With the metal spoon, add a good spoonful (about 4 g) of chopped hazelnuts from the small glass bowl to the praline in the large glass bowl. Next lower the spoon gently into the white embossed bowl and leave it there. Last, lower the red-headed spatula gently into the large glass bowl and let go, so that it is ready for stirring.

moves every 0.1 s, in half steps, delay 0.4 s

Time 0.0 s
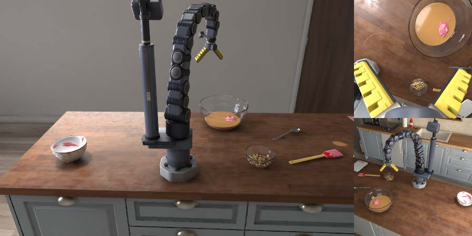C525 R542586598495598517594499534088e523524548

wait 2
R504502505502502501500
R510506514503504502500
R516510523505506503500
R523514530507508504500
R530518537510512507500
R539524546512516508500
R547530551512520508500
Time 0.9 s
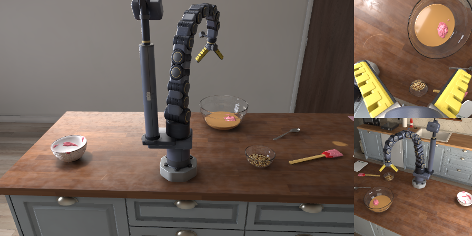C525 R543587599494598518594500533088e524525549

R557536551513524509500
R567544550515526510500
R577550550515530510500
R586558544513534509500
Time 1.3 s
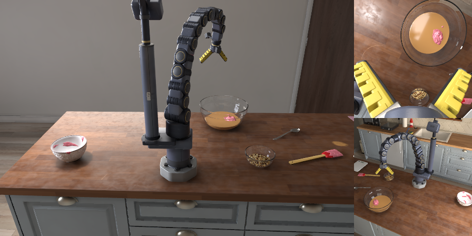C525 R549591608491597525597502524088e531529554

R597568534512538508500
R606576526513542506500
R614582514511544505500
R616588499508546503500
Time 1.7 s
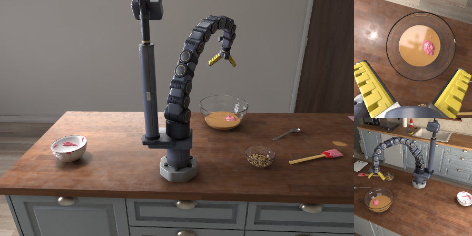C525 R564600619490593536599508506088e544539561

R622592484507548500500e558588503
R621594468504546498500
R618592454502546494500
R611590440500544493500
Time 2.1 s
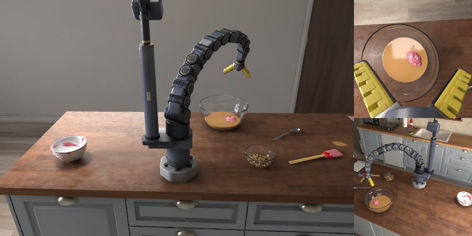C525 R586616624497589545596515477088e559554567

R605584431500542490500
R598574424498540489500
R585568420495536489500
R575554421496532488500
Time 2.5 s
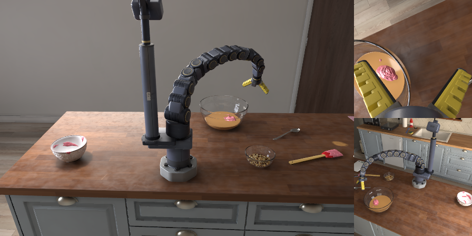C525 R613636618515587546582515446088e571572567

R565546426496528488500
R552536434495522489500
R541530443497518491500
R529520457497514493500
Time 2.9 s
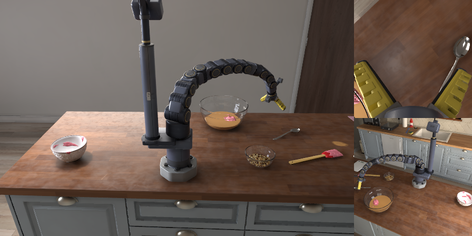C525 R634652602533586538564509424088e578587563

R520512470496508495500
R510506485498504496500
hold
R500500500
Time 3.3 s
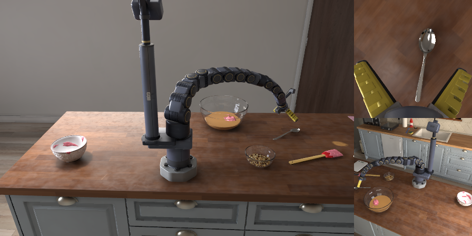C525 R646661587546584529550502413088e582596559

hold
hold
R498512499500500500460
R499524497500500500460
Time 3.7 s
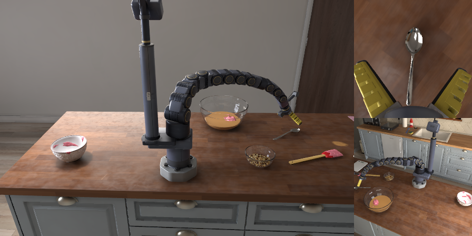C525 R649662583549583525546500411088e582599558

R498538496500500500460
R498548496500500500460
R498550496500500500473
R499546497
R498536499
R499524497
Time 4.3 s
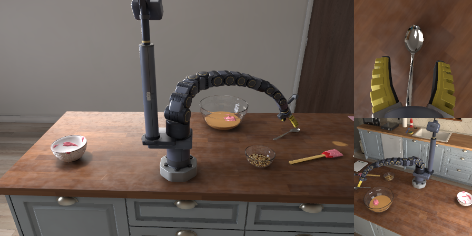C525 R648667583549583525546500411050e583602558

R500512500
hold
R499498502
hold
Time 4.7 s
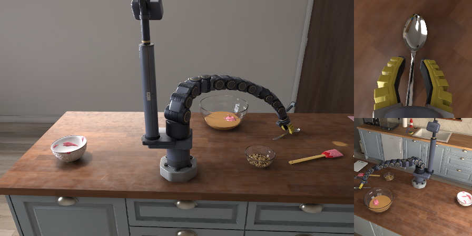C525 R648677582549583525546500411024e584609558

hold
R500504500
R502506501
R502506501
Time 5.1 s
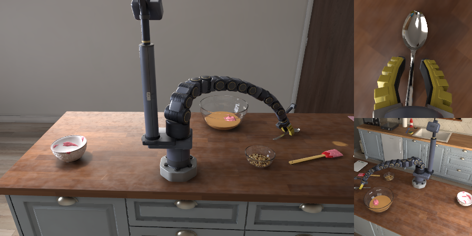C525 R648679582549583526546500411024e584610558

R502506501
hold
R500500500
R500498500500498500476
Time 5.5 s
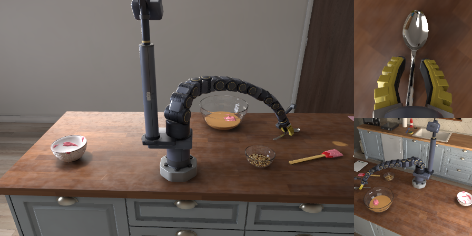C525 R648679582549583525546500411024e584611558

R500500500
hold
hold
hold
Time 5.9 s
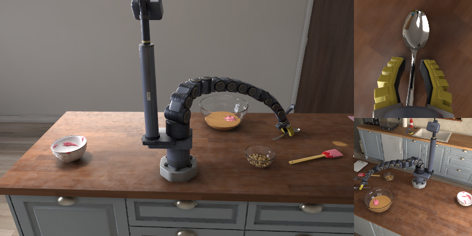C525 R648680582549583526546500411024e584611558

R500498500
R500492500
R500480500
R500470500
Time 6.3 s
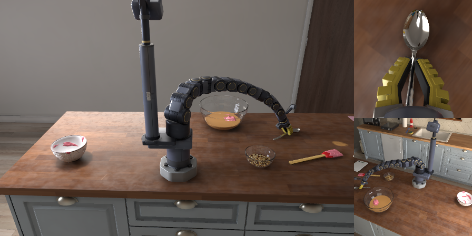C525 R648680582549583526547500412002e584611558

R500458500
R498454499
R498460499
R499468502
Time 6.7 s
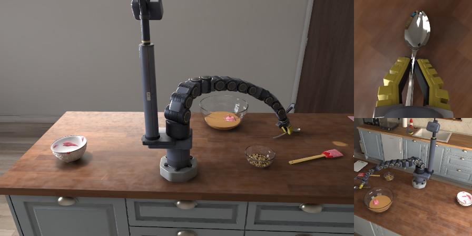C525 R648678582549583526547500412001e584609558

R500482500
hold
hold
hold
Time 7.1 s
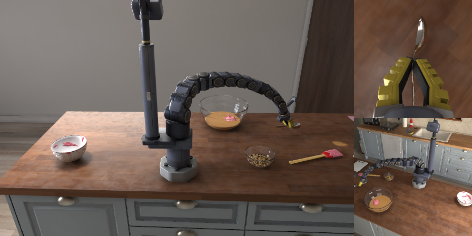C525 R648669582549583526547500412000e583602558

R502504501504500501500
R502510501513502499500
R500518500522502500500
R497524498529502500500
R499526497533502501500
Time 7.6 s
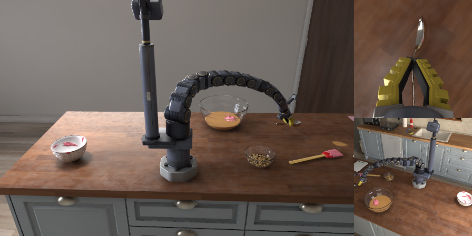C525 R648666582549583526547500412000e582601558

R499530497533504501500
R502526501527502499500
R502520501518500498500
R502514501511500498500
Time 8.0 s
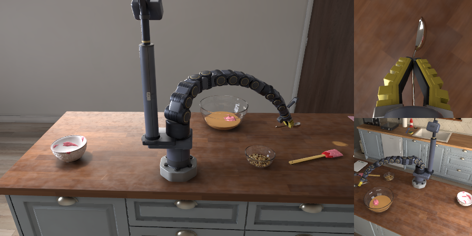C525 R648670583549579537546513412000e586602552

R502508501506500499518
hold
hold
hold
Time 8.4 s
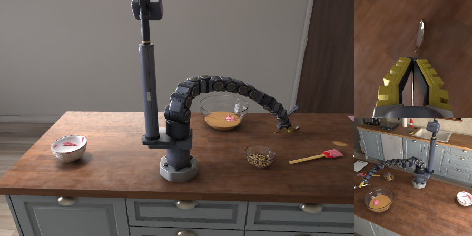C525 R648676582549570551545530416000e584612550

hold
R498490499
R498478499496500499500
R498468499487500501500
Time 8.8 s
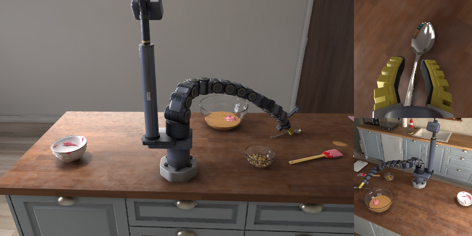C525 R648677582550569553545532417026e583614550

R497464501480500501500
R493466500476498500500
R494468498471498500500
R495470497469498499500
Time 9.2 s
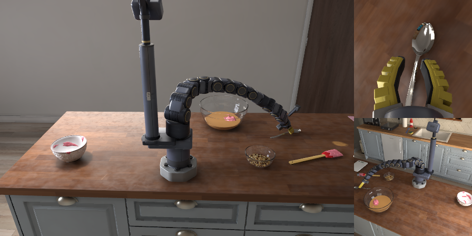C525 R648675582550569552545530416026e584612549

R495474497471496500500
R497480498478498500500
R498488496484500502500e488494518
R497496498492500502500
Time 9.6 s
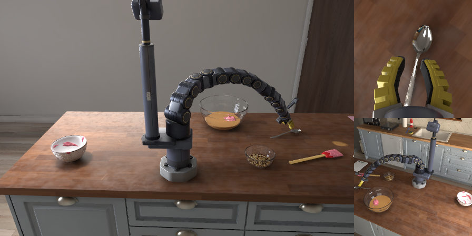C525 R647668582549578539546516412026e587597550

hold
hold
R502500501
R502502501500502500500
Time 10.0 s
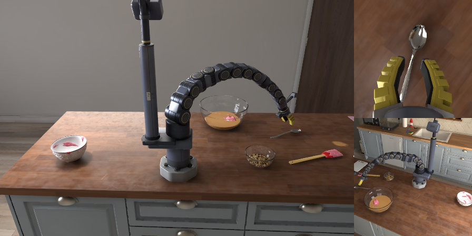C525 R646663582549583527547501412026e586592553

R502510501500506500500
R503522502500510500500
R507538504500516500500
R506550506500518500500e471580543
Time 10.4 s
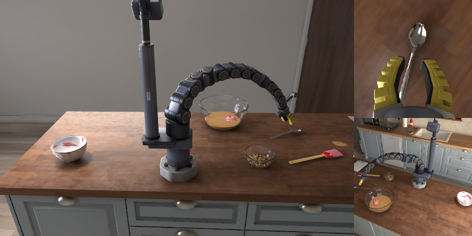C525 R646663582549584526547500412026e585592554

R504546501498516499500e468582536
R504538498498512499500e473578525
R502534501500508500500e476576518
R501526503e486556507
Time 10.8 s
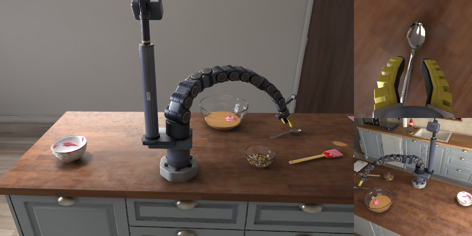C525 R647668582550584522540500409026e584598557

R499520502e494530501
R499514502e503508499
R499510502e504498501
Re503496499
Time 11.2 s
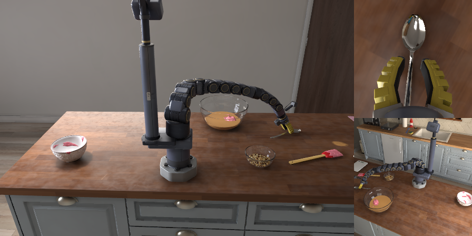C525 R647676582552584517532500405026e578615563

hold
hold
R500500500500498500474
R500498500
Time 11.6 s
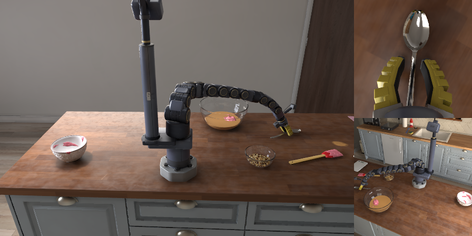C525 R647680583552584517532500405026e577618564

R500494500
R500488500
R500480500500498500500e504476498
R500470500500494500500e506464494
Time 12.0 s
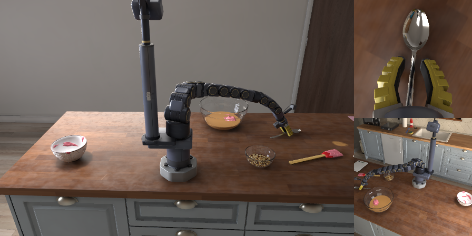C525 R647680583552584517532500405018e578618564

R500458500500486500500
R500454500500482500500
R500458500500484500500
R500468500500486500500
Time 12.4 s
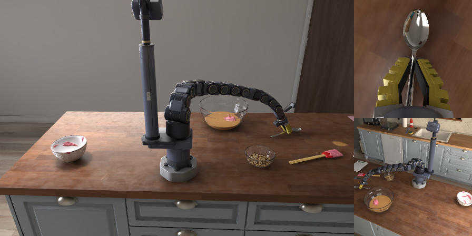C525 R647676583552583518533500406002e578615563

R500482500
hold
R500500500
hold
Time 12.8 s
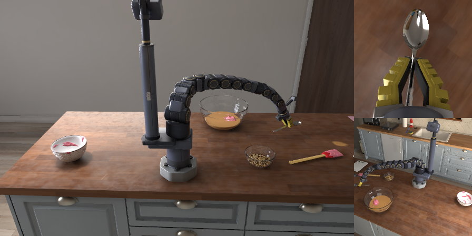C525 R647667583550583524544499410001e579606560

hold
R501500498
R499502494
R500504490
R497504486499500502500e508492488
R497506479e510486482
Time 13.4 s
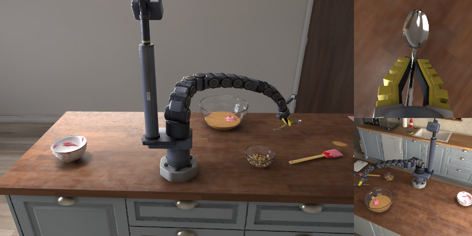C525 R647666583549583525546499411001e580604559

R495506475499498502500e510486478
R496506471499498502500e511484473
R493508464498498503500e513482470
R490506462497498505500e512480465
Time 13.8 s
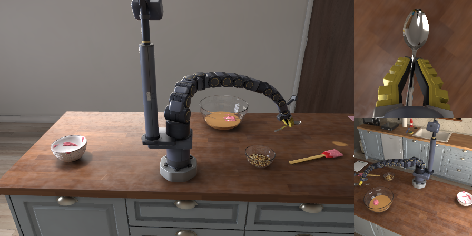C525 R647667580549584524546499411001e580603558

R488502461498498503500e512474460
R485502458498496503500e513472456
R483496454499494504500e512470450
R480492455498492506500e511466447
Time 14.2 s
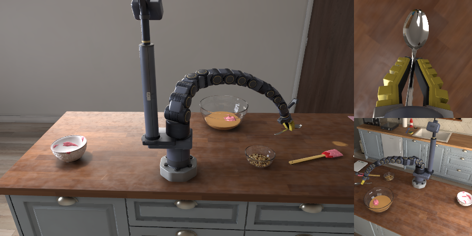C525 R646669573547585524547499412001e583599553

R477492455497492505500e513464446
R475486454497492505500e510460446
R467484449497490505500e505460443
R462476443497488505500e499454437
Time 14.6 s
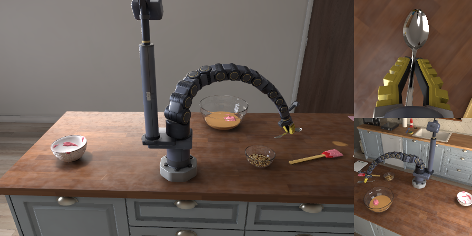C525 R642669564543587524550499413001e585593543

R457468435496484507500e491448431
R447464428494482508500e482446427
R438464427496482507500e473446426
R431462427496482507500
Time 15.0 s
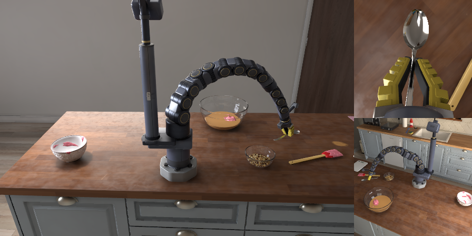C525 R636665553539589525556499417001e587585531

R428464427494480506500
R426466431494480506500
R424472437496484507500
R427476441496486507500
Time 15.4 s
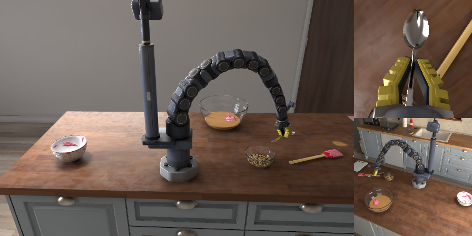C525 R624658537532591526566498425001e584573515

R429480447494486506500
R434484455495488504500
R440486460496490502500
R446490466498490503500
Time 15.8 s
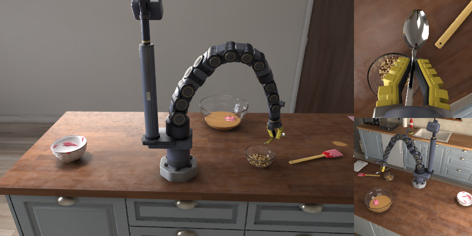C525 R608651522525594525575498434001e574563500

R455494474498492503500
R463494480
R471494485499496502500
R481496489
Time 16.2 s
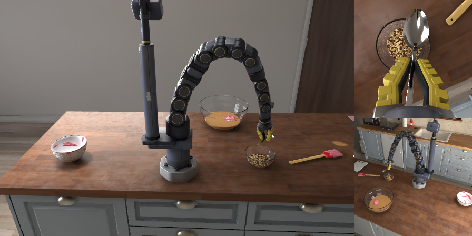C525 R594648512520595524581498441001e564557491

R492500494
R497500498
hold
hold
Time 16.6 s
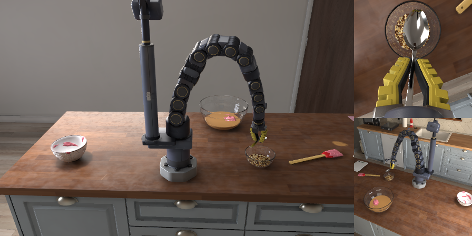C525 R586647508518596524583498444001e559555487

R499506497493500503500
R497510493487500508500
R493516488482500512500
R492520487477500516500
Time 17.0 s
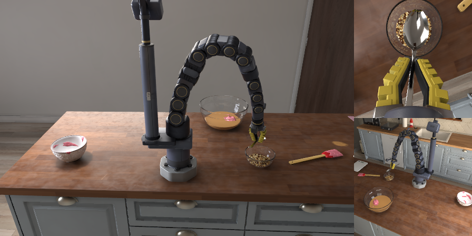C525 R585647508518596523583498444001e558555486

R491524484470500519500
R491526484469500520500
R491528484469500520500
R490528486469500520500
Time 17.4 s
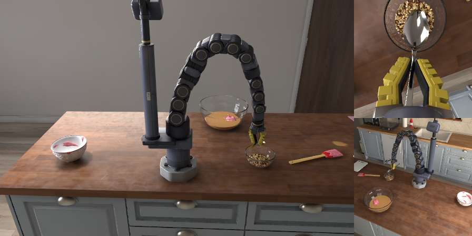C525 R584649506511598513583498445001e561555492

R497528493473500518500
R503530502478500514500
R504532508486500510500
R508530513
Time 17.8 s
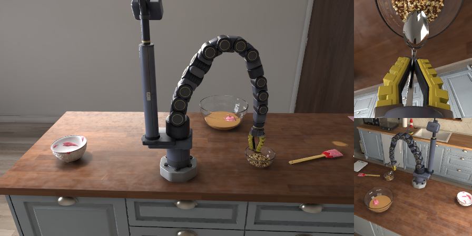C525 R582655503496599491584499445001e568558508

R508526513502500497500
R508520510510500492500
R510516514514500490500
R510512517514500490500
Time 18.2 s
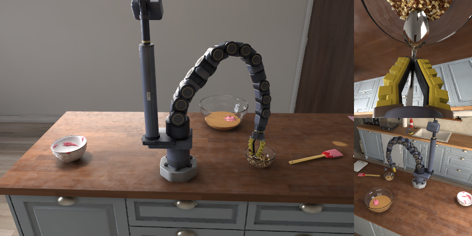C525 R583662504487597478584499445001e575566521

R514510519515500488500
R514510519518500488500
R510510517522500486500
R510508514526500484500
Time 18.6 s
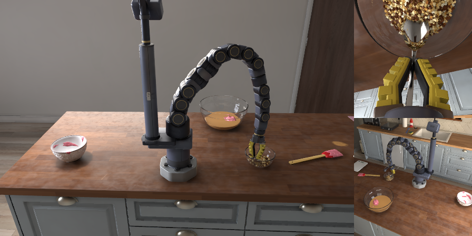C525 R585667507492598484584498445001e577570519

R506504509530500481500
R504502505531500480500
R502498504532500478500
R501494503532500478500
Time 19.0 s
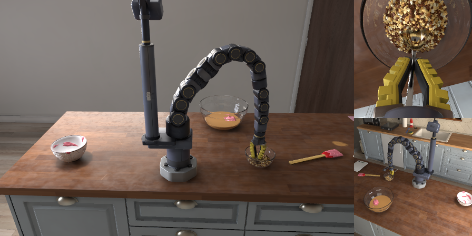C525 R588669510502600499583498445001e577571513

R498492499532500478500
R498492496531500480500
R497490493531500480500
R494490494531498480500
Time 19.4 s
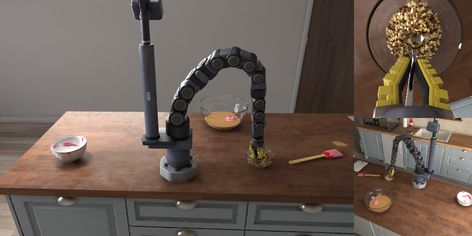C525 R588669511517596521583498444001e573573493

R491488492531498480500
R492486490528500483500
R495486489522502486500
R496490492514500490500
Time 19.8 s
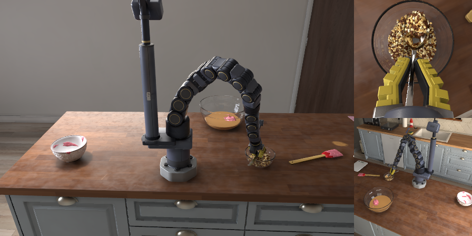C525 R588667510531585542583498444001e562581470

R497494493
R499498497503500499500
hold
hold
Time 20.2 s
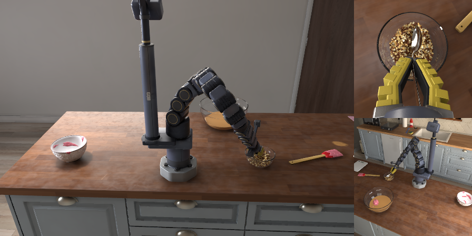C525 R586665508541572557582498443000e546593454

hold
hold
R503486507
R509474518
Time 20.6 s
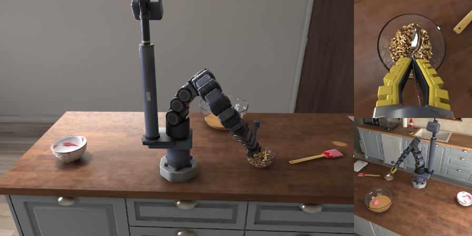C525 R586664507541570558582498443000e542595452

R519468537502498504500
R526468554504496505500
R534480571507496507500
R538494583508494510500
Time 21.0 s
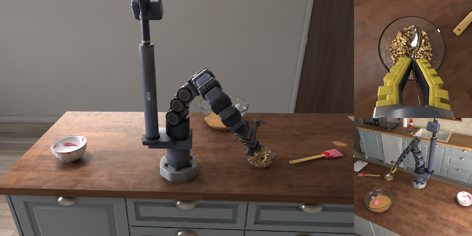C525 R586662508541570558582499443000e543594452

R534504578508494510500
R531512565507496507500
R529514561507496507500
R532516567509496508500
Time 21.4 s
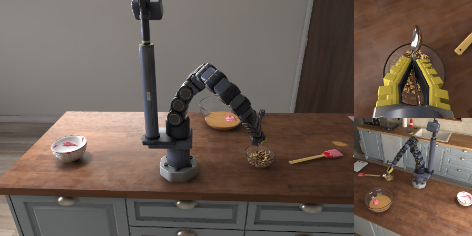C525 R593657521536570562584505446000e551588461

R534520578510494509500
R541524583509496511500
R543522587509496511500
R543522590510494509500e559512617
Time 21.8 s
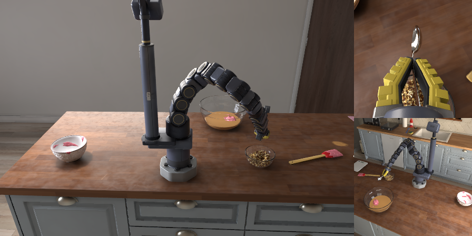C525 R600660536529568567585513450000e563590474

R543526587510494509500e559518617
R537532578512496508500e545530605
R528538562510496507500
R518542538
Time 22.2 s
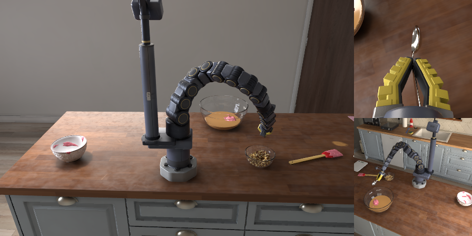C525 R609664555521565573586523455000e575592495

R509540518501500503500
R503530507
R500520500502500501518
R501510498
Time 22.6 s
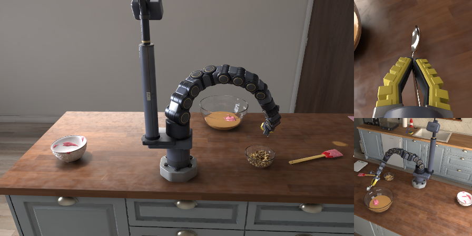C525 R616671571514560579587530461000e585598518

hold
hold
hold
R498492499497500501500
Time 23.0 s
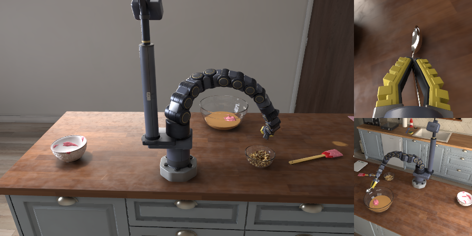C525 R617677572513560579587532461011e586605524

R498482499496500499500
R501474498492502497500
R499470497486502495500
R498470499480502494500
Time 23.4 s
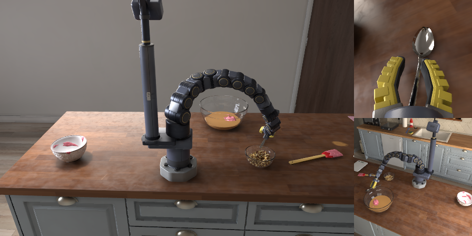C525 R617677572513560579587531461026e586605524

R499476497475502490500
R499480497472504491500
R497480498472504491500
R499482494472504491500
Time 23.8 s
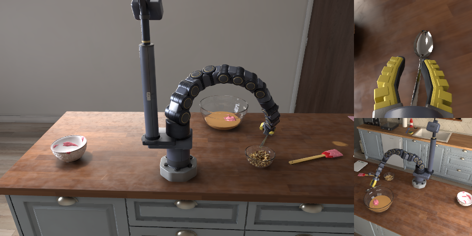C525 R617671572516566574587526458026e585598522

R499482497475502490500
R498486499478502493500
R501490498485502494500
R500496500492502497500
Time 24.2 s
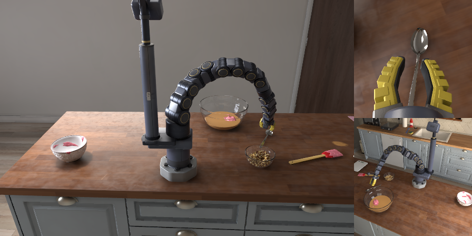C525 R616666571523578559587511452026e584588524

R500498500
hold
hold
R501512503500500500496
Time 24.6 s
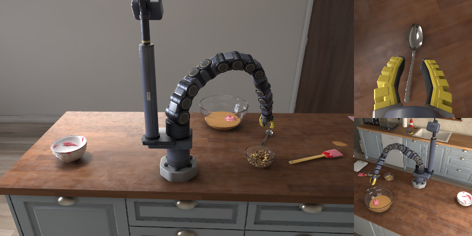C525 R616663571528584547587499450026e582580530

R502524504
R503536502500502500500
R505546503
R503550502
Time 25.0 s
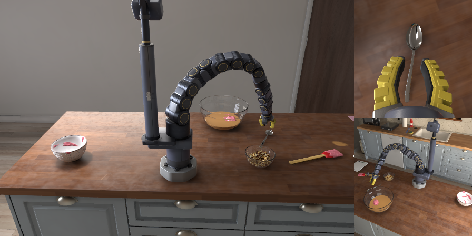C525 R616663571528584547586499449026e582580531

R503546502
R500534500
R501522498
R501510498
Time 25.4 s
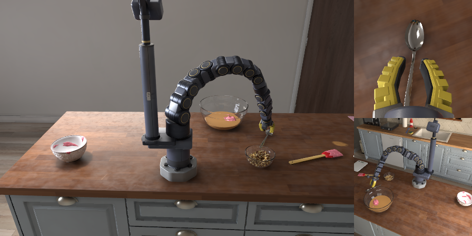C525 R617672572528584547586499449024e583587532

R500504500500502500500
hold
hold
R499502502
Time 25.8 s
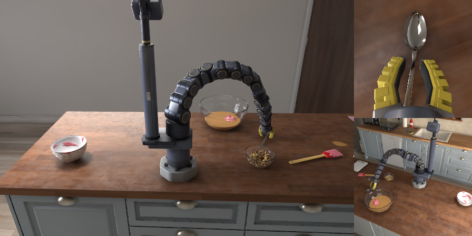C525 R617679572528584546586499449024e583594534

R495504504
R492506504
R492506504
R492504504
R492502504
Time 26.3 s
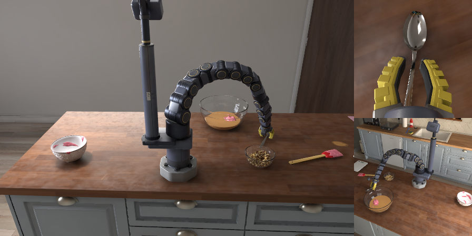C525 R617679572529584546585499448024e583595534

R495500504
hold
R499500502
hold
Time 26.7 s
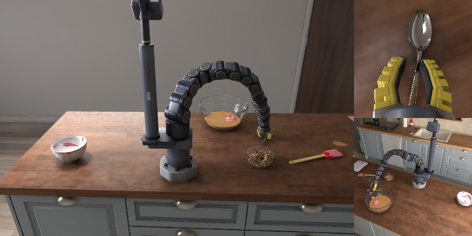C525 R616680573529584546585499448024e581596535

R501500498
R504500498
R505500496
R506500494
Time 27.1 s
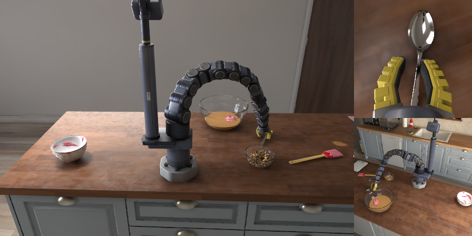C525 R615680573529584546585499448024e581596535

R506500494
R505500496
R503500499
hold
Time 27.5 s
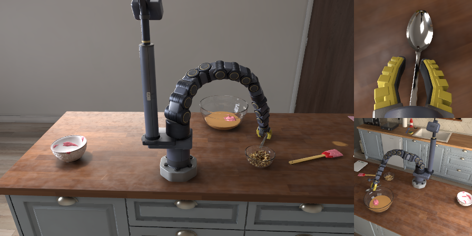C525 R615680573529584546585499448024e581596535

hold
R500500500500500500476
hold
hold
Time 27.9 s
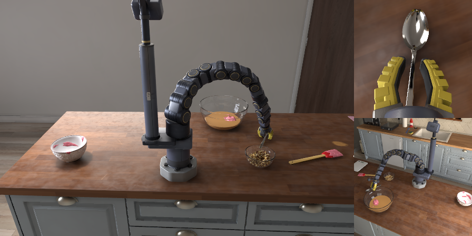C525 R617680572529584546585499448024e582596534

hold
hold
R499498502
R499492502
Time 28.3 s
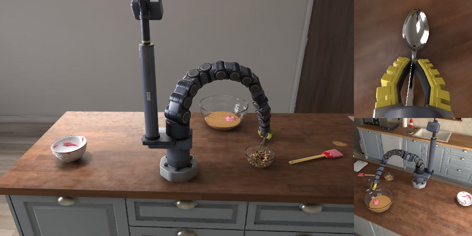C525 R617680572529584546585499448004e582596535

R500480500
R501468498
R503458499
R500454500
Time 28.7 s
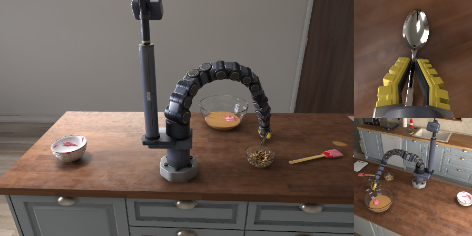C525 R616680572529584546585499448002e582596534

R498458499
R500466500
R500482500
hold
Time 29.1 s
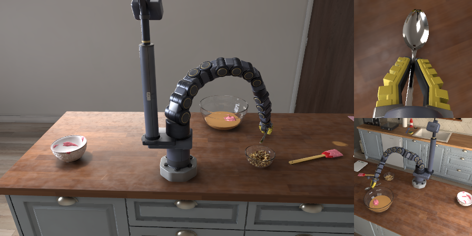C525 R617672572529584546585499448001e583590533

hold
R498492484497494501500
R496480466496488502500
R495470443493482503500
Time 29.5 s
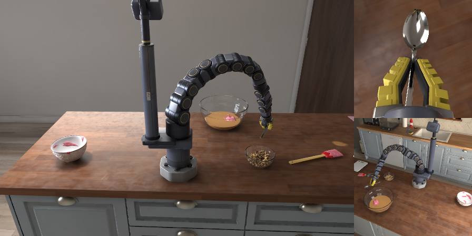C525 R616666572529584546585499448001e582583532

R491466424491476503500
R488466407489472505500
R487468397488470504500
R487470395486468503500
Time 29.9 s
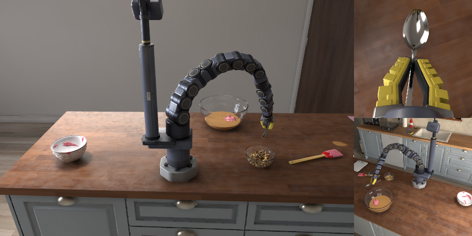C525 R616664568525585546588499453001e583580530

R487470395486468503500
R490470394486468503500
R488472396484468502500
R488474400486468500500
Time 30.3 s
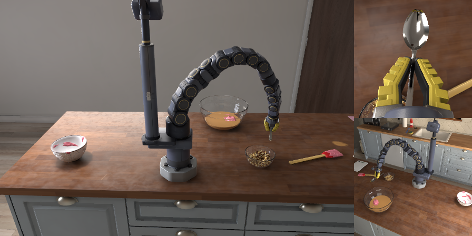C525 R613657547514589543596498473001e583571518

R488478410488472499500
R491482431492478502500
R494486452493484500500
R497492476
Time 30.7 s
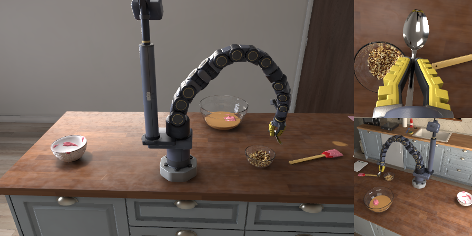C525 R610650524504594535600497497001e581564506

R501498491
R501500498
hold
hold
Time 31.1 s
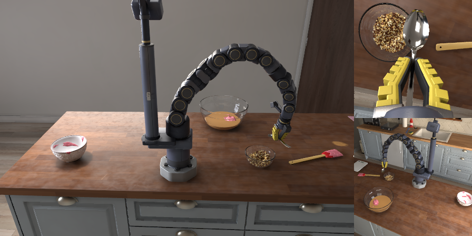C525 R608647511499596529599498512001e579560498

hold
R495504497494500498500
R490510491487498498500
R480516484479498498500
R474520478472498498500
R472524474466498496500
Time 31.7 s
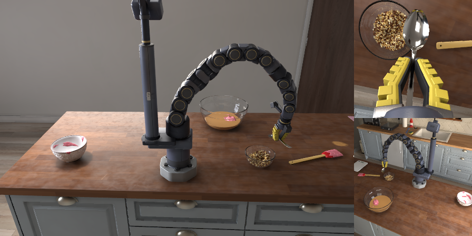C525 R608647510499596529599498512001e579560498

R470526473465498495500
R469526474465498495500
R471526478466498496500
R476528486469498496500
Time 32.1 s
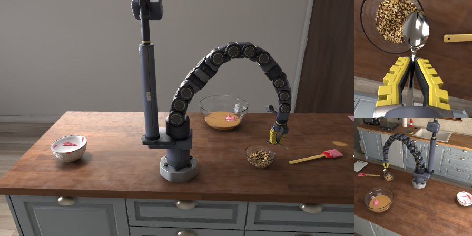C525 R605650507501599514599498513001e577560503

R483526496473498496500
R489526505482500498500
R493526510489500498500
R497524512498500499500
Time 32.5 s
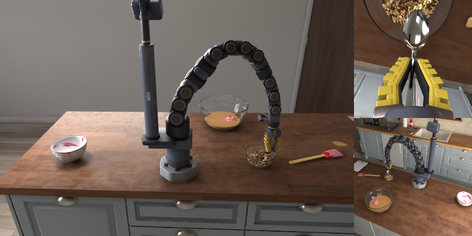C525 R598656502503599488599498516001e575563517

R498520511504500501500
R498516511511500502500
R498514513513500502500
R499512516513500502500
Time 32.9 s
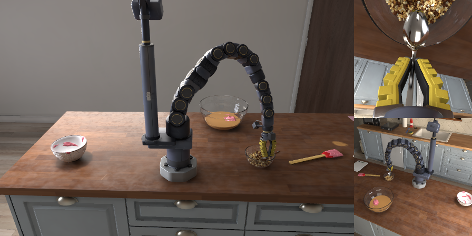C525 R596662503506596474599498516001e573570528

R498508518515500503500
R497508519517500504500
R496508517518500502500
R498506513521500502500
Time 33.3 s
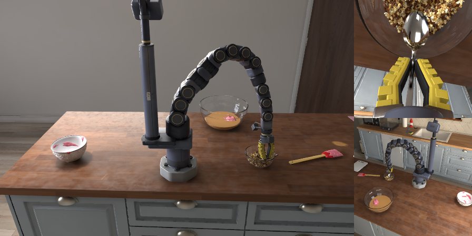C525 R595666505505598480599498516001e576572525

R498506511525500502500
R500504507527500504500
R499502504527500504500
R499498502527500504500
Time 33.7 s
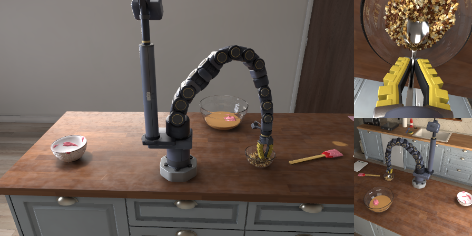C525 R595668509503600492599498516001e578571519

R499496502527500504500
R500494500525500505500
R503494499524500504500
R501494498525500502500
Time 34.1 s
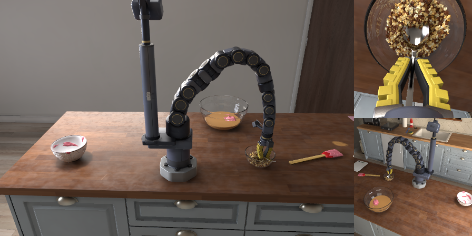C525 R595668510501599511599497515001e580572505

R499492497527500504500
R499492497528500505500
R501490496528500505500
R503490492527500504500
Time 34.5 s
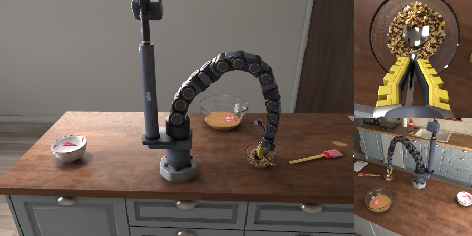C525 R594668510498596529599498515001e579574491

R500488493528500505500
R498486492528500505500
R502484489525500502500
R503486492521500502500
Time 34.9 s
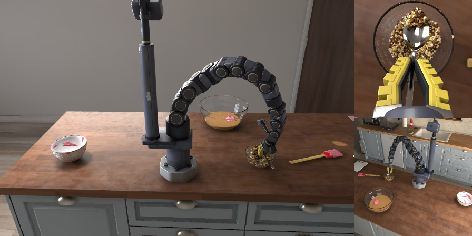C525 R594666509495587548599498514001e577578479

R501490496515500503500
R501494496
hold
hold
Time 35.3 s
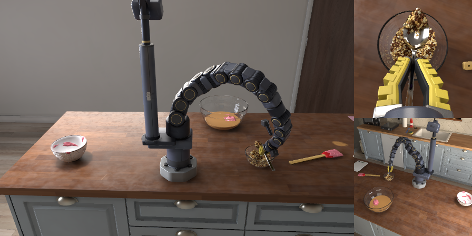C525 R594663507493576565599497514001e575582470

hold
hold
hold
hold
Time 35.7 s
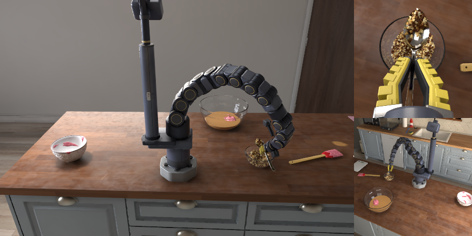C525 R594661506492571569599498514001e575583468

R503500499497496498500
R507500500491490496500
R510498500485486494500
R511498498481482492500
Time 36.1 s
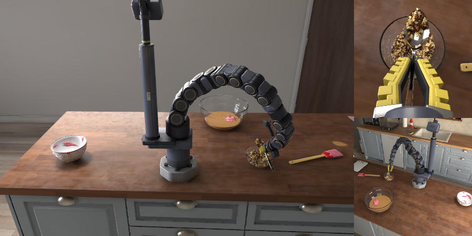C525 R594662506492572569599498514001e575583468

R511498498477478492500
R514498497473476489500
R514498497473476489500
R516498498473476489500
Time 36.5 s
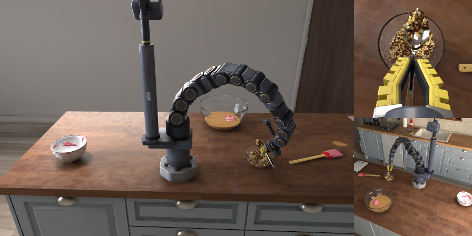C525 R596661506490576564598496520001e577581471

R514498497473476489500
R514498497473476489500
R513500499475478488500
R513502502477476487500
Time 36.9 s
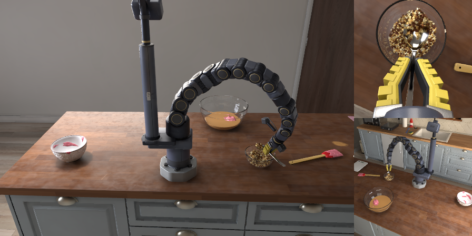C525 R599661505486587546592495538001e581575480

R510502507478476485500
R510502509480476484500
R508504510481474482500
R509504508482474480500
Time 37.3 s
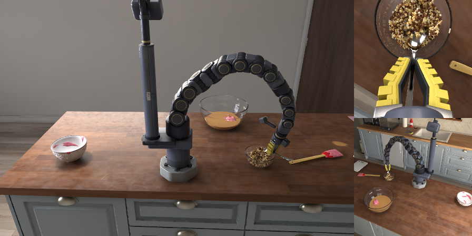C525 R602661505488596526584496554001e583571492

R509504508482474480500
R508506510482476483500
R503510509484480484500
R502512508486484485500
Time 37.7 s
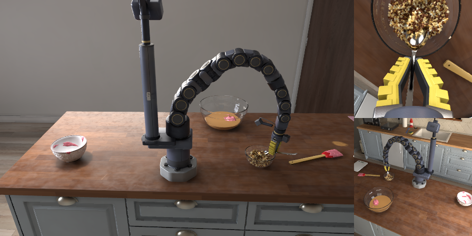C525 R604661507496600509572496570001e582569502

R498514511491490489500
R491516510494494494500
R489514509500498500500
R486512510504502505500
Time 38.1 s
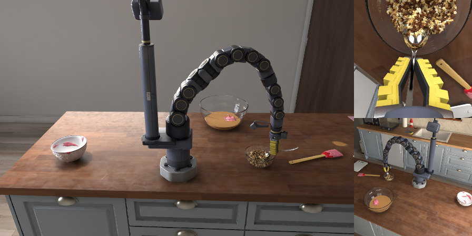C525 R606663509509600496558498582001e580568512

R484510509506506509500
R484508506508508513500
R488506504513510516500
R490506500515512517500
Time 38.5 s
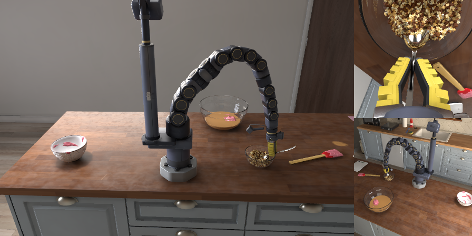C525 R604666512514599493553499585001e580571518

R489504498515514517500
R491502496515514517500
R492500494515514517500
R493498493513516516500
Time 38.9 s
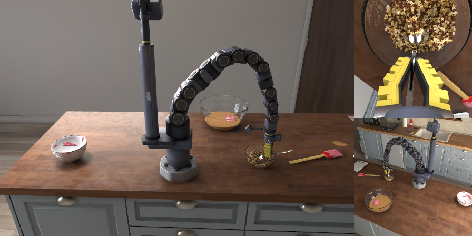C525 R601668513505600499558498582001e581572514

R488498492513516516500
R490498493516516516500
R490496493519516515500
R492494490517516514500
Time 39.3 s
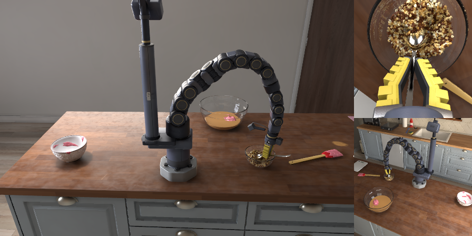C525 R599669512493599510566497575001e584574505

R492492490519516515500
R494492491520514513500
R494492491522514515500
R495492489522514515500
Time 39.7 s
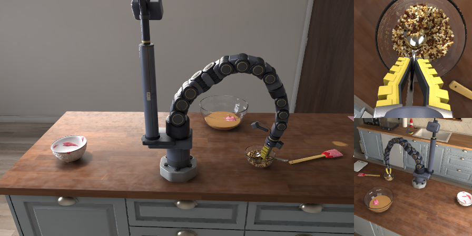C525 R597668510483596523575498566001e585576496

R495490489523512516500
R497488491523512516500
R500486490523512513500
R500484490523510513500
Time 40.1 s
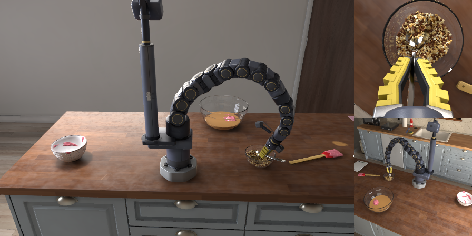C525 R595666508476589539583497556000e584579486

R500488493519508511500
R502492494513506506500
hold
R500498500502500501500
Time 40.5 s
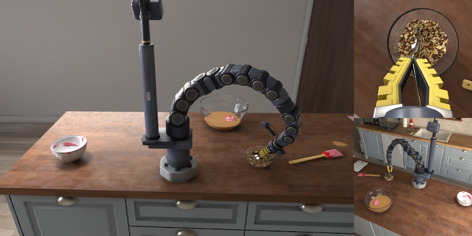C525 R594664506472578556588498548000e584583478

hold
hold
hold
R503488507
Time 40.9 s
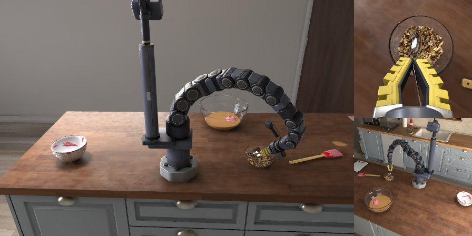C525 R595662504470570565590498544000e583586474

R507474519499502502500
R513466535498508506500
R519466551499512509500
R526478568498518513500
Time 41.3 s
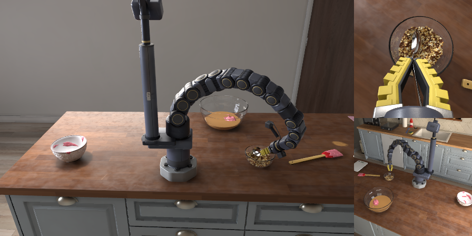C525 R594662504470570565590498544000e583586475

R533492580496524517500
R535504587498528518500
R534514588499530519500
R534522588501530520500
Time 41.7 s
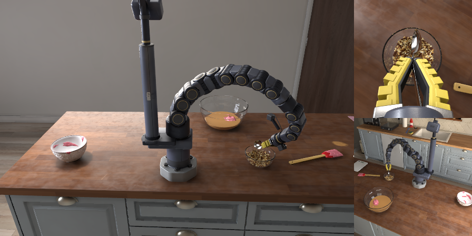C525 R597655512471570565592502539000e584581479

R533528590504528519500
R533530590507528519500
R534530588507530519500
R533532587509530518500
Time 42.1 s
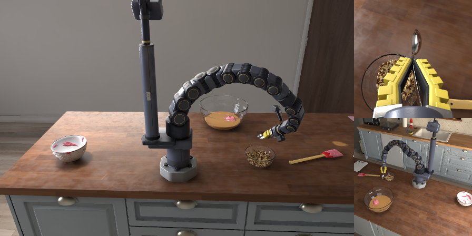C525 R604656530475567570597515521000e588583491

R532532585510528517500
R529538571508522513500e513552552
R522542553506516509500
R512542532504510505500
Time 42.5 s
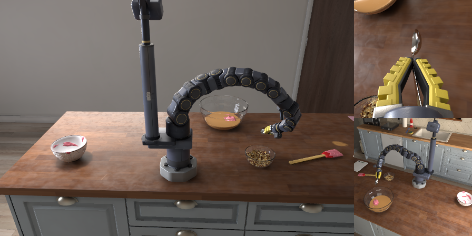C525 R612662550481561577596529501000e593593505

R507536514503506502500
R502526504
R500516500500500500518
R500506500
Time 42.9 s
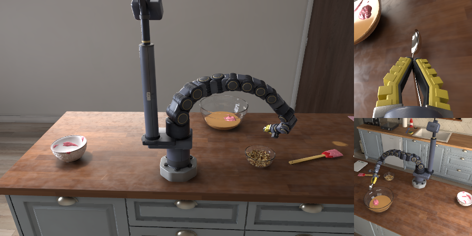C525 R618670566488554583591540487000e595604517

hold
hold
R500498500
R500490500497500498500
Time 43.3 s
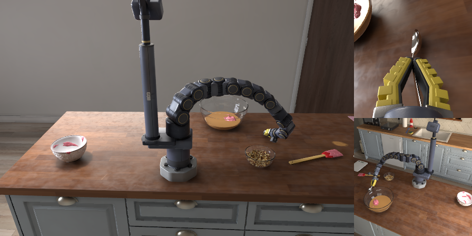C525 R619676568490553584590541486000e595611520

R499480502495500497500
R500472500489500495500
R500472500482500490500
R501476503475500488500
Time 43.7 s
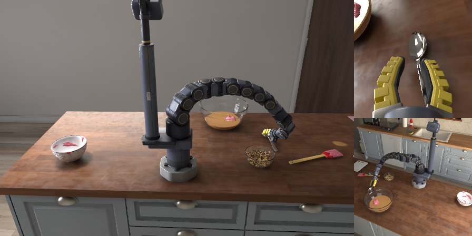C525 R619676568489553584590541486026e595611520

R499484502470502487500
R502484501470502484500
R499486502468500486500
R502484501468500486500
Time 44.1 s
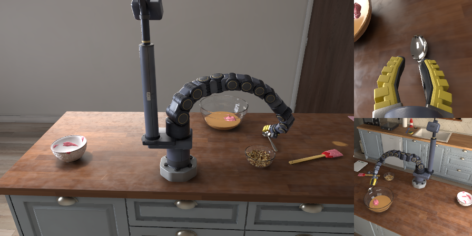C525 R619671568492560580592535483026e594602520

R500484500470500484500
R499486502471500485500
R502486504475500488500
R501492503480500491500
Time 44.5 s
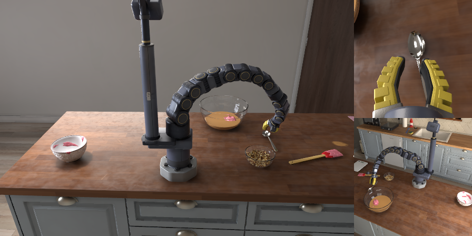C525 R619667568500577564595520475026e592590525

R500494500486500493500
R500496500493502496500
R500498500
hold
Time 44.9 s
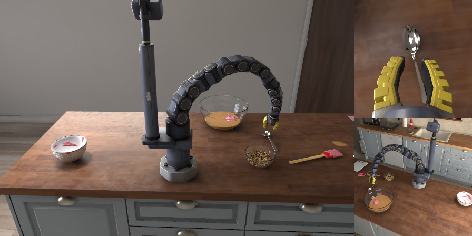C525 R619664569509588547596505473026e588581533

hold
R500506500500494500500
R500512500499488502497
R499522497499482502500
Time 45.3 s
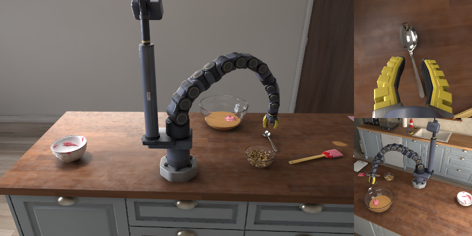C525 R619663569513590541596499472026e586579536

R502528494500476500497
R503534495501474498500
R504536498500474500500
R502538497500478500500
R502538494500486500500
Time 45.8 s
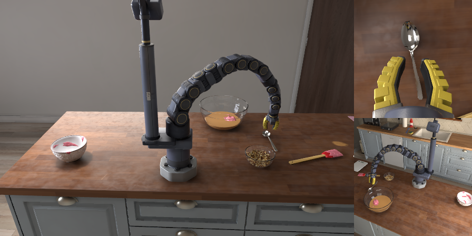C525 R619666569509591541598500480025e588581536

R501530496500492500500
R501522498
hold
R498506499
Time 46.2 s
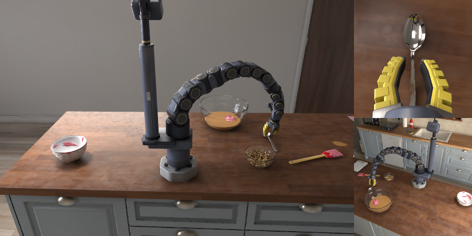C525 R620674568501591542600500498024e591589535

hold
hold
R503502499
R507504500
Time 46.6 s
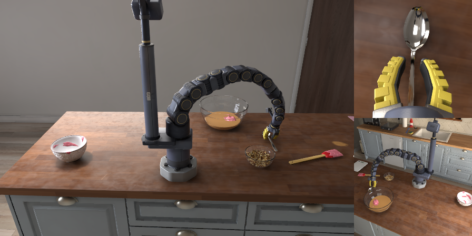C525 R620679567500591542600500502024e593594535

R507506500
R509506501
R510504500
R510500500
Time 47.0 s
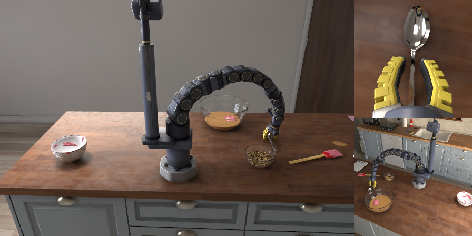C525 R620679567500591542600500501024e593594535

R507498500
R504500501
hold
hold
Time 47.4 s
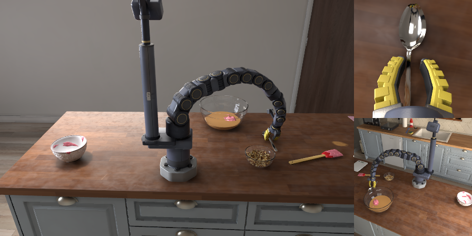C525 R622680567499591542600500502024e594596535

R497498501
hold
R494500501
R493500500
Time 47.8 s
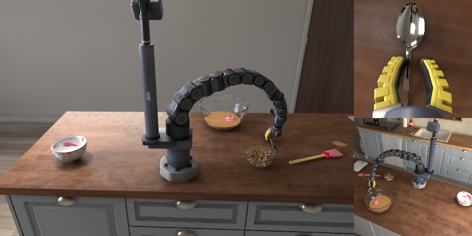C525 R623680567500591542600500501024e594597535

R493500500
R494500501
hold
hold
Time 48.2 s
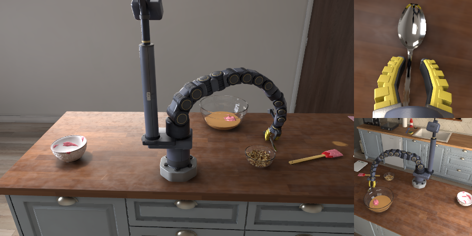C525 R622680567500591542600500501024e594596535

hold
R498500499500500500476
hold
R500500500
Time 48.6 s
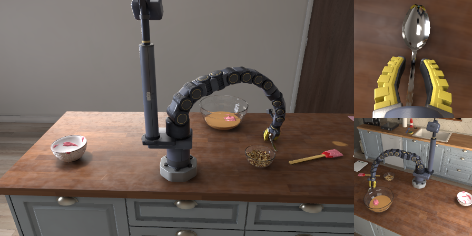C525 R621680567500591542600500501024e593596535

hold
R500502500
hold
R500500500
R500496500
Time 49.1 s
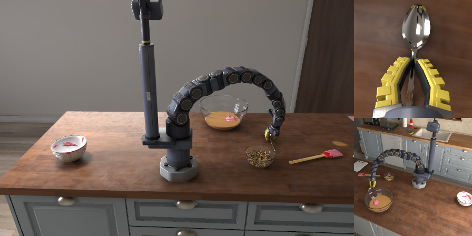C525 R621680567500591542600500501004e593596535

R500486500
R500476500
R500464500
R498456499
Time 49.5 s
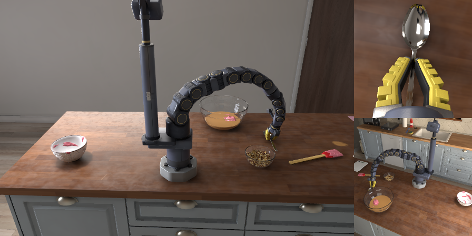C525 R621680567500591542600500501002e593595535

R498454499
R500460500
R500476500
R502490501
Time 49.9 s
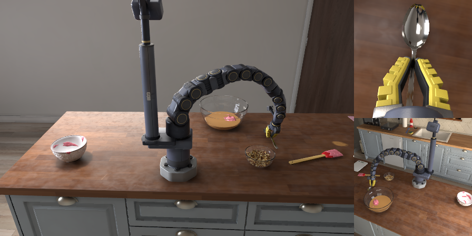C525 R621675567500591542600500501002e593591535

hold
hold
hold
R498494482498500499500
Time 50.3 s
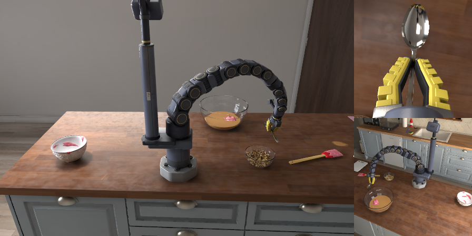C525 R621667567500591542600500502002e591584534

R492488461
R490480436496498499500
R488474417493496500500
R485472405490496500500
R483468399490496500500
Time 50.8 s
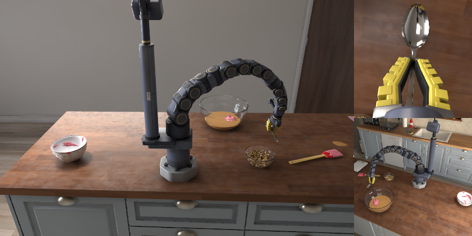C525 R621666566500591542600499501002e591584533

R484466395490496500500
R482470394490498500500
R487470402490498500500
R487472412493496500500
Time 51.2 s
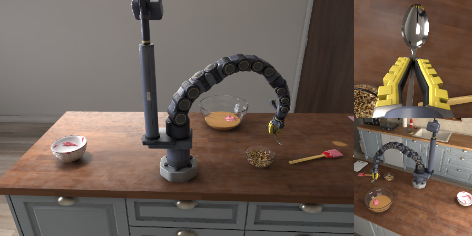C525 R618661549500593537600499503002e589576522

R488480432494498501500
R491486453494498501500
R495492475
R498496492500500500500
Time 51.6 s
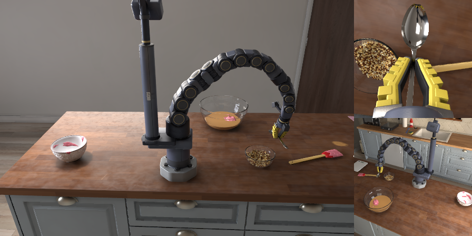C525 R615654526499595530600499505002e585568507

R500500500
hold
hold
hold
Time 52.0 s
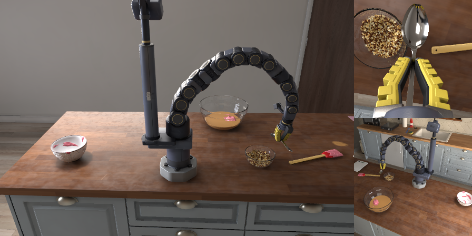C525 R613651515498596527600500507002e583564500

R500500500498494496500e499496512
R499500502496488495500
R497500501494482491500
R496502502492476487500
R496502502490472486500
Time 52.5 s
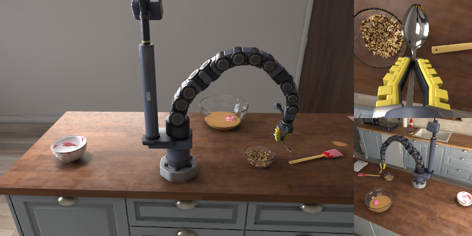C525 R613651515499596527600500507002e583564500

R499502502491468484500
R498502503491468484500
R496502502490468483500
R496500502488468485500
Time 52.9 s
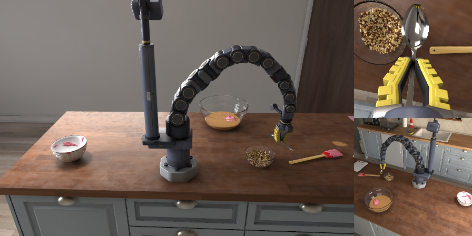C525 R612651515502597523598494520002e582563503

R498500503490468483500
R499500502490468483500
R496502502490468486500
R496502502490468486500
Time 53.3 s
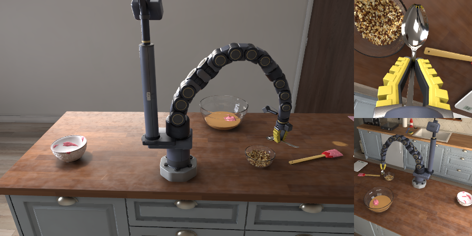C525 R612652516509598517589485543002e579562505

R496502502490468483500
R497502501490468483500
R494502501490468486500
R498502503490468483500
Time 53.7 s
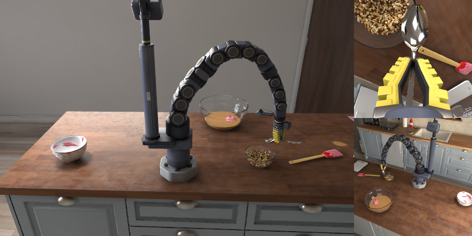C525 R611652516517598512574479565002e577561507

R498500503490468483500
R496500502490468483500
R494502501491468484500
R497502501491468484500
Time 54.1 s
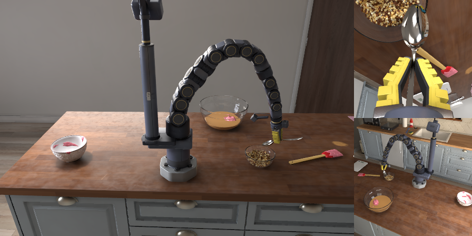C525 R610652517526596509553478582002e575561508

R499502502490470483500
R496502502488470485500
R496502502490468486500
R496502502491468484500
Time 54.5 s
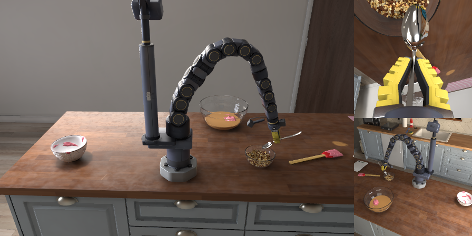C525 R609653517535593510529480594002e572561508

R496502502490468483500
R496502502490470486500
R496502502492472487500
R497502501492478490500
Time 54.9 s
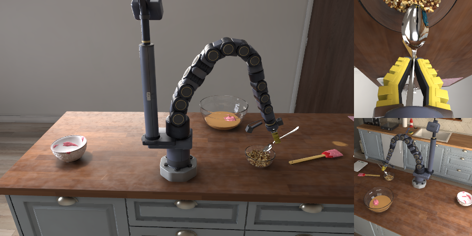C525 R609653518543589512504485599002e571562507

R499502502496486492500
R500500500498494496500
hold
R500500500500500500500
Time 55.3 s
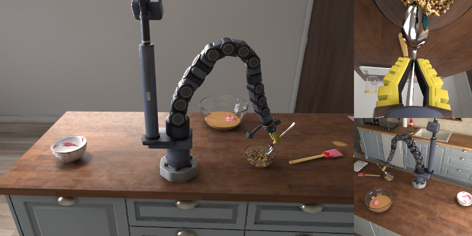C525 R608653518550585516480493598002e570564507

R500500500
hold
R500502500501498498500
R498506499502496497500
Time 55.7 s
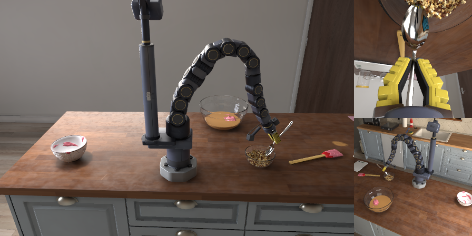C525 R608654518552584518473497596002e570564507

R498510499501492496500
R497514501502490494500
R497516501
R497518498
R501518496498508503500
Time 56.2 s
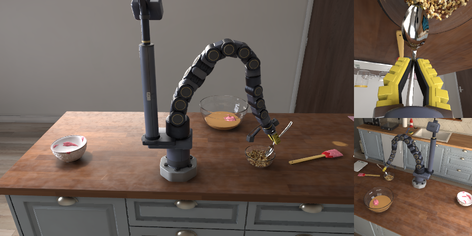C525 R608655518553583519471496596002e570565506

R502518494497516508500
R502516494497520512500
R500516493497522515500
R500514493497522515500
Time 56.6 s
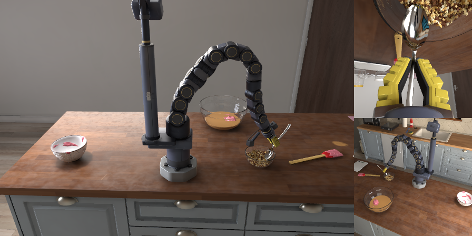C525 R607658518554582521468496595002e572569505

R500512493497520515500
R498512492498520513500
R498510492499522512500
R497508491500522514500
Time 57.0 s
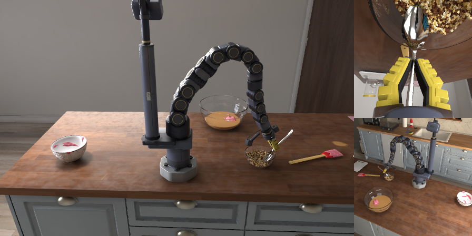C525 R608662516548587512483496598002e574570510

R500506490500522514500
R495506489501524513500
R491508489501528513500
R487508487501532513500
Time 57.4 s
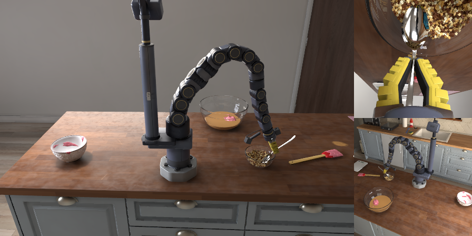C525 R607665515540591504499496600002e576571513

R485506487502534511500
R482504490503534509500
R481504492503534509500
R482502495505534511500
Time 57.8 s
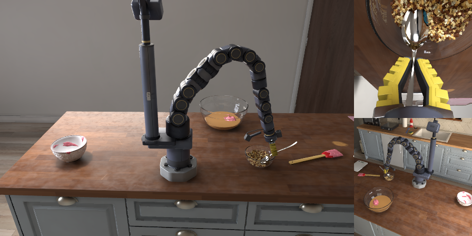C525 R606666512531595498519496598002e577571515

R482500498507532512500
R484500499508530513500
R487500498510528514500
R488500497512526515500
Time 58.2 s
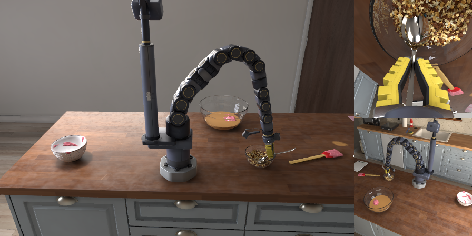C525 R602667510522597493544496590002e577571517

R486500495513524516500
R487498494516524516500
R487498491516524516500
R489496488516522516500
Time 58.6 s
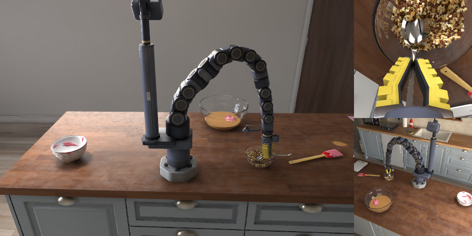C525 R599667510511599496563496577002e578571515

R489492488519520515500
R492492487522520515500
R492492487522518515500
R493494486523516516500
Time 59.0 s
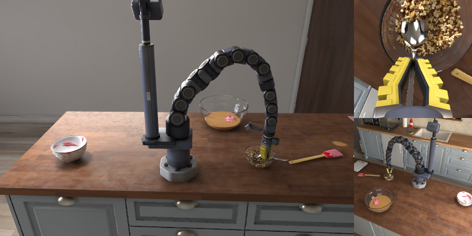C525 R596667508499600507577496564002e580570507

R495492487526516515500
R496492488528516516500
R496490488529516515500
R497488491527516513500
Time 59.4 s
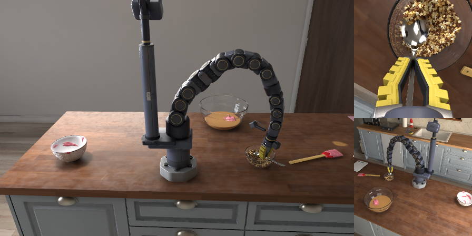C525 R594665505490597523585496552002e580571495

R498488492525514512500
R500490493520510509500
R499492494515506506500
R499496497508504503500
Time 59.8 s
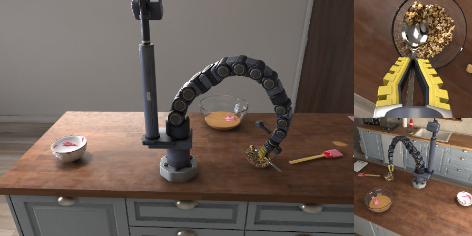C525 R593663502484588544591497540002e580574481

hold
hold
hold
hold
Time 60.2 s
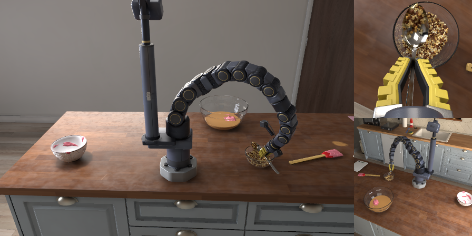C525 R592661501482580557594497533002e579578473

hold
hold
R500498500496504499500
R498498499489508498500
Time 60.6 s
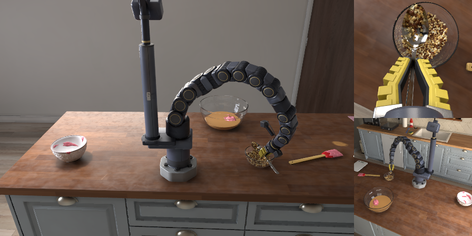C525 R592661501482580557594498533002e579578472

R497498498484514499500
R494498498479518498500
R494496498475520498500
R495496497472522495500
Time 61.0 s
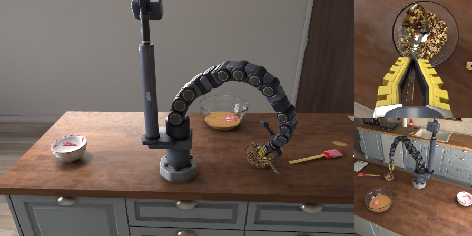C525 R593661501484582555595498531002e579577473

R495496497472524495500
R495498497472524495500
R494498498473522496500
R497496498473524496500
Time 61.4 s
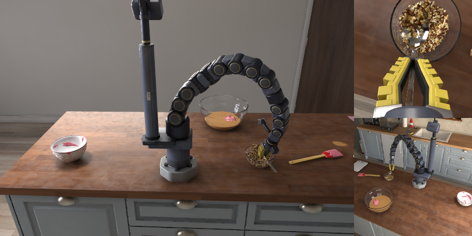C525 R592661500492590543598500518002e576572477

R496498499474524499500
R494500501474524502500
R498500503474526502500
R498502506475526505500
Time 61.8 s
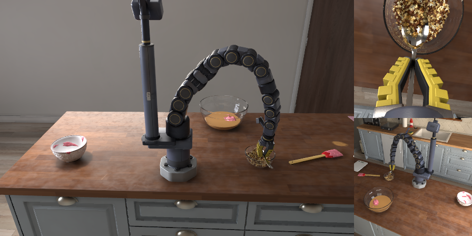C525 R591660500502597524600498500002e573566487

R497504508476526508500
R497504508476526508500
R499504509477526506500
R499504509478528507500
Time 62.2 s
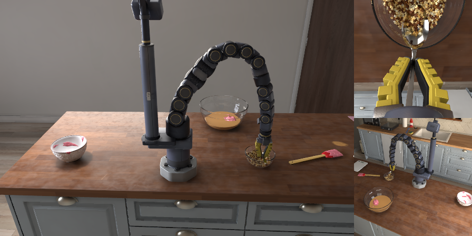C525 R590660500503600504598498482002e573564502

R499504509478526507500
R498504506480524508500
R499504504485518504500
R498502503491512503500
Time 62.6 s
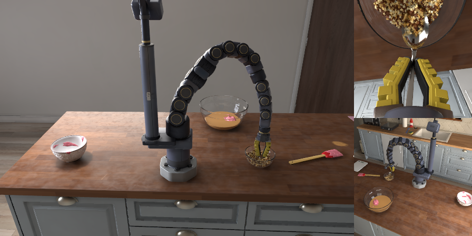C525 R589661503497599487593498463002e573567521

R497502501
R499500502499502502500
R500500500
hold
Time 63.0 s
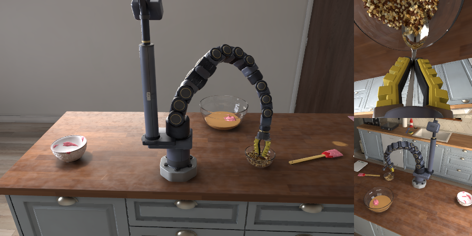C525 R589662505490596475586496450002e571574533

R500500500
hold
hold
R502502501
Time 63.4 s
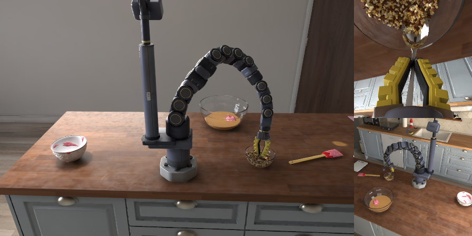C525 R589662504488596474585496448002e571575534

R501506503497500501500
R502508504496500502500
R504510505
R506512506499498502500
R507512507497496501500
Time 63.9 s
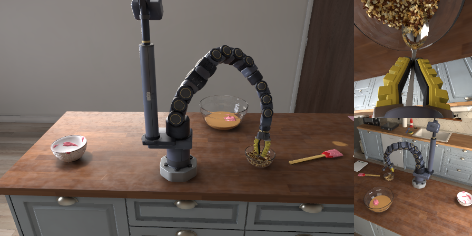C525 R589662505488596474585496448002e571575534

R508508506498496499500
R508506506501494498500
R509504508503492499500
R509500511504492498500
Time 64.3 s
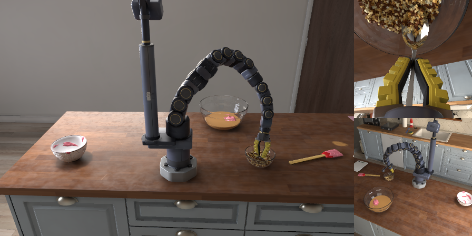C525 R589665506487595472586497449002e571578535

R508500510505494496500
R506500509507496497500
R503500507509498497500
R501500506511498495500
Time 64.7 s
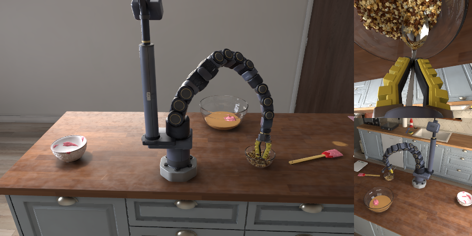C525 R591666507489595471588496453002e572579536

R501500503509500494500
R501500503509502494500
R499502502511502495500
R497502501511504495500
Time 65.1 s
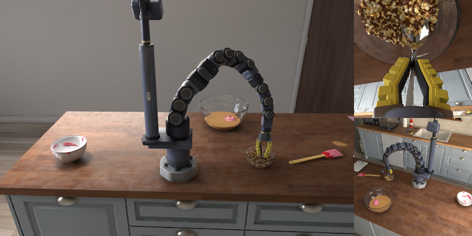C525 R592666509492597476589497455002e572577535

R497502501511504495500
R497502501511504495500
R500502500510502492500
R500502500510502492500
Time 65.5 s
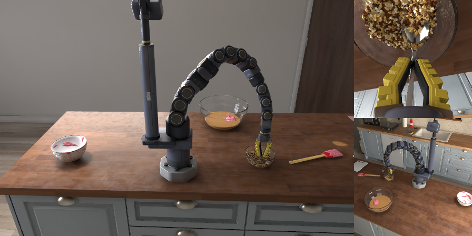C525 R593667510496599484589496455002e574575531

R497502498513502495500
R498502496514500493500
R501500498516496491500
R507498497518492491500
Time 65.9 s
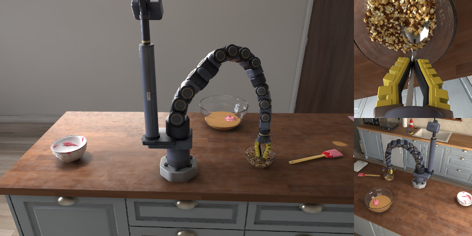C525 R592667510500600491587496452002e575572525

R509494494521488490500
R511492491522484488500
R514492490524480490500
R515492488526478491500
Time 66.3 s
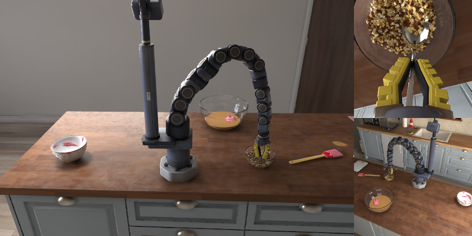C525 R592667509506600502587496451002e577570514

R513490487526476491500
R511492488524476492500
R509492490526478494500
R506490492527478496500
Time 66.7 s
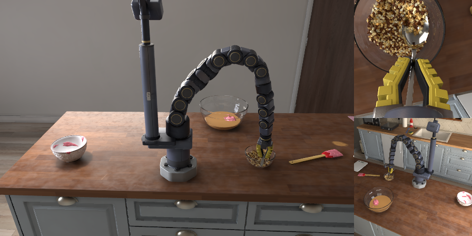C525 R595666507512597519592497461002e576570495

R503490492527480496500
R501488496527482496500
R498490499521486497500
R501492498514490497500
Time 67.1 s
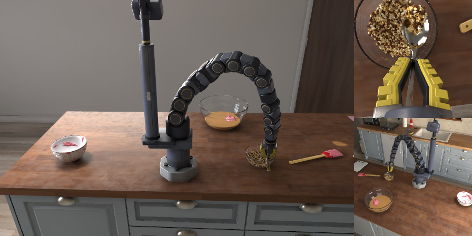C525 R597664504512591539597497477002e574573479

R501496498507494500500
hold
R499500502
hold
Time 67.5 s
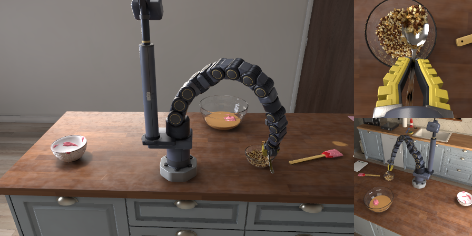C525 R597662503508582557599497490002e572577469

hold
hold
hold
hold
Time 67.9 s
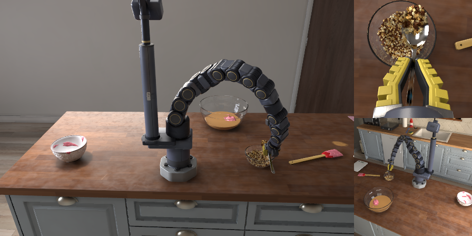C525 R597661502506580559600498493002e572578468

hold
R496492517500494500500
R491484535500488500500
R485476558500480500500
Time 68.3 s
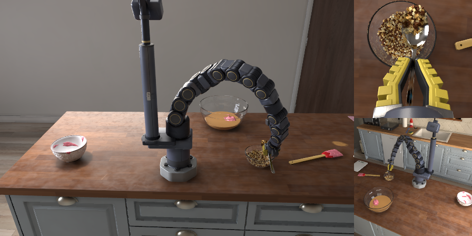C525 R597661503506580559600498493002e572578468

R480472576500474500500
R477472591501472498500
R474474599501470498500
R472476602500470500500
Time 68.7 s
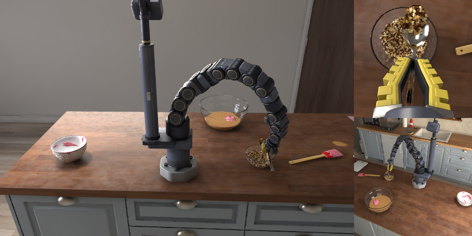C525 R596660506503580559600498497002e573576471

R471476604500470500500
R471476604500472500500
R471478604500474500500
R472478602500476500500
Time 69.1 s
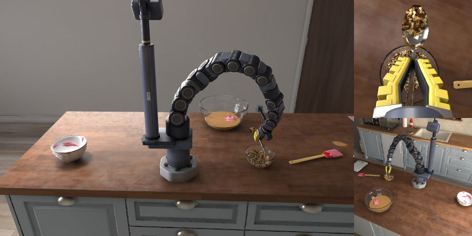C525 R591654525492580559598497518002e575570486

R472478602500478500500
R472478602500480500500
R472480602500482500500
R474478603500484500500
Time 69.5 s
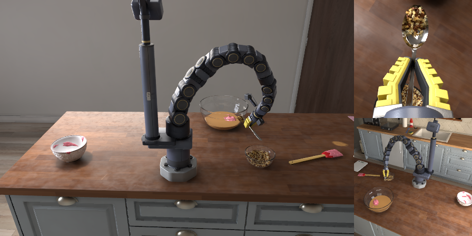C525 R585649548479581555592497539002e577566506

R473478600500486500500
R473482597500486500500
R476486592498488496500
R481492574491492492500
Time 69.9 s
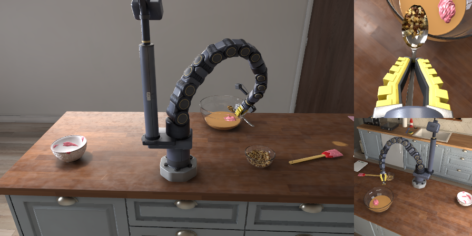C525 R579644571471581551585497553002e574562528

R481500553486494488500
R488510533481498482500
R492520519477500477500
R495524511474500475500
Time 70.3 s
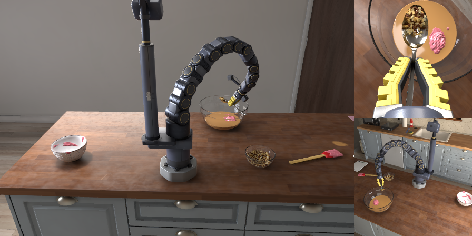C525 R573640593467582547579497561002e569561547

R496524507471500475500
R494524506471500475500
R493526507471500475500
R493528507472500477500
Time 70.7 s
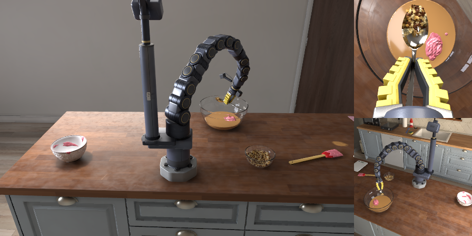C525 R570642601476591534577496564002e560559561

R494526506474500478500
R497518505477500480500
R499512502479500481500
R500506500482500483500
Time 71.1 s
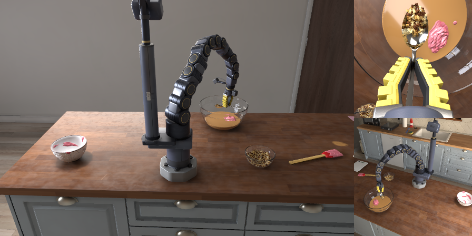C525 R568648603494599513576496565002e547562573

R501500498485500487500
R502496497486500488500
R504494498486500488500
R505494496488500489500
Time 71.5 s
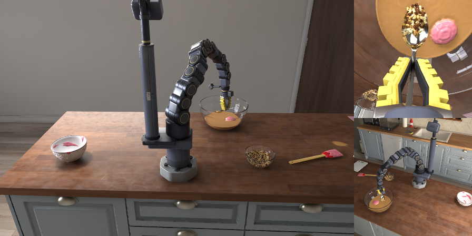C525 R567652604510599495575496566002e538569580

R505494496490500491500
R501496498491500492500
R500498500494500494500
R500498500497500498500
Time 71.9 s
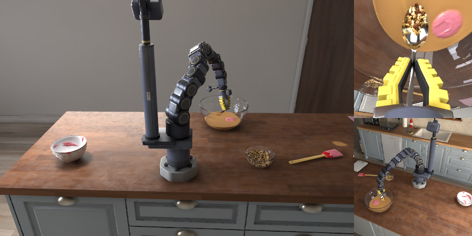C525 R567652604519597484575496566002e534572582

hold
hold
hold
hold
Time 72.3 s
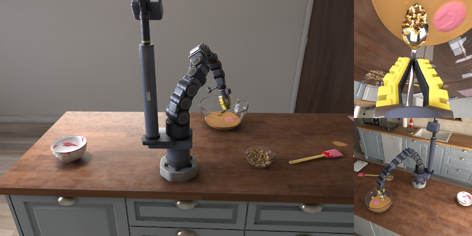C525 R568651603525594478575495566002e533573583

hold
hold
hold
hold
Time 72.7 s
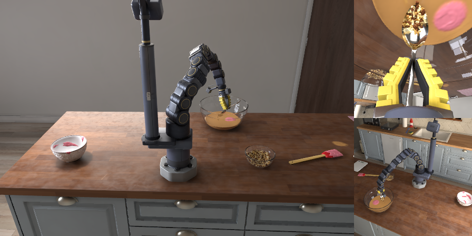C525 R568651603525594477575496566002e533573583

hold
hold
hold
hold
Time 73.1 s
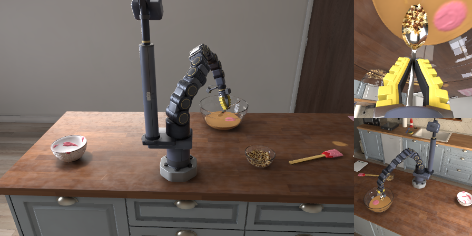C525 R567651603525594477575496566002e533573583

hold
hold
hold
hold
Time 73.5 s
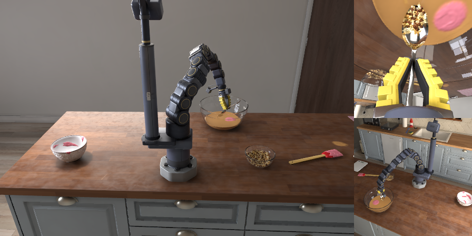C525 R567651603525594477575496566002e533573583

hold
hold
hold
hold
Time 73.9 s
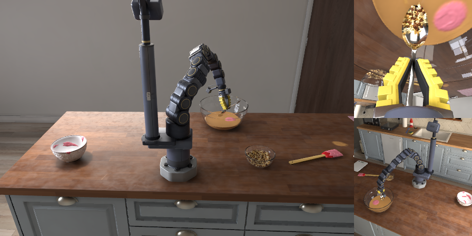C525 R567651603525594477575496566002e533573583

hold
hold
hold
hold
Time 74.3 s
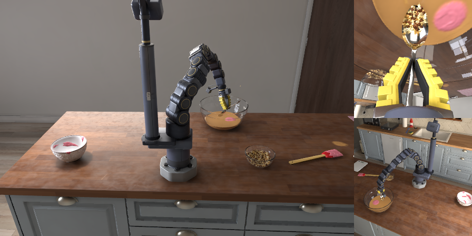C525 R567651603525594477575496566002e533573583

hold
hold
hold
hold
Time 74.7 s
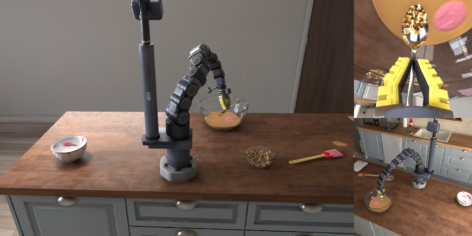C525 R567651603525594477575496566002e533573583

hold
hold
hold
hold
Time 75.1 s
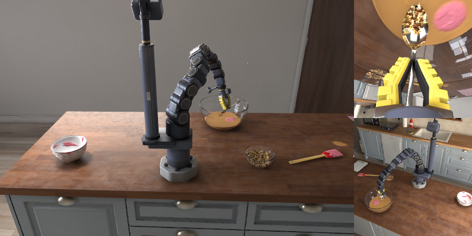C525 R567651603525594477575496566002e533573583

hold
hold
hold
hold
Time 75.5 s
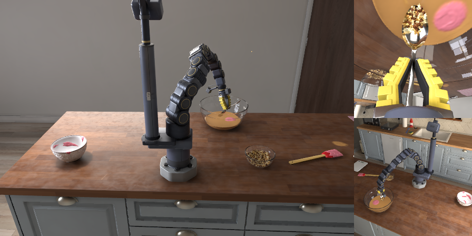C525 R567651603525594477575496566002e533573583

hold
hold
hold
hold
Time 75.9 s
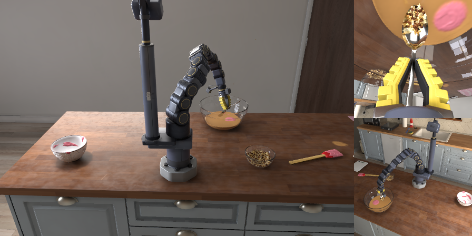C525 R567651603525594477575496566002e533573583

hold
R501500498498500499500
R501500498496500495500
R501498498493500493500
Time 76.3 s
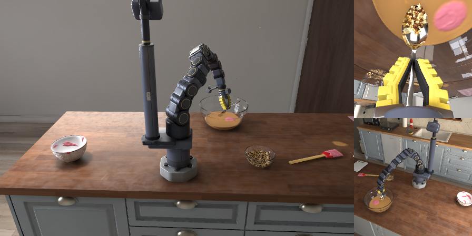C525 R567651603525594477575496566002e533573583

R501496498491500492500
R501496498488500492500
R500496500488500492500
R500494500490500491500e495506511
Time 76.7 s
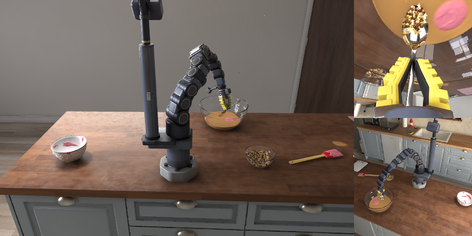C525 R568651603527593476575496567002e533574583

R502494497490500491500e492506512
R501494498490500491500e495508511
R501494498490500491500e495508511
R501494498488500489500e494508513
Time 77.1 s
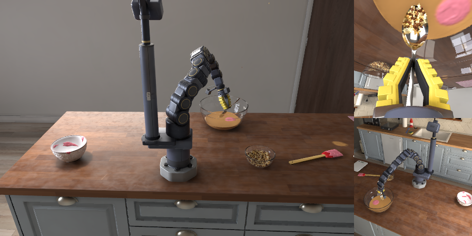C525 R568650603532590469574496567002e532576585

R500494500488500489500e494510513
R500494500488500489500
R500492500488500489500
R499488502486500488500
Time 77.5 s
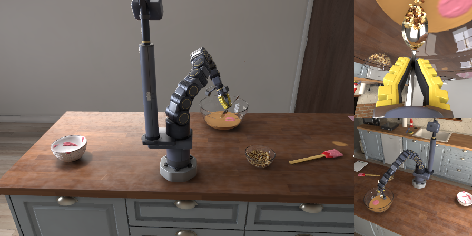C525 R568649602539584462574496567002e531577587

R498488503485500487500
R498490503486500488500
R498490503490500491500
hold
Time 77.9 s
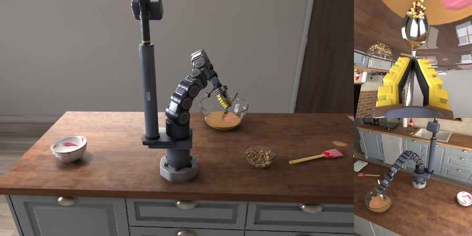C525 R568647602545577455574496567002e529580589

hold
hold
hold
hold
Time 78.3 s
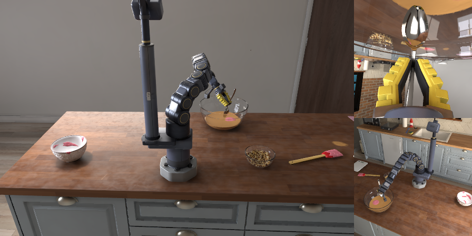C525 R568645603551568448574496568002e529584591

hold
hold
hold
hold
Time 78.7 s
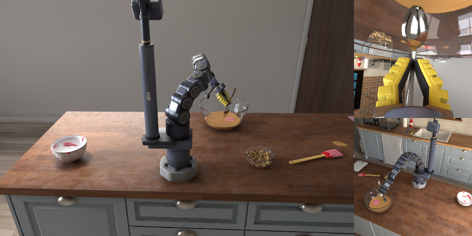C525 R568645603552568447574496568002e529584592

hold
hold
hold
hold
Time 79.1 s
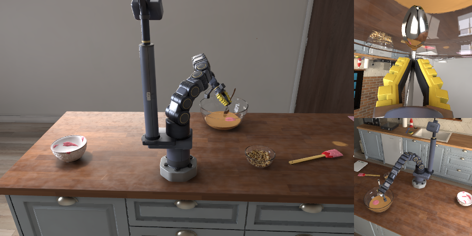C525 R568645603552568447574496568002e529584592

hold
hold
hold
hold
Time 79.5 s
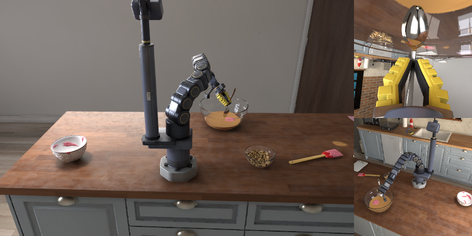C525 R568645603551568447574496568002e529584592

hold
hold
hold
hold
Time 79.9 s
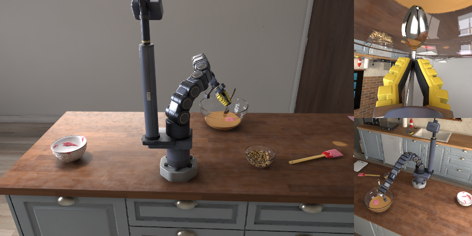C525 R568645603552568447574496568002e529584592

hold
hold
hold
hold
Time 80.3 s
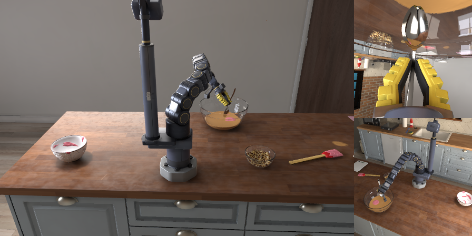C525 R568645603551568447574496568002e529584592

hold
hold
hold
hold
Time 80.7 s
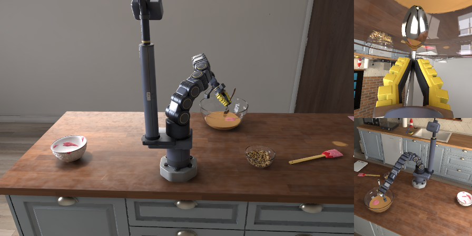C525 R568645603551568447574496568002e529584592

hold
hold
hold
hold
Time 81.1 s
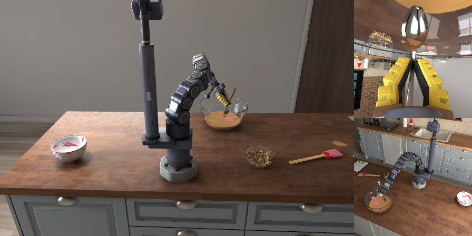C525 R568645603551568447574496568002e529584592

hold
hold
hold
hold
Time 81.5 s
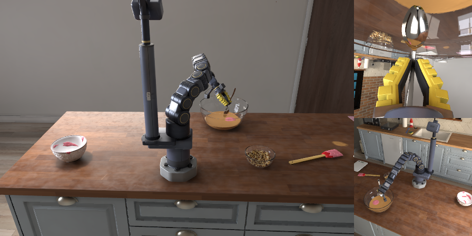C525 R568645603551568447574496568002e529584592

hold
hold
hold
hold
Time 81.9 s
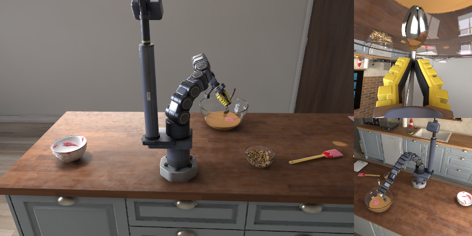C525 R568645603551568447574496568002e529584592

hold
hold
hold
hold
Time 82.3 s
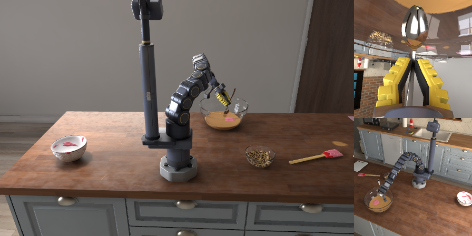C525 R568645603551568447574496568002e529584592

hold
hold
hold
hold
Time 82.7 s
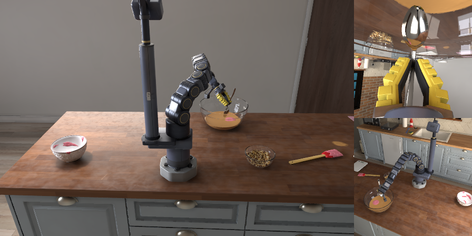C525 R568645603552568447574496568002e529584592

hold
hold
hold
hold
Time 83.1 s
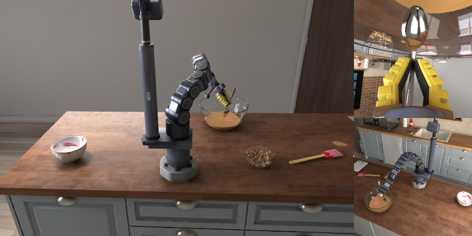C525 R568645603551568447574496568002e529584592

hold
hold
hold
hold
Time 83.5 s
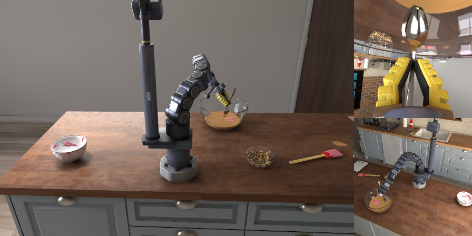C525 R568645603552568447574496568002e529584592

hold
hold
hold
hold
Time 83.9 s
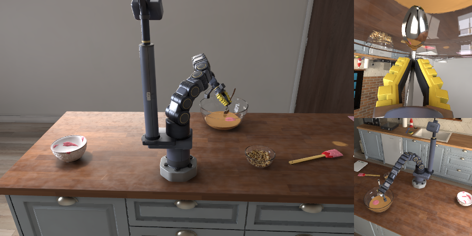C525 R568645603552568447574496568002e529584592

hold
hold
hold
hold
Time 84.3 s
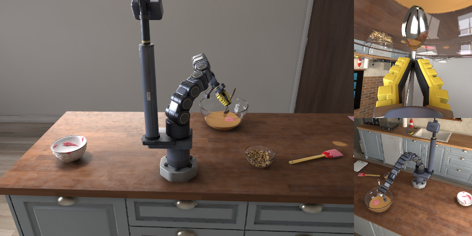C525 R568645603552568447574496568002e529584592

hold
hold
hold
hold
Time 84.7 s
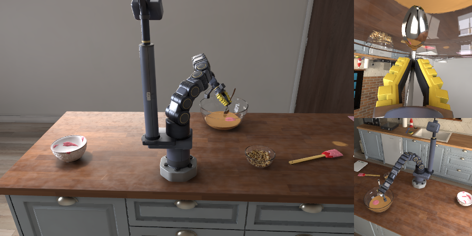C525 R568645603552568447574496568002e529584592

hold
hold
hold
hold
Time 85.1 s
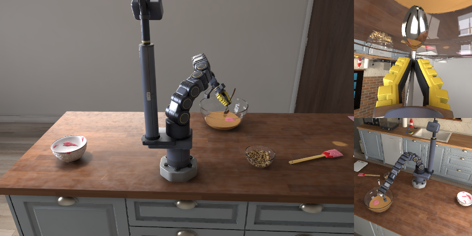C525 R568645603552568447574496568002e529584592

hold
hold
R500498500
R499488497505498503500
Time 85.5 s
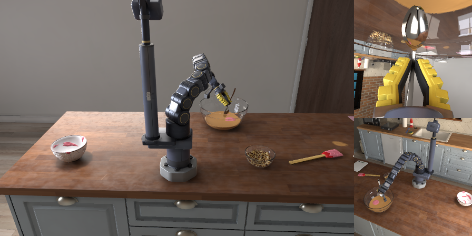C525 R568645603552568447574496568002e529584592

R498474492509496508500
R498458484514494515500
R495446479518492520500
R482442476523490520500
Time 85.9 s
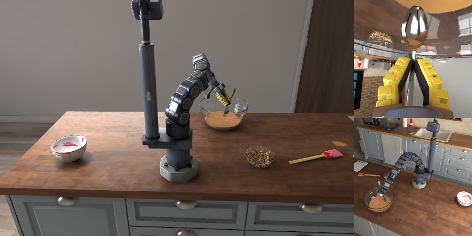C525 R568645603552568447574496568002e529584591

R464448475523488520500
R440462474518490520500
R421476473515490517500e434442465
R407488473512488515500e429452462
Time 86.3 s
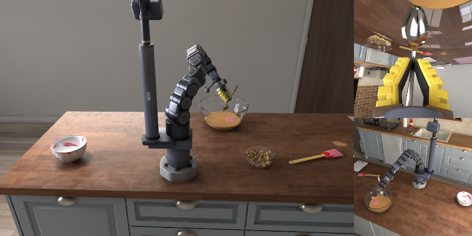C525 R567636600547577457571497571002e524571586

R398496472512488515500
R395502473510488514500
R397508474510486514500
R396512471507484514500
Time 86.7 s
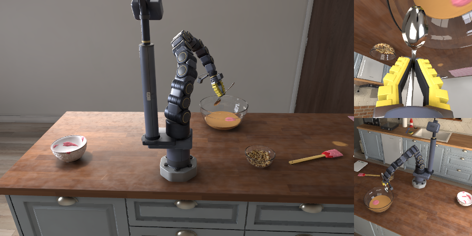C525 R555628594538588473565495576002e510555578

R397512474507484514500
R397512474507484514500
R398512472508484513500
R397512474508482513500
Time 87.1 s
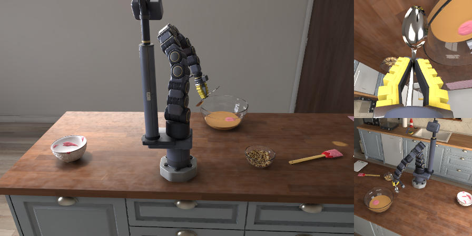C525 R533628588530594484558496582002e494548568

R395512473505480513500
R395512473504480512500
R398512472504480512500
R397512474504478512500
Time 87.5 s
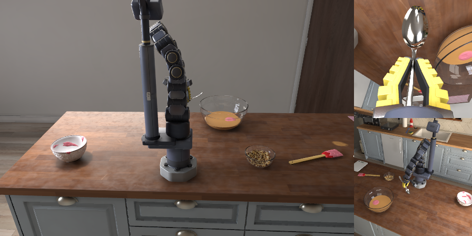C525 R510631582522597493547496588002e483545558

R397512474504478512500
R397514474502478511500
R397514474502476511500
R398512472500474510500
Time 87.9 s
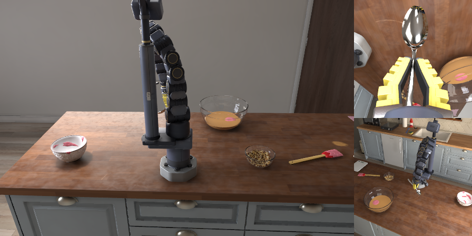C525 R488634576514599499534496594002e473544549

R396512471500474510500
R395514473500474510500
R397512474502472508500
R398512472500472507500e455512491
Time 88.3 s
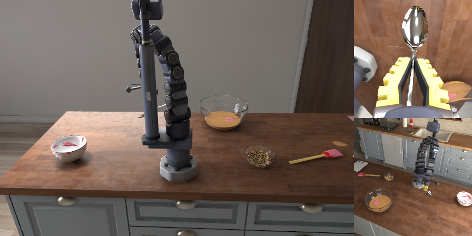C525 R465637570505600503517496598002e463545542

R398514472498470506500e458514501
R396512475499470509500e452518496
R399512475500470507500e446522490
R397514474498468506500e445526489
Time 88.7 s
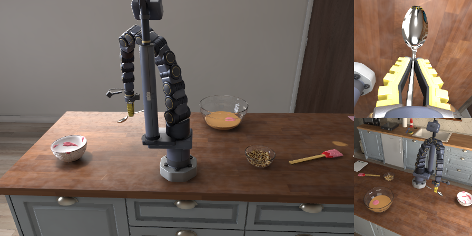C525 R442639563498600504497496600002e452548537

R398514472497466505500e445530492
R398514472498466503500e445532492
R397510474499466504500
R405512477498466503500
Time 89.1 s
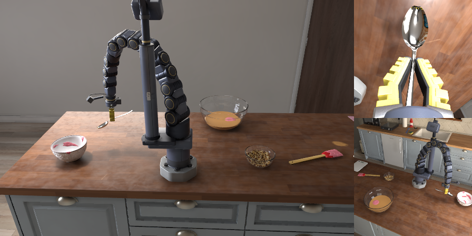C525 R419642557493600502475496597002e441552535

R412510479498470503500
R434508484499476502500
R455506489499484502500
R477504494500492500500
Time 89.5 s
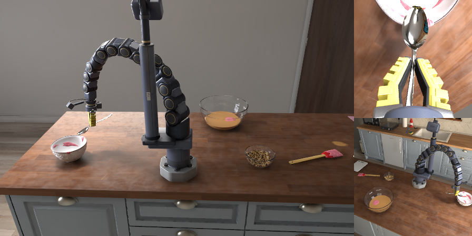C525 R397645551490600499451497587002e429559533

hold
hold
hold
hold
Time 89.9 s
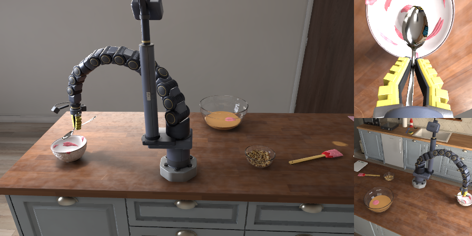C525 R382647546489599495436497577002e421566534

hold
hold
hold
hold
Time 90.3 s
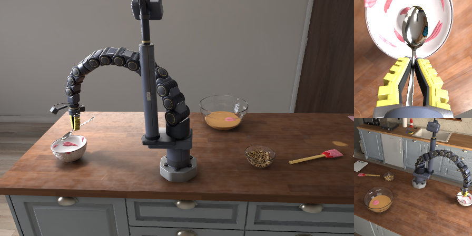C525 R381647546490599496435497576002e421566534

hold
hold
hold
hold
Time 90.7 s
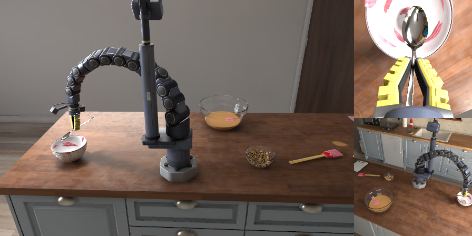C525 R381647546490599496435497576002e421566534

hold
hold
hold
hold
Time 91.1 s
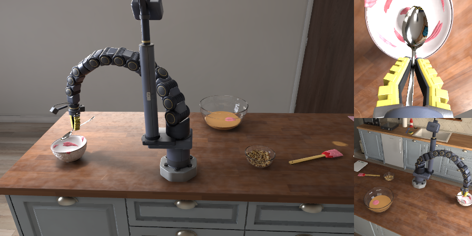C525 R381647546490599496435497576002e421566534

hold
hold
hold
hold
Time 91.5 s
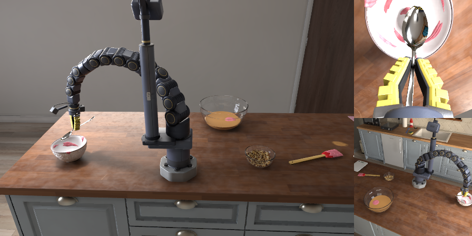C525 R381647546490599496435497576002e421566534

hold
hold
hold
hold
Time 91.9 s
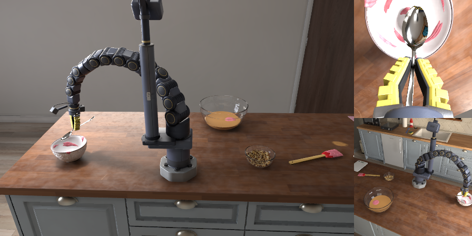C525 R381647546490599496435497576002e421566534

hold
hold
hold
hold
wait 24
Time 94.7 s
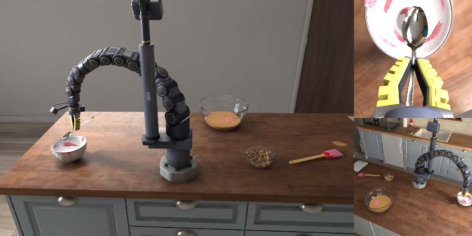C525 R381647546490599496435497576002e421566534

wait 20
R498506499504498498500
R498514496507498493500
R498522492512500486500
R498530492517502482500
R497538491519500479500
R495542489516500480500
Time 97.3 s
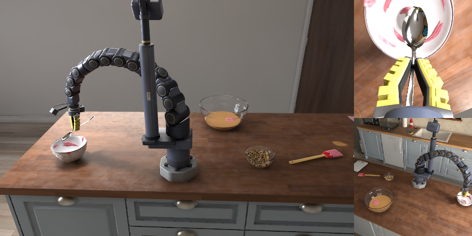C525 R381648546491600498434496575002e420567533

R495544489513500485500
R496542492512502489500
R494536494507500493500
R498532496
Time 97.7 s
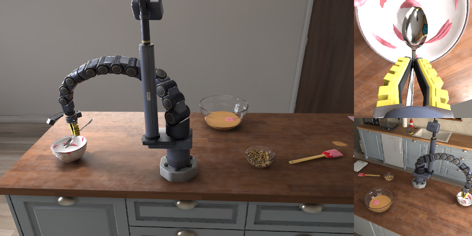C525 R380656544505599509434496575002e416575530

R498522499
R498514499499500502500
R499510502
R502508501499500502514
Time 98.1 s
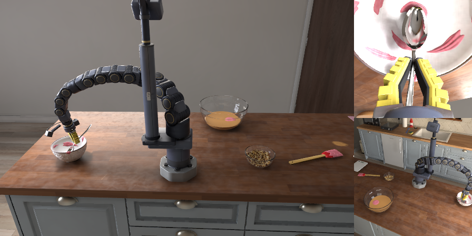C525 R379664542513598516434496575002e412585529

R500504500
R500502500
hold
R500498500
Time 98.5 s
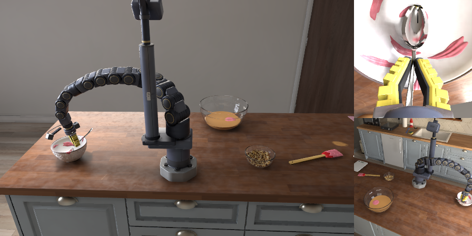C525 R379667542512598515434496575002e411588530

R500492500
R499484497
R498468496
R498456496
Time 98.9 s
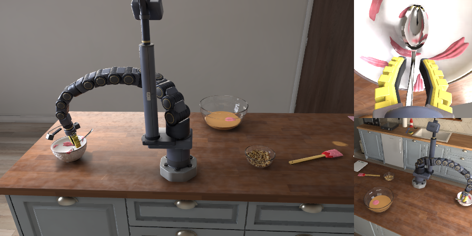C525 R379668542511598515434496575022e411589530

R495446497
R496444495
R496452495
R498464496
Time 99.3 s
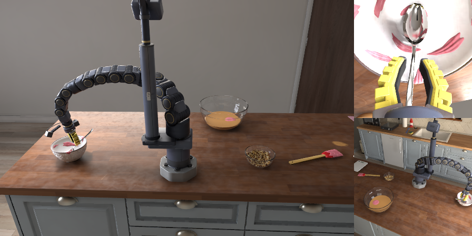C525 R379663542511598515434496575022e412586529

R498482499
hold
R500500500
R500500500
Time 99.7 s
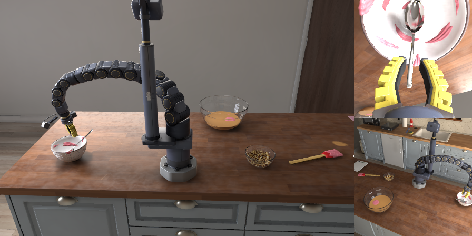C525 R378652541511598515434496575022e413578527

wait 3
R507488512500506500504
R516476526499512502514
R530468542497520505500
R542466555497526505500
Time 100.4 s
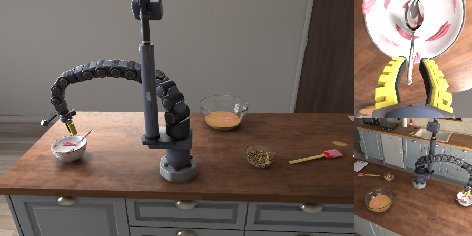C525 R378650541511598515434496575022e414576527

R554472566496532507500
R561482570496534507500
R566488574496536507500
R573496571496536507500
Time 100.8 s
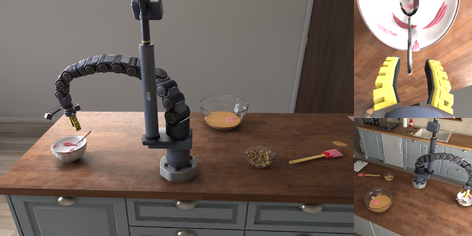C525 R383645548510599513443496582038e416571529

R574496569499536509500
R578496567499536509500
R583498566499536509500
R586498563499536509500
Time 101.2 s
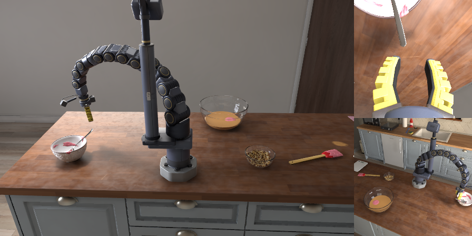C525 R396641563508599507466497594038e424563538

R589498560499536509500
R592498557500536507500
R594498554502536508500
R596496551502536508500
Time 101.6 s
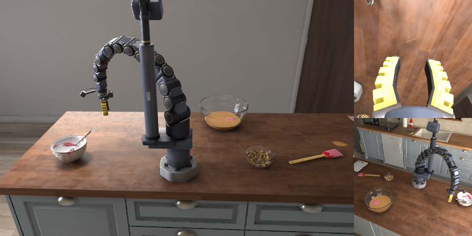C525 R414641578502600504494496600038e435557549

R600498546502534508500
R599498543503534507500
R602498538503534507500
R602496535504534508500
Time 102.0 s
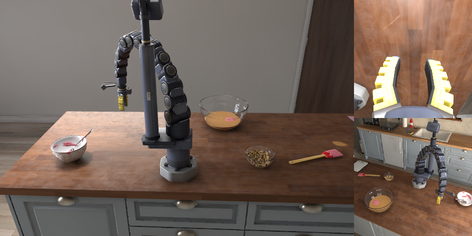C525 R434640591497600504521497598038e450554560

R604496532504532508500
R605500527504532505500e590494520
R607500524504534505500
R606498521506534506500
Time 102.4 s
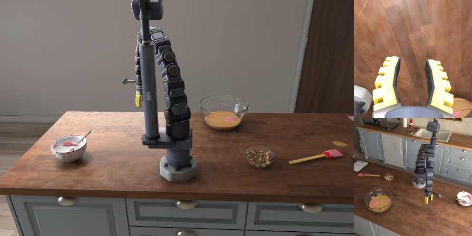C525 R456640600492599507546497589038e467551568

R607498517506532506500
R608498512507532504500
R607496510507532504500
R608498505507532504500
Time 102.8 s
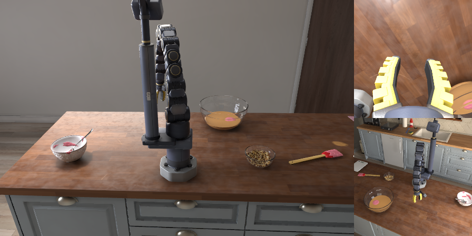C525 R480639606489599513567498574038e487550572

R608498501507532504500
R608498498505532503500
R607498495506532502500
R608498491508532503500
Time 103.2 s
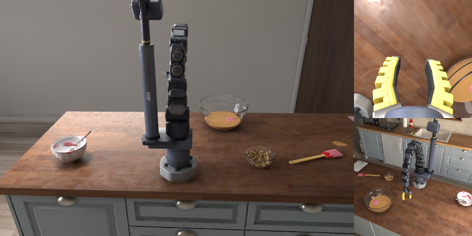C525 R504639609489597520583498556038e506549572

R608498486508530503500
R606498482507530500500
R606500480507532500500
R605500477509532501500
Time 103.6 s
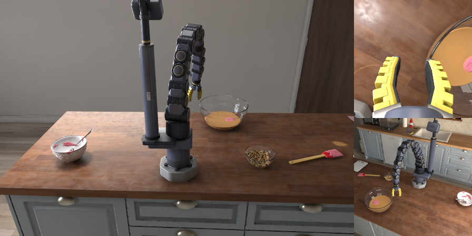C525 R527638608492596527594498534038e524550568

R606500472509532501500
R603500468507532500500
R603500466507532500500e559512455
R601500462508532498500
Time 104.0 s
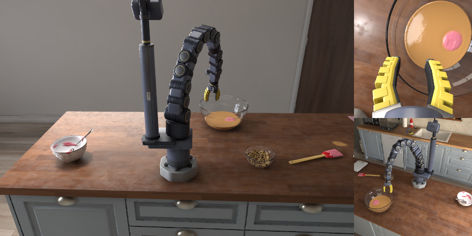C525 R551638604498594534599498511038e539551562

R598500458507532497500
R598500455507530497500
R596504451507530497500
R594508447507532497500
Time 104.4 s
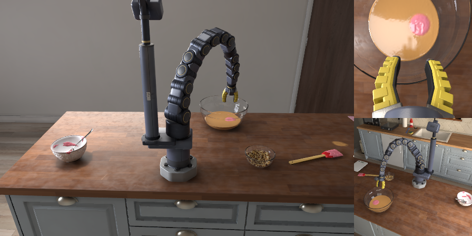C525 R574638597506592539599499487038e553553553

R590516445507532497500
R589524444508532496500
R586526440508532496500
R578526442506528494500
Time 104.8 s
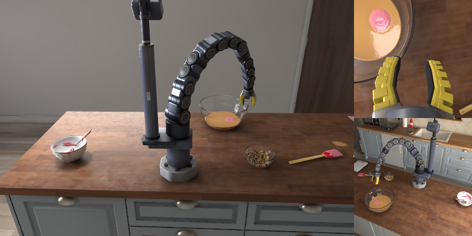C525 R595639586517589541593499464038e564556543

R546518464504518498500
R515506488
hold
hold
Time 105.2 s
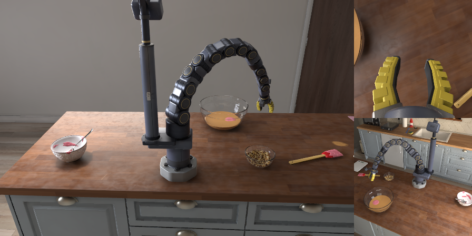C525 R615644573529586541582499443038e574562534

hold
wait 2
R499500502
hold
hold
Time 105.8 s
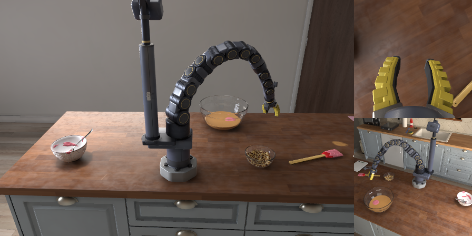C525 R618645570532586540579499439038e577565531

hold
R505502496500502500500
R532514471502514497500
R562526443505526496500
R574532429506530494500
R575532425504532493500
R572530423504532493500
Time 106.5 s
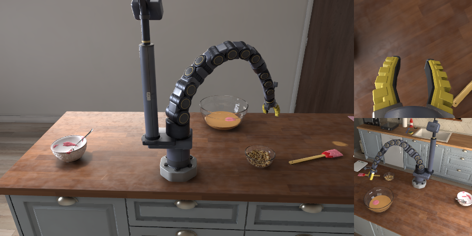C525 R620646570533586540578499437038e577565532

R565532421504532493500
R565532418506532492500
R560532418506532492500
R554532420503532492500
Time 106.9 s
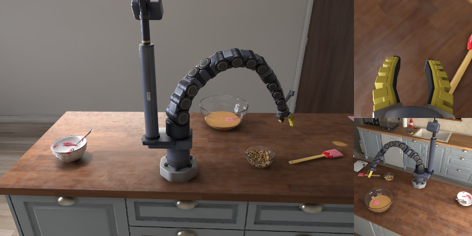C525 R635652554545583534561499421038e583573524

R545528427502528494500e501552496
R536522440502522494500
R525514456501516496500
R511508481
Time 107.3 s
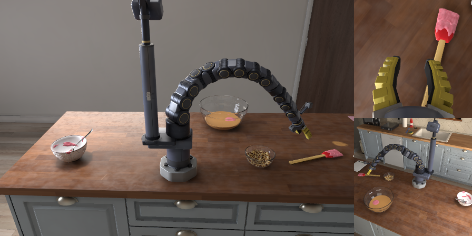C525 R649660536556579525541500409038e587584516

hold
R500500500
hold
R500500500500502500500
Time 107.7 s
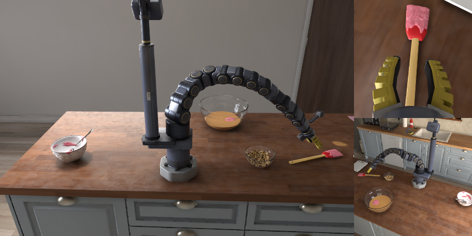C525 R656663524562576517527500404038e587593516

hold
hold
hold
hold
hold
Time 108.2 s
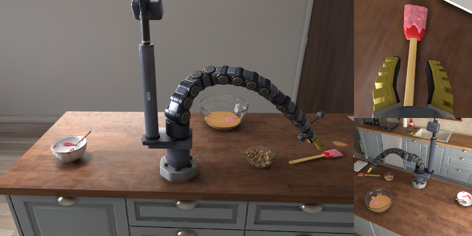C525 R656664524562576517527499404038e587593516

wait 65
R502510501
R506522502
R511534502e510534517
R513544502e515542517
R513546499
R512542501
R507534504
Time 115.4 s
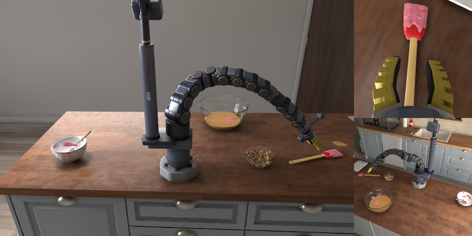C525 R656666524562576517527500404038e588596518

R505522503
R503508502
hold
hold
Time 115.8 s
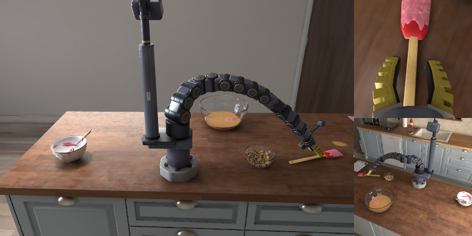C525 R659675525562576517527500404038e590606522

hold
hold
R499502497
hold
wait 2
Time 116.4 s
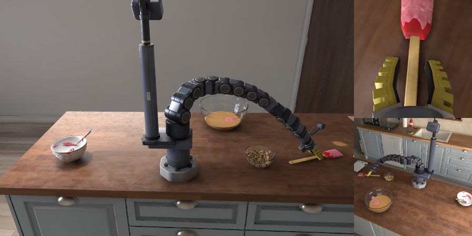C525 R660678525562576517527500404038e590609523

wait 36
R500504500
R500510500
R500512500500498500500
R500510500
hold
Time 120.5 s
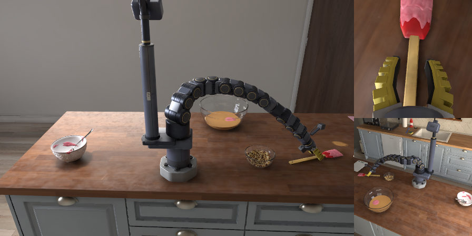C525 R660678525562576517527500404038e590610523

hold
hold
R503500499500500500462
hold
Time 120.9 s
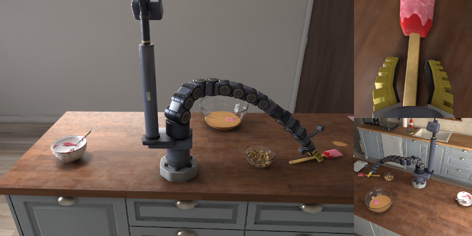C525 R659681525562576518528500404038e590612524

R500500500
hold
hold
hold
R502498501
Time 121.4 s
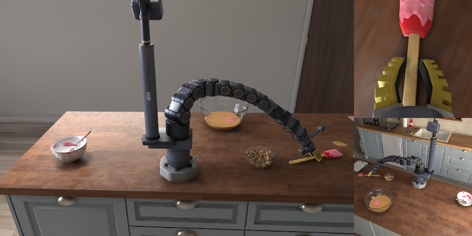C525 R660681525562576518528500404017e591613524

R502494501
R500486500
R499476502
R500464500
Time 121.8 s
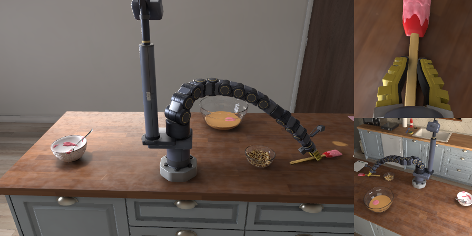C525 R660680525562576518528500404009e590612523

R498456499
R501452498
R502462501
R500476500
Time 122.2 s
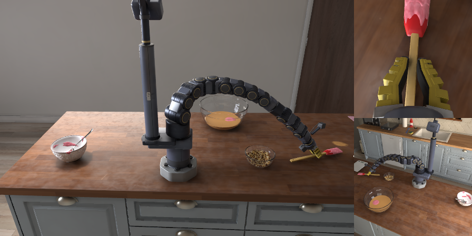C525 R660677525562576518528500404008e591609523

R498490499
hold
hold
hold
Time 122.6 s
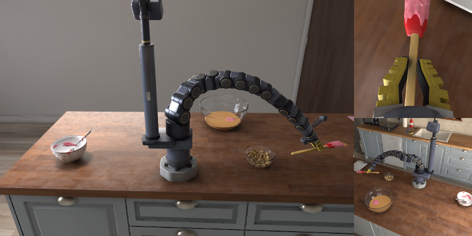C525 R660668525562576517528500404008e591599519

hold
hold
R502498501
hold
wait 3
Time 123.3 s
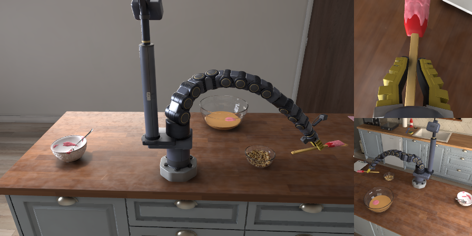C525 R660667525562576517527500404008e591598518

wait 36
R486492510500496500500
R471484521500490500500
R453476534499482502500
R436472544499476504500
R429462556501472503500
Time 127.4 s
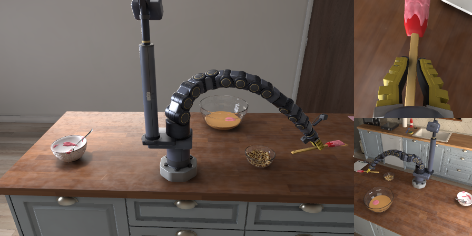C525 R659667525562576517528500404008e591598518

R425458558499470502500
R420458557498468503500
R421460556497470505500
R420460557496470507500
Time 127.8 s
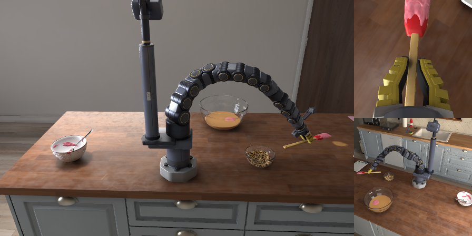C525 R648661533558577526541500409008e587589514

R421458556496470507500
R421460556496470507500
R420460557496470507500
R419458559493470507500
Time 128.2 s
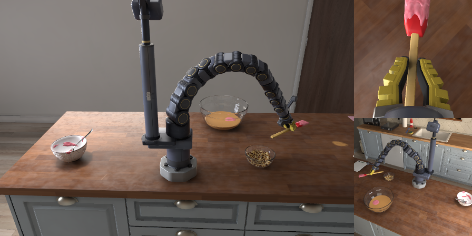C525 R631652546549579536560499420008e581576511

R421458560493468507500
R422460558491468506500
R422462558491470506500
R422466558489470505500
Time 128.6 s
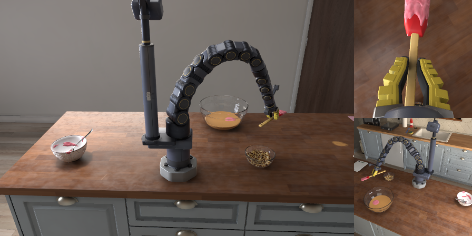C525 R614643558536583543577499436008e575564517

R418476560488468507500
R415486561487468505500e454478561
R417492562485468504500
R422498558485470504500
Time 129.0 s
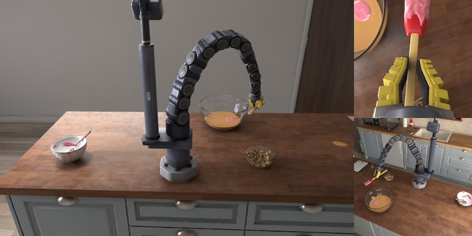C525 R597634572522587544590499456008e565553528

R430504554488474504500
R443504541491480503500
R461502529492484502500
R481502514
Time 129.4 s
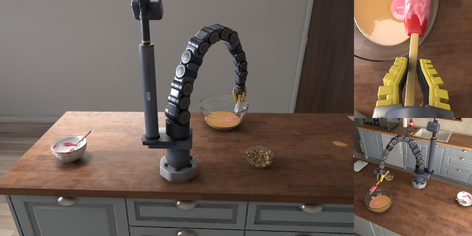C525 R578632585509592537598499479008e554547542

hold
hold
hold
hold
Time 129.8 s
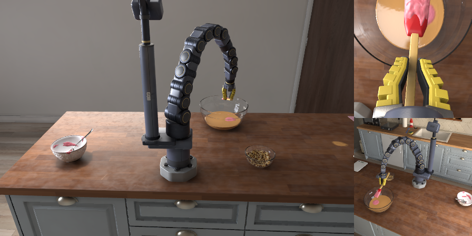C525 R567632593503595531600499493008e546547553

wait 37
R499500502
R501510506496500499500
R502524511490500500500
R500540517484500502500
R500552522479500503500
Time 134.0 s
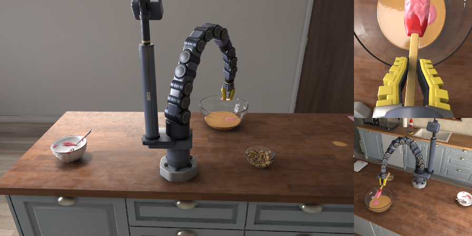C525 R567633593502595531600500493008e546547554

R502556526477500502500
R502556523480500501500
R500546517486500500500
R499538512490500500500
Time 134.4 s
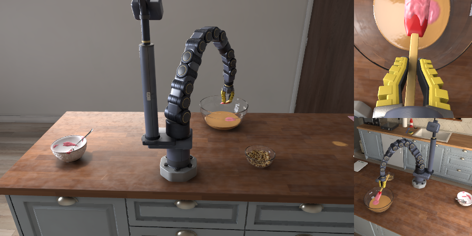C525 R567639596501597522600500493008e545551561

R500528507494500501500
R501520506497500501500
R501518503
R500518500498500499500
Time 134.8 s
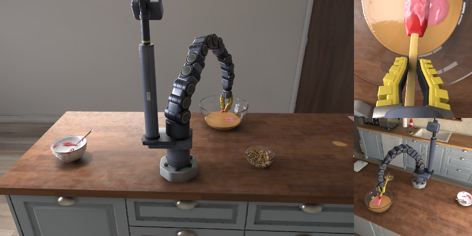C525 R567650601501600509600500493008e545561574

R500518500
R501516503
R501514503499500502500
R501514503
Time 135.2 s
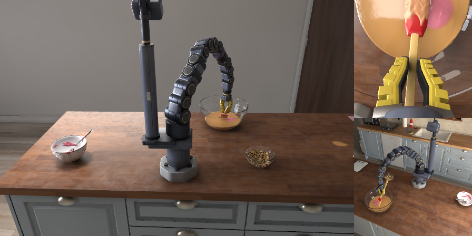C525 R567655602500600507600500493008e546566577

R500512500498500499500
R500510500498500499534
hold
hold
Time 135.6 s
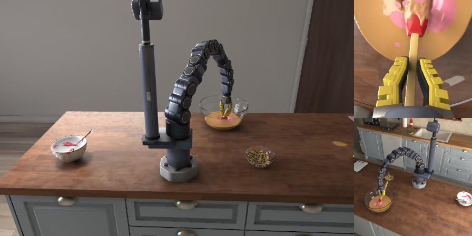C525 R567659602500600506600500493008e546569578

hold
R498498499
R498488499
R500476500
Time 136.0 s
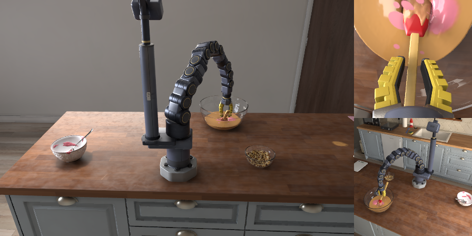C525 R567660602501600505600500493036e547571579

R500454500
R501432498500500500540
R499412497500500500540
R499402497500500500538
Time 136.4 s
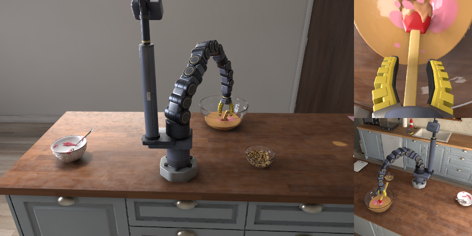C525 R567659602501600505600500493042e546570578

R501400498
R501408498
R501426498
R499450497
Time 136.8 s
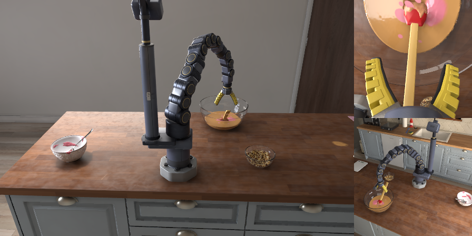C525 R567643602501600505600500494082e543560575

R500476500
hold
hold
hold
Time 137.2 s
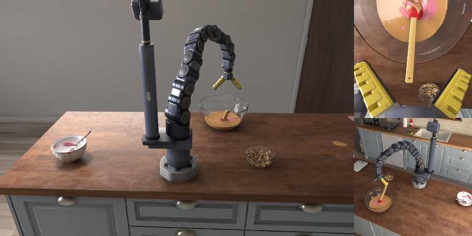C525 R567624601501600506600499494088e539548569

hold
hold
hold
hold
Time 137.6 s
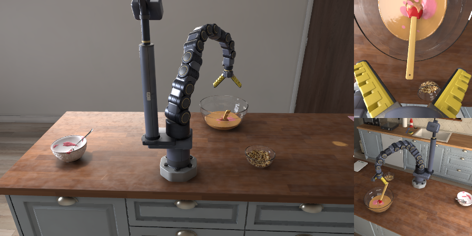C525 R567623601501600505600500494088e538546568

hold
hold
hold
hold
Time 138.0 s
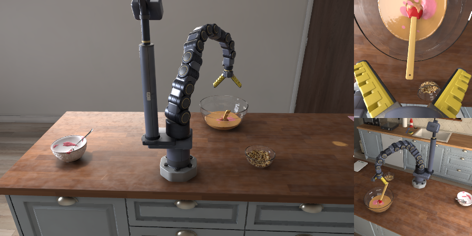C525 R567623601501600505600500494088e538546568

hold
hold
hold
hold
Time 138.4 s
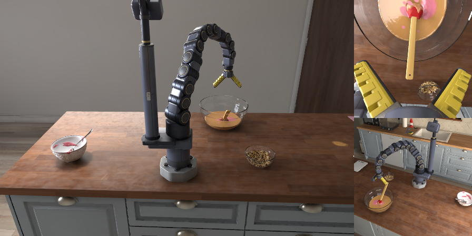C525 R567623601501600505600500494088e538546568

hold
hold
hold
hold
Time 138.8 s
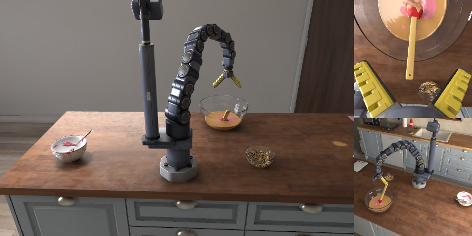C525 R567623601501600505600500494088e538546568

hold
hold
hold
hold
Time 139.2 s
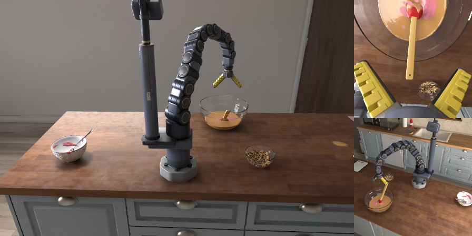C525 R567623601501600505600500494088e538546568

hold
hold
hold
hold
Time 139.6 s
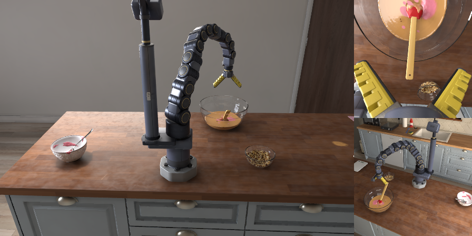C525 R567623601501600505600500494088e538546568

hold
hold
hold
hold
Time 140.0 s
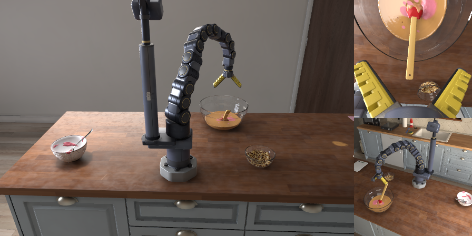C525 R567623601501600505600500494088e538546568

hold
hold
hold
hold
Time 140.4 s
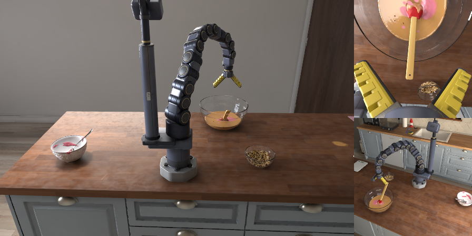C525 R567623601501600505600500494088e538546568

hold
hold
hold
hold
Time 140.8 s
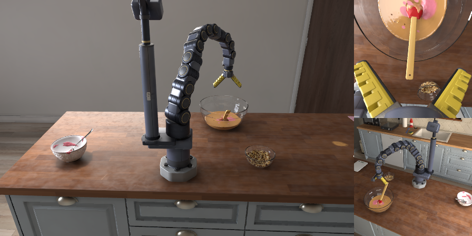C525 R567623601501600505600500494088e538546568

hold
hold
hold
hold
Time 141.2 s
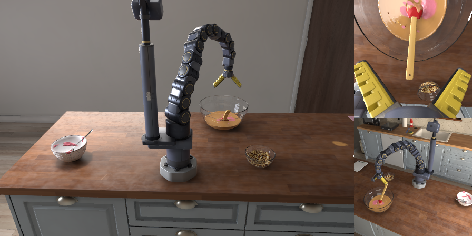C525 R567623601501600505600500494088e538546568

hold
hold
hold
hold
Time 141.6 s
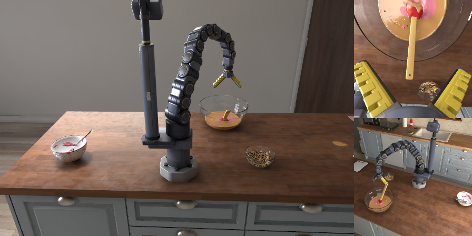C525 R567623601501600505600500494088e538546568

hold
hold
hold
hold
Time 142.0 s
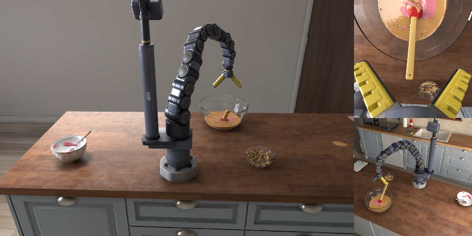C525 R567623601501600505600500494088e538546568

hold
hold
hold
hold
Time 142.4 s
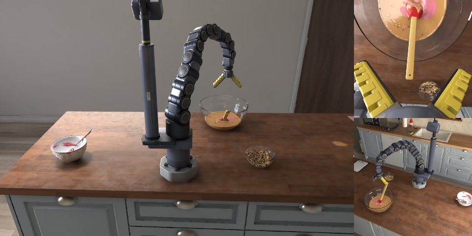C525 R567623601501600505600500494088e538546568

done
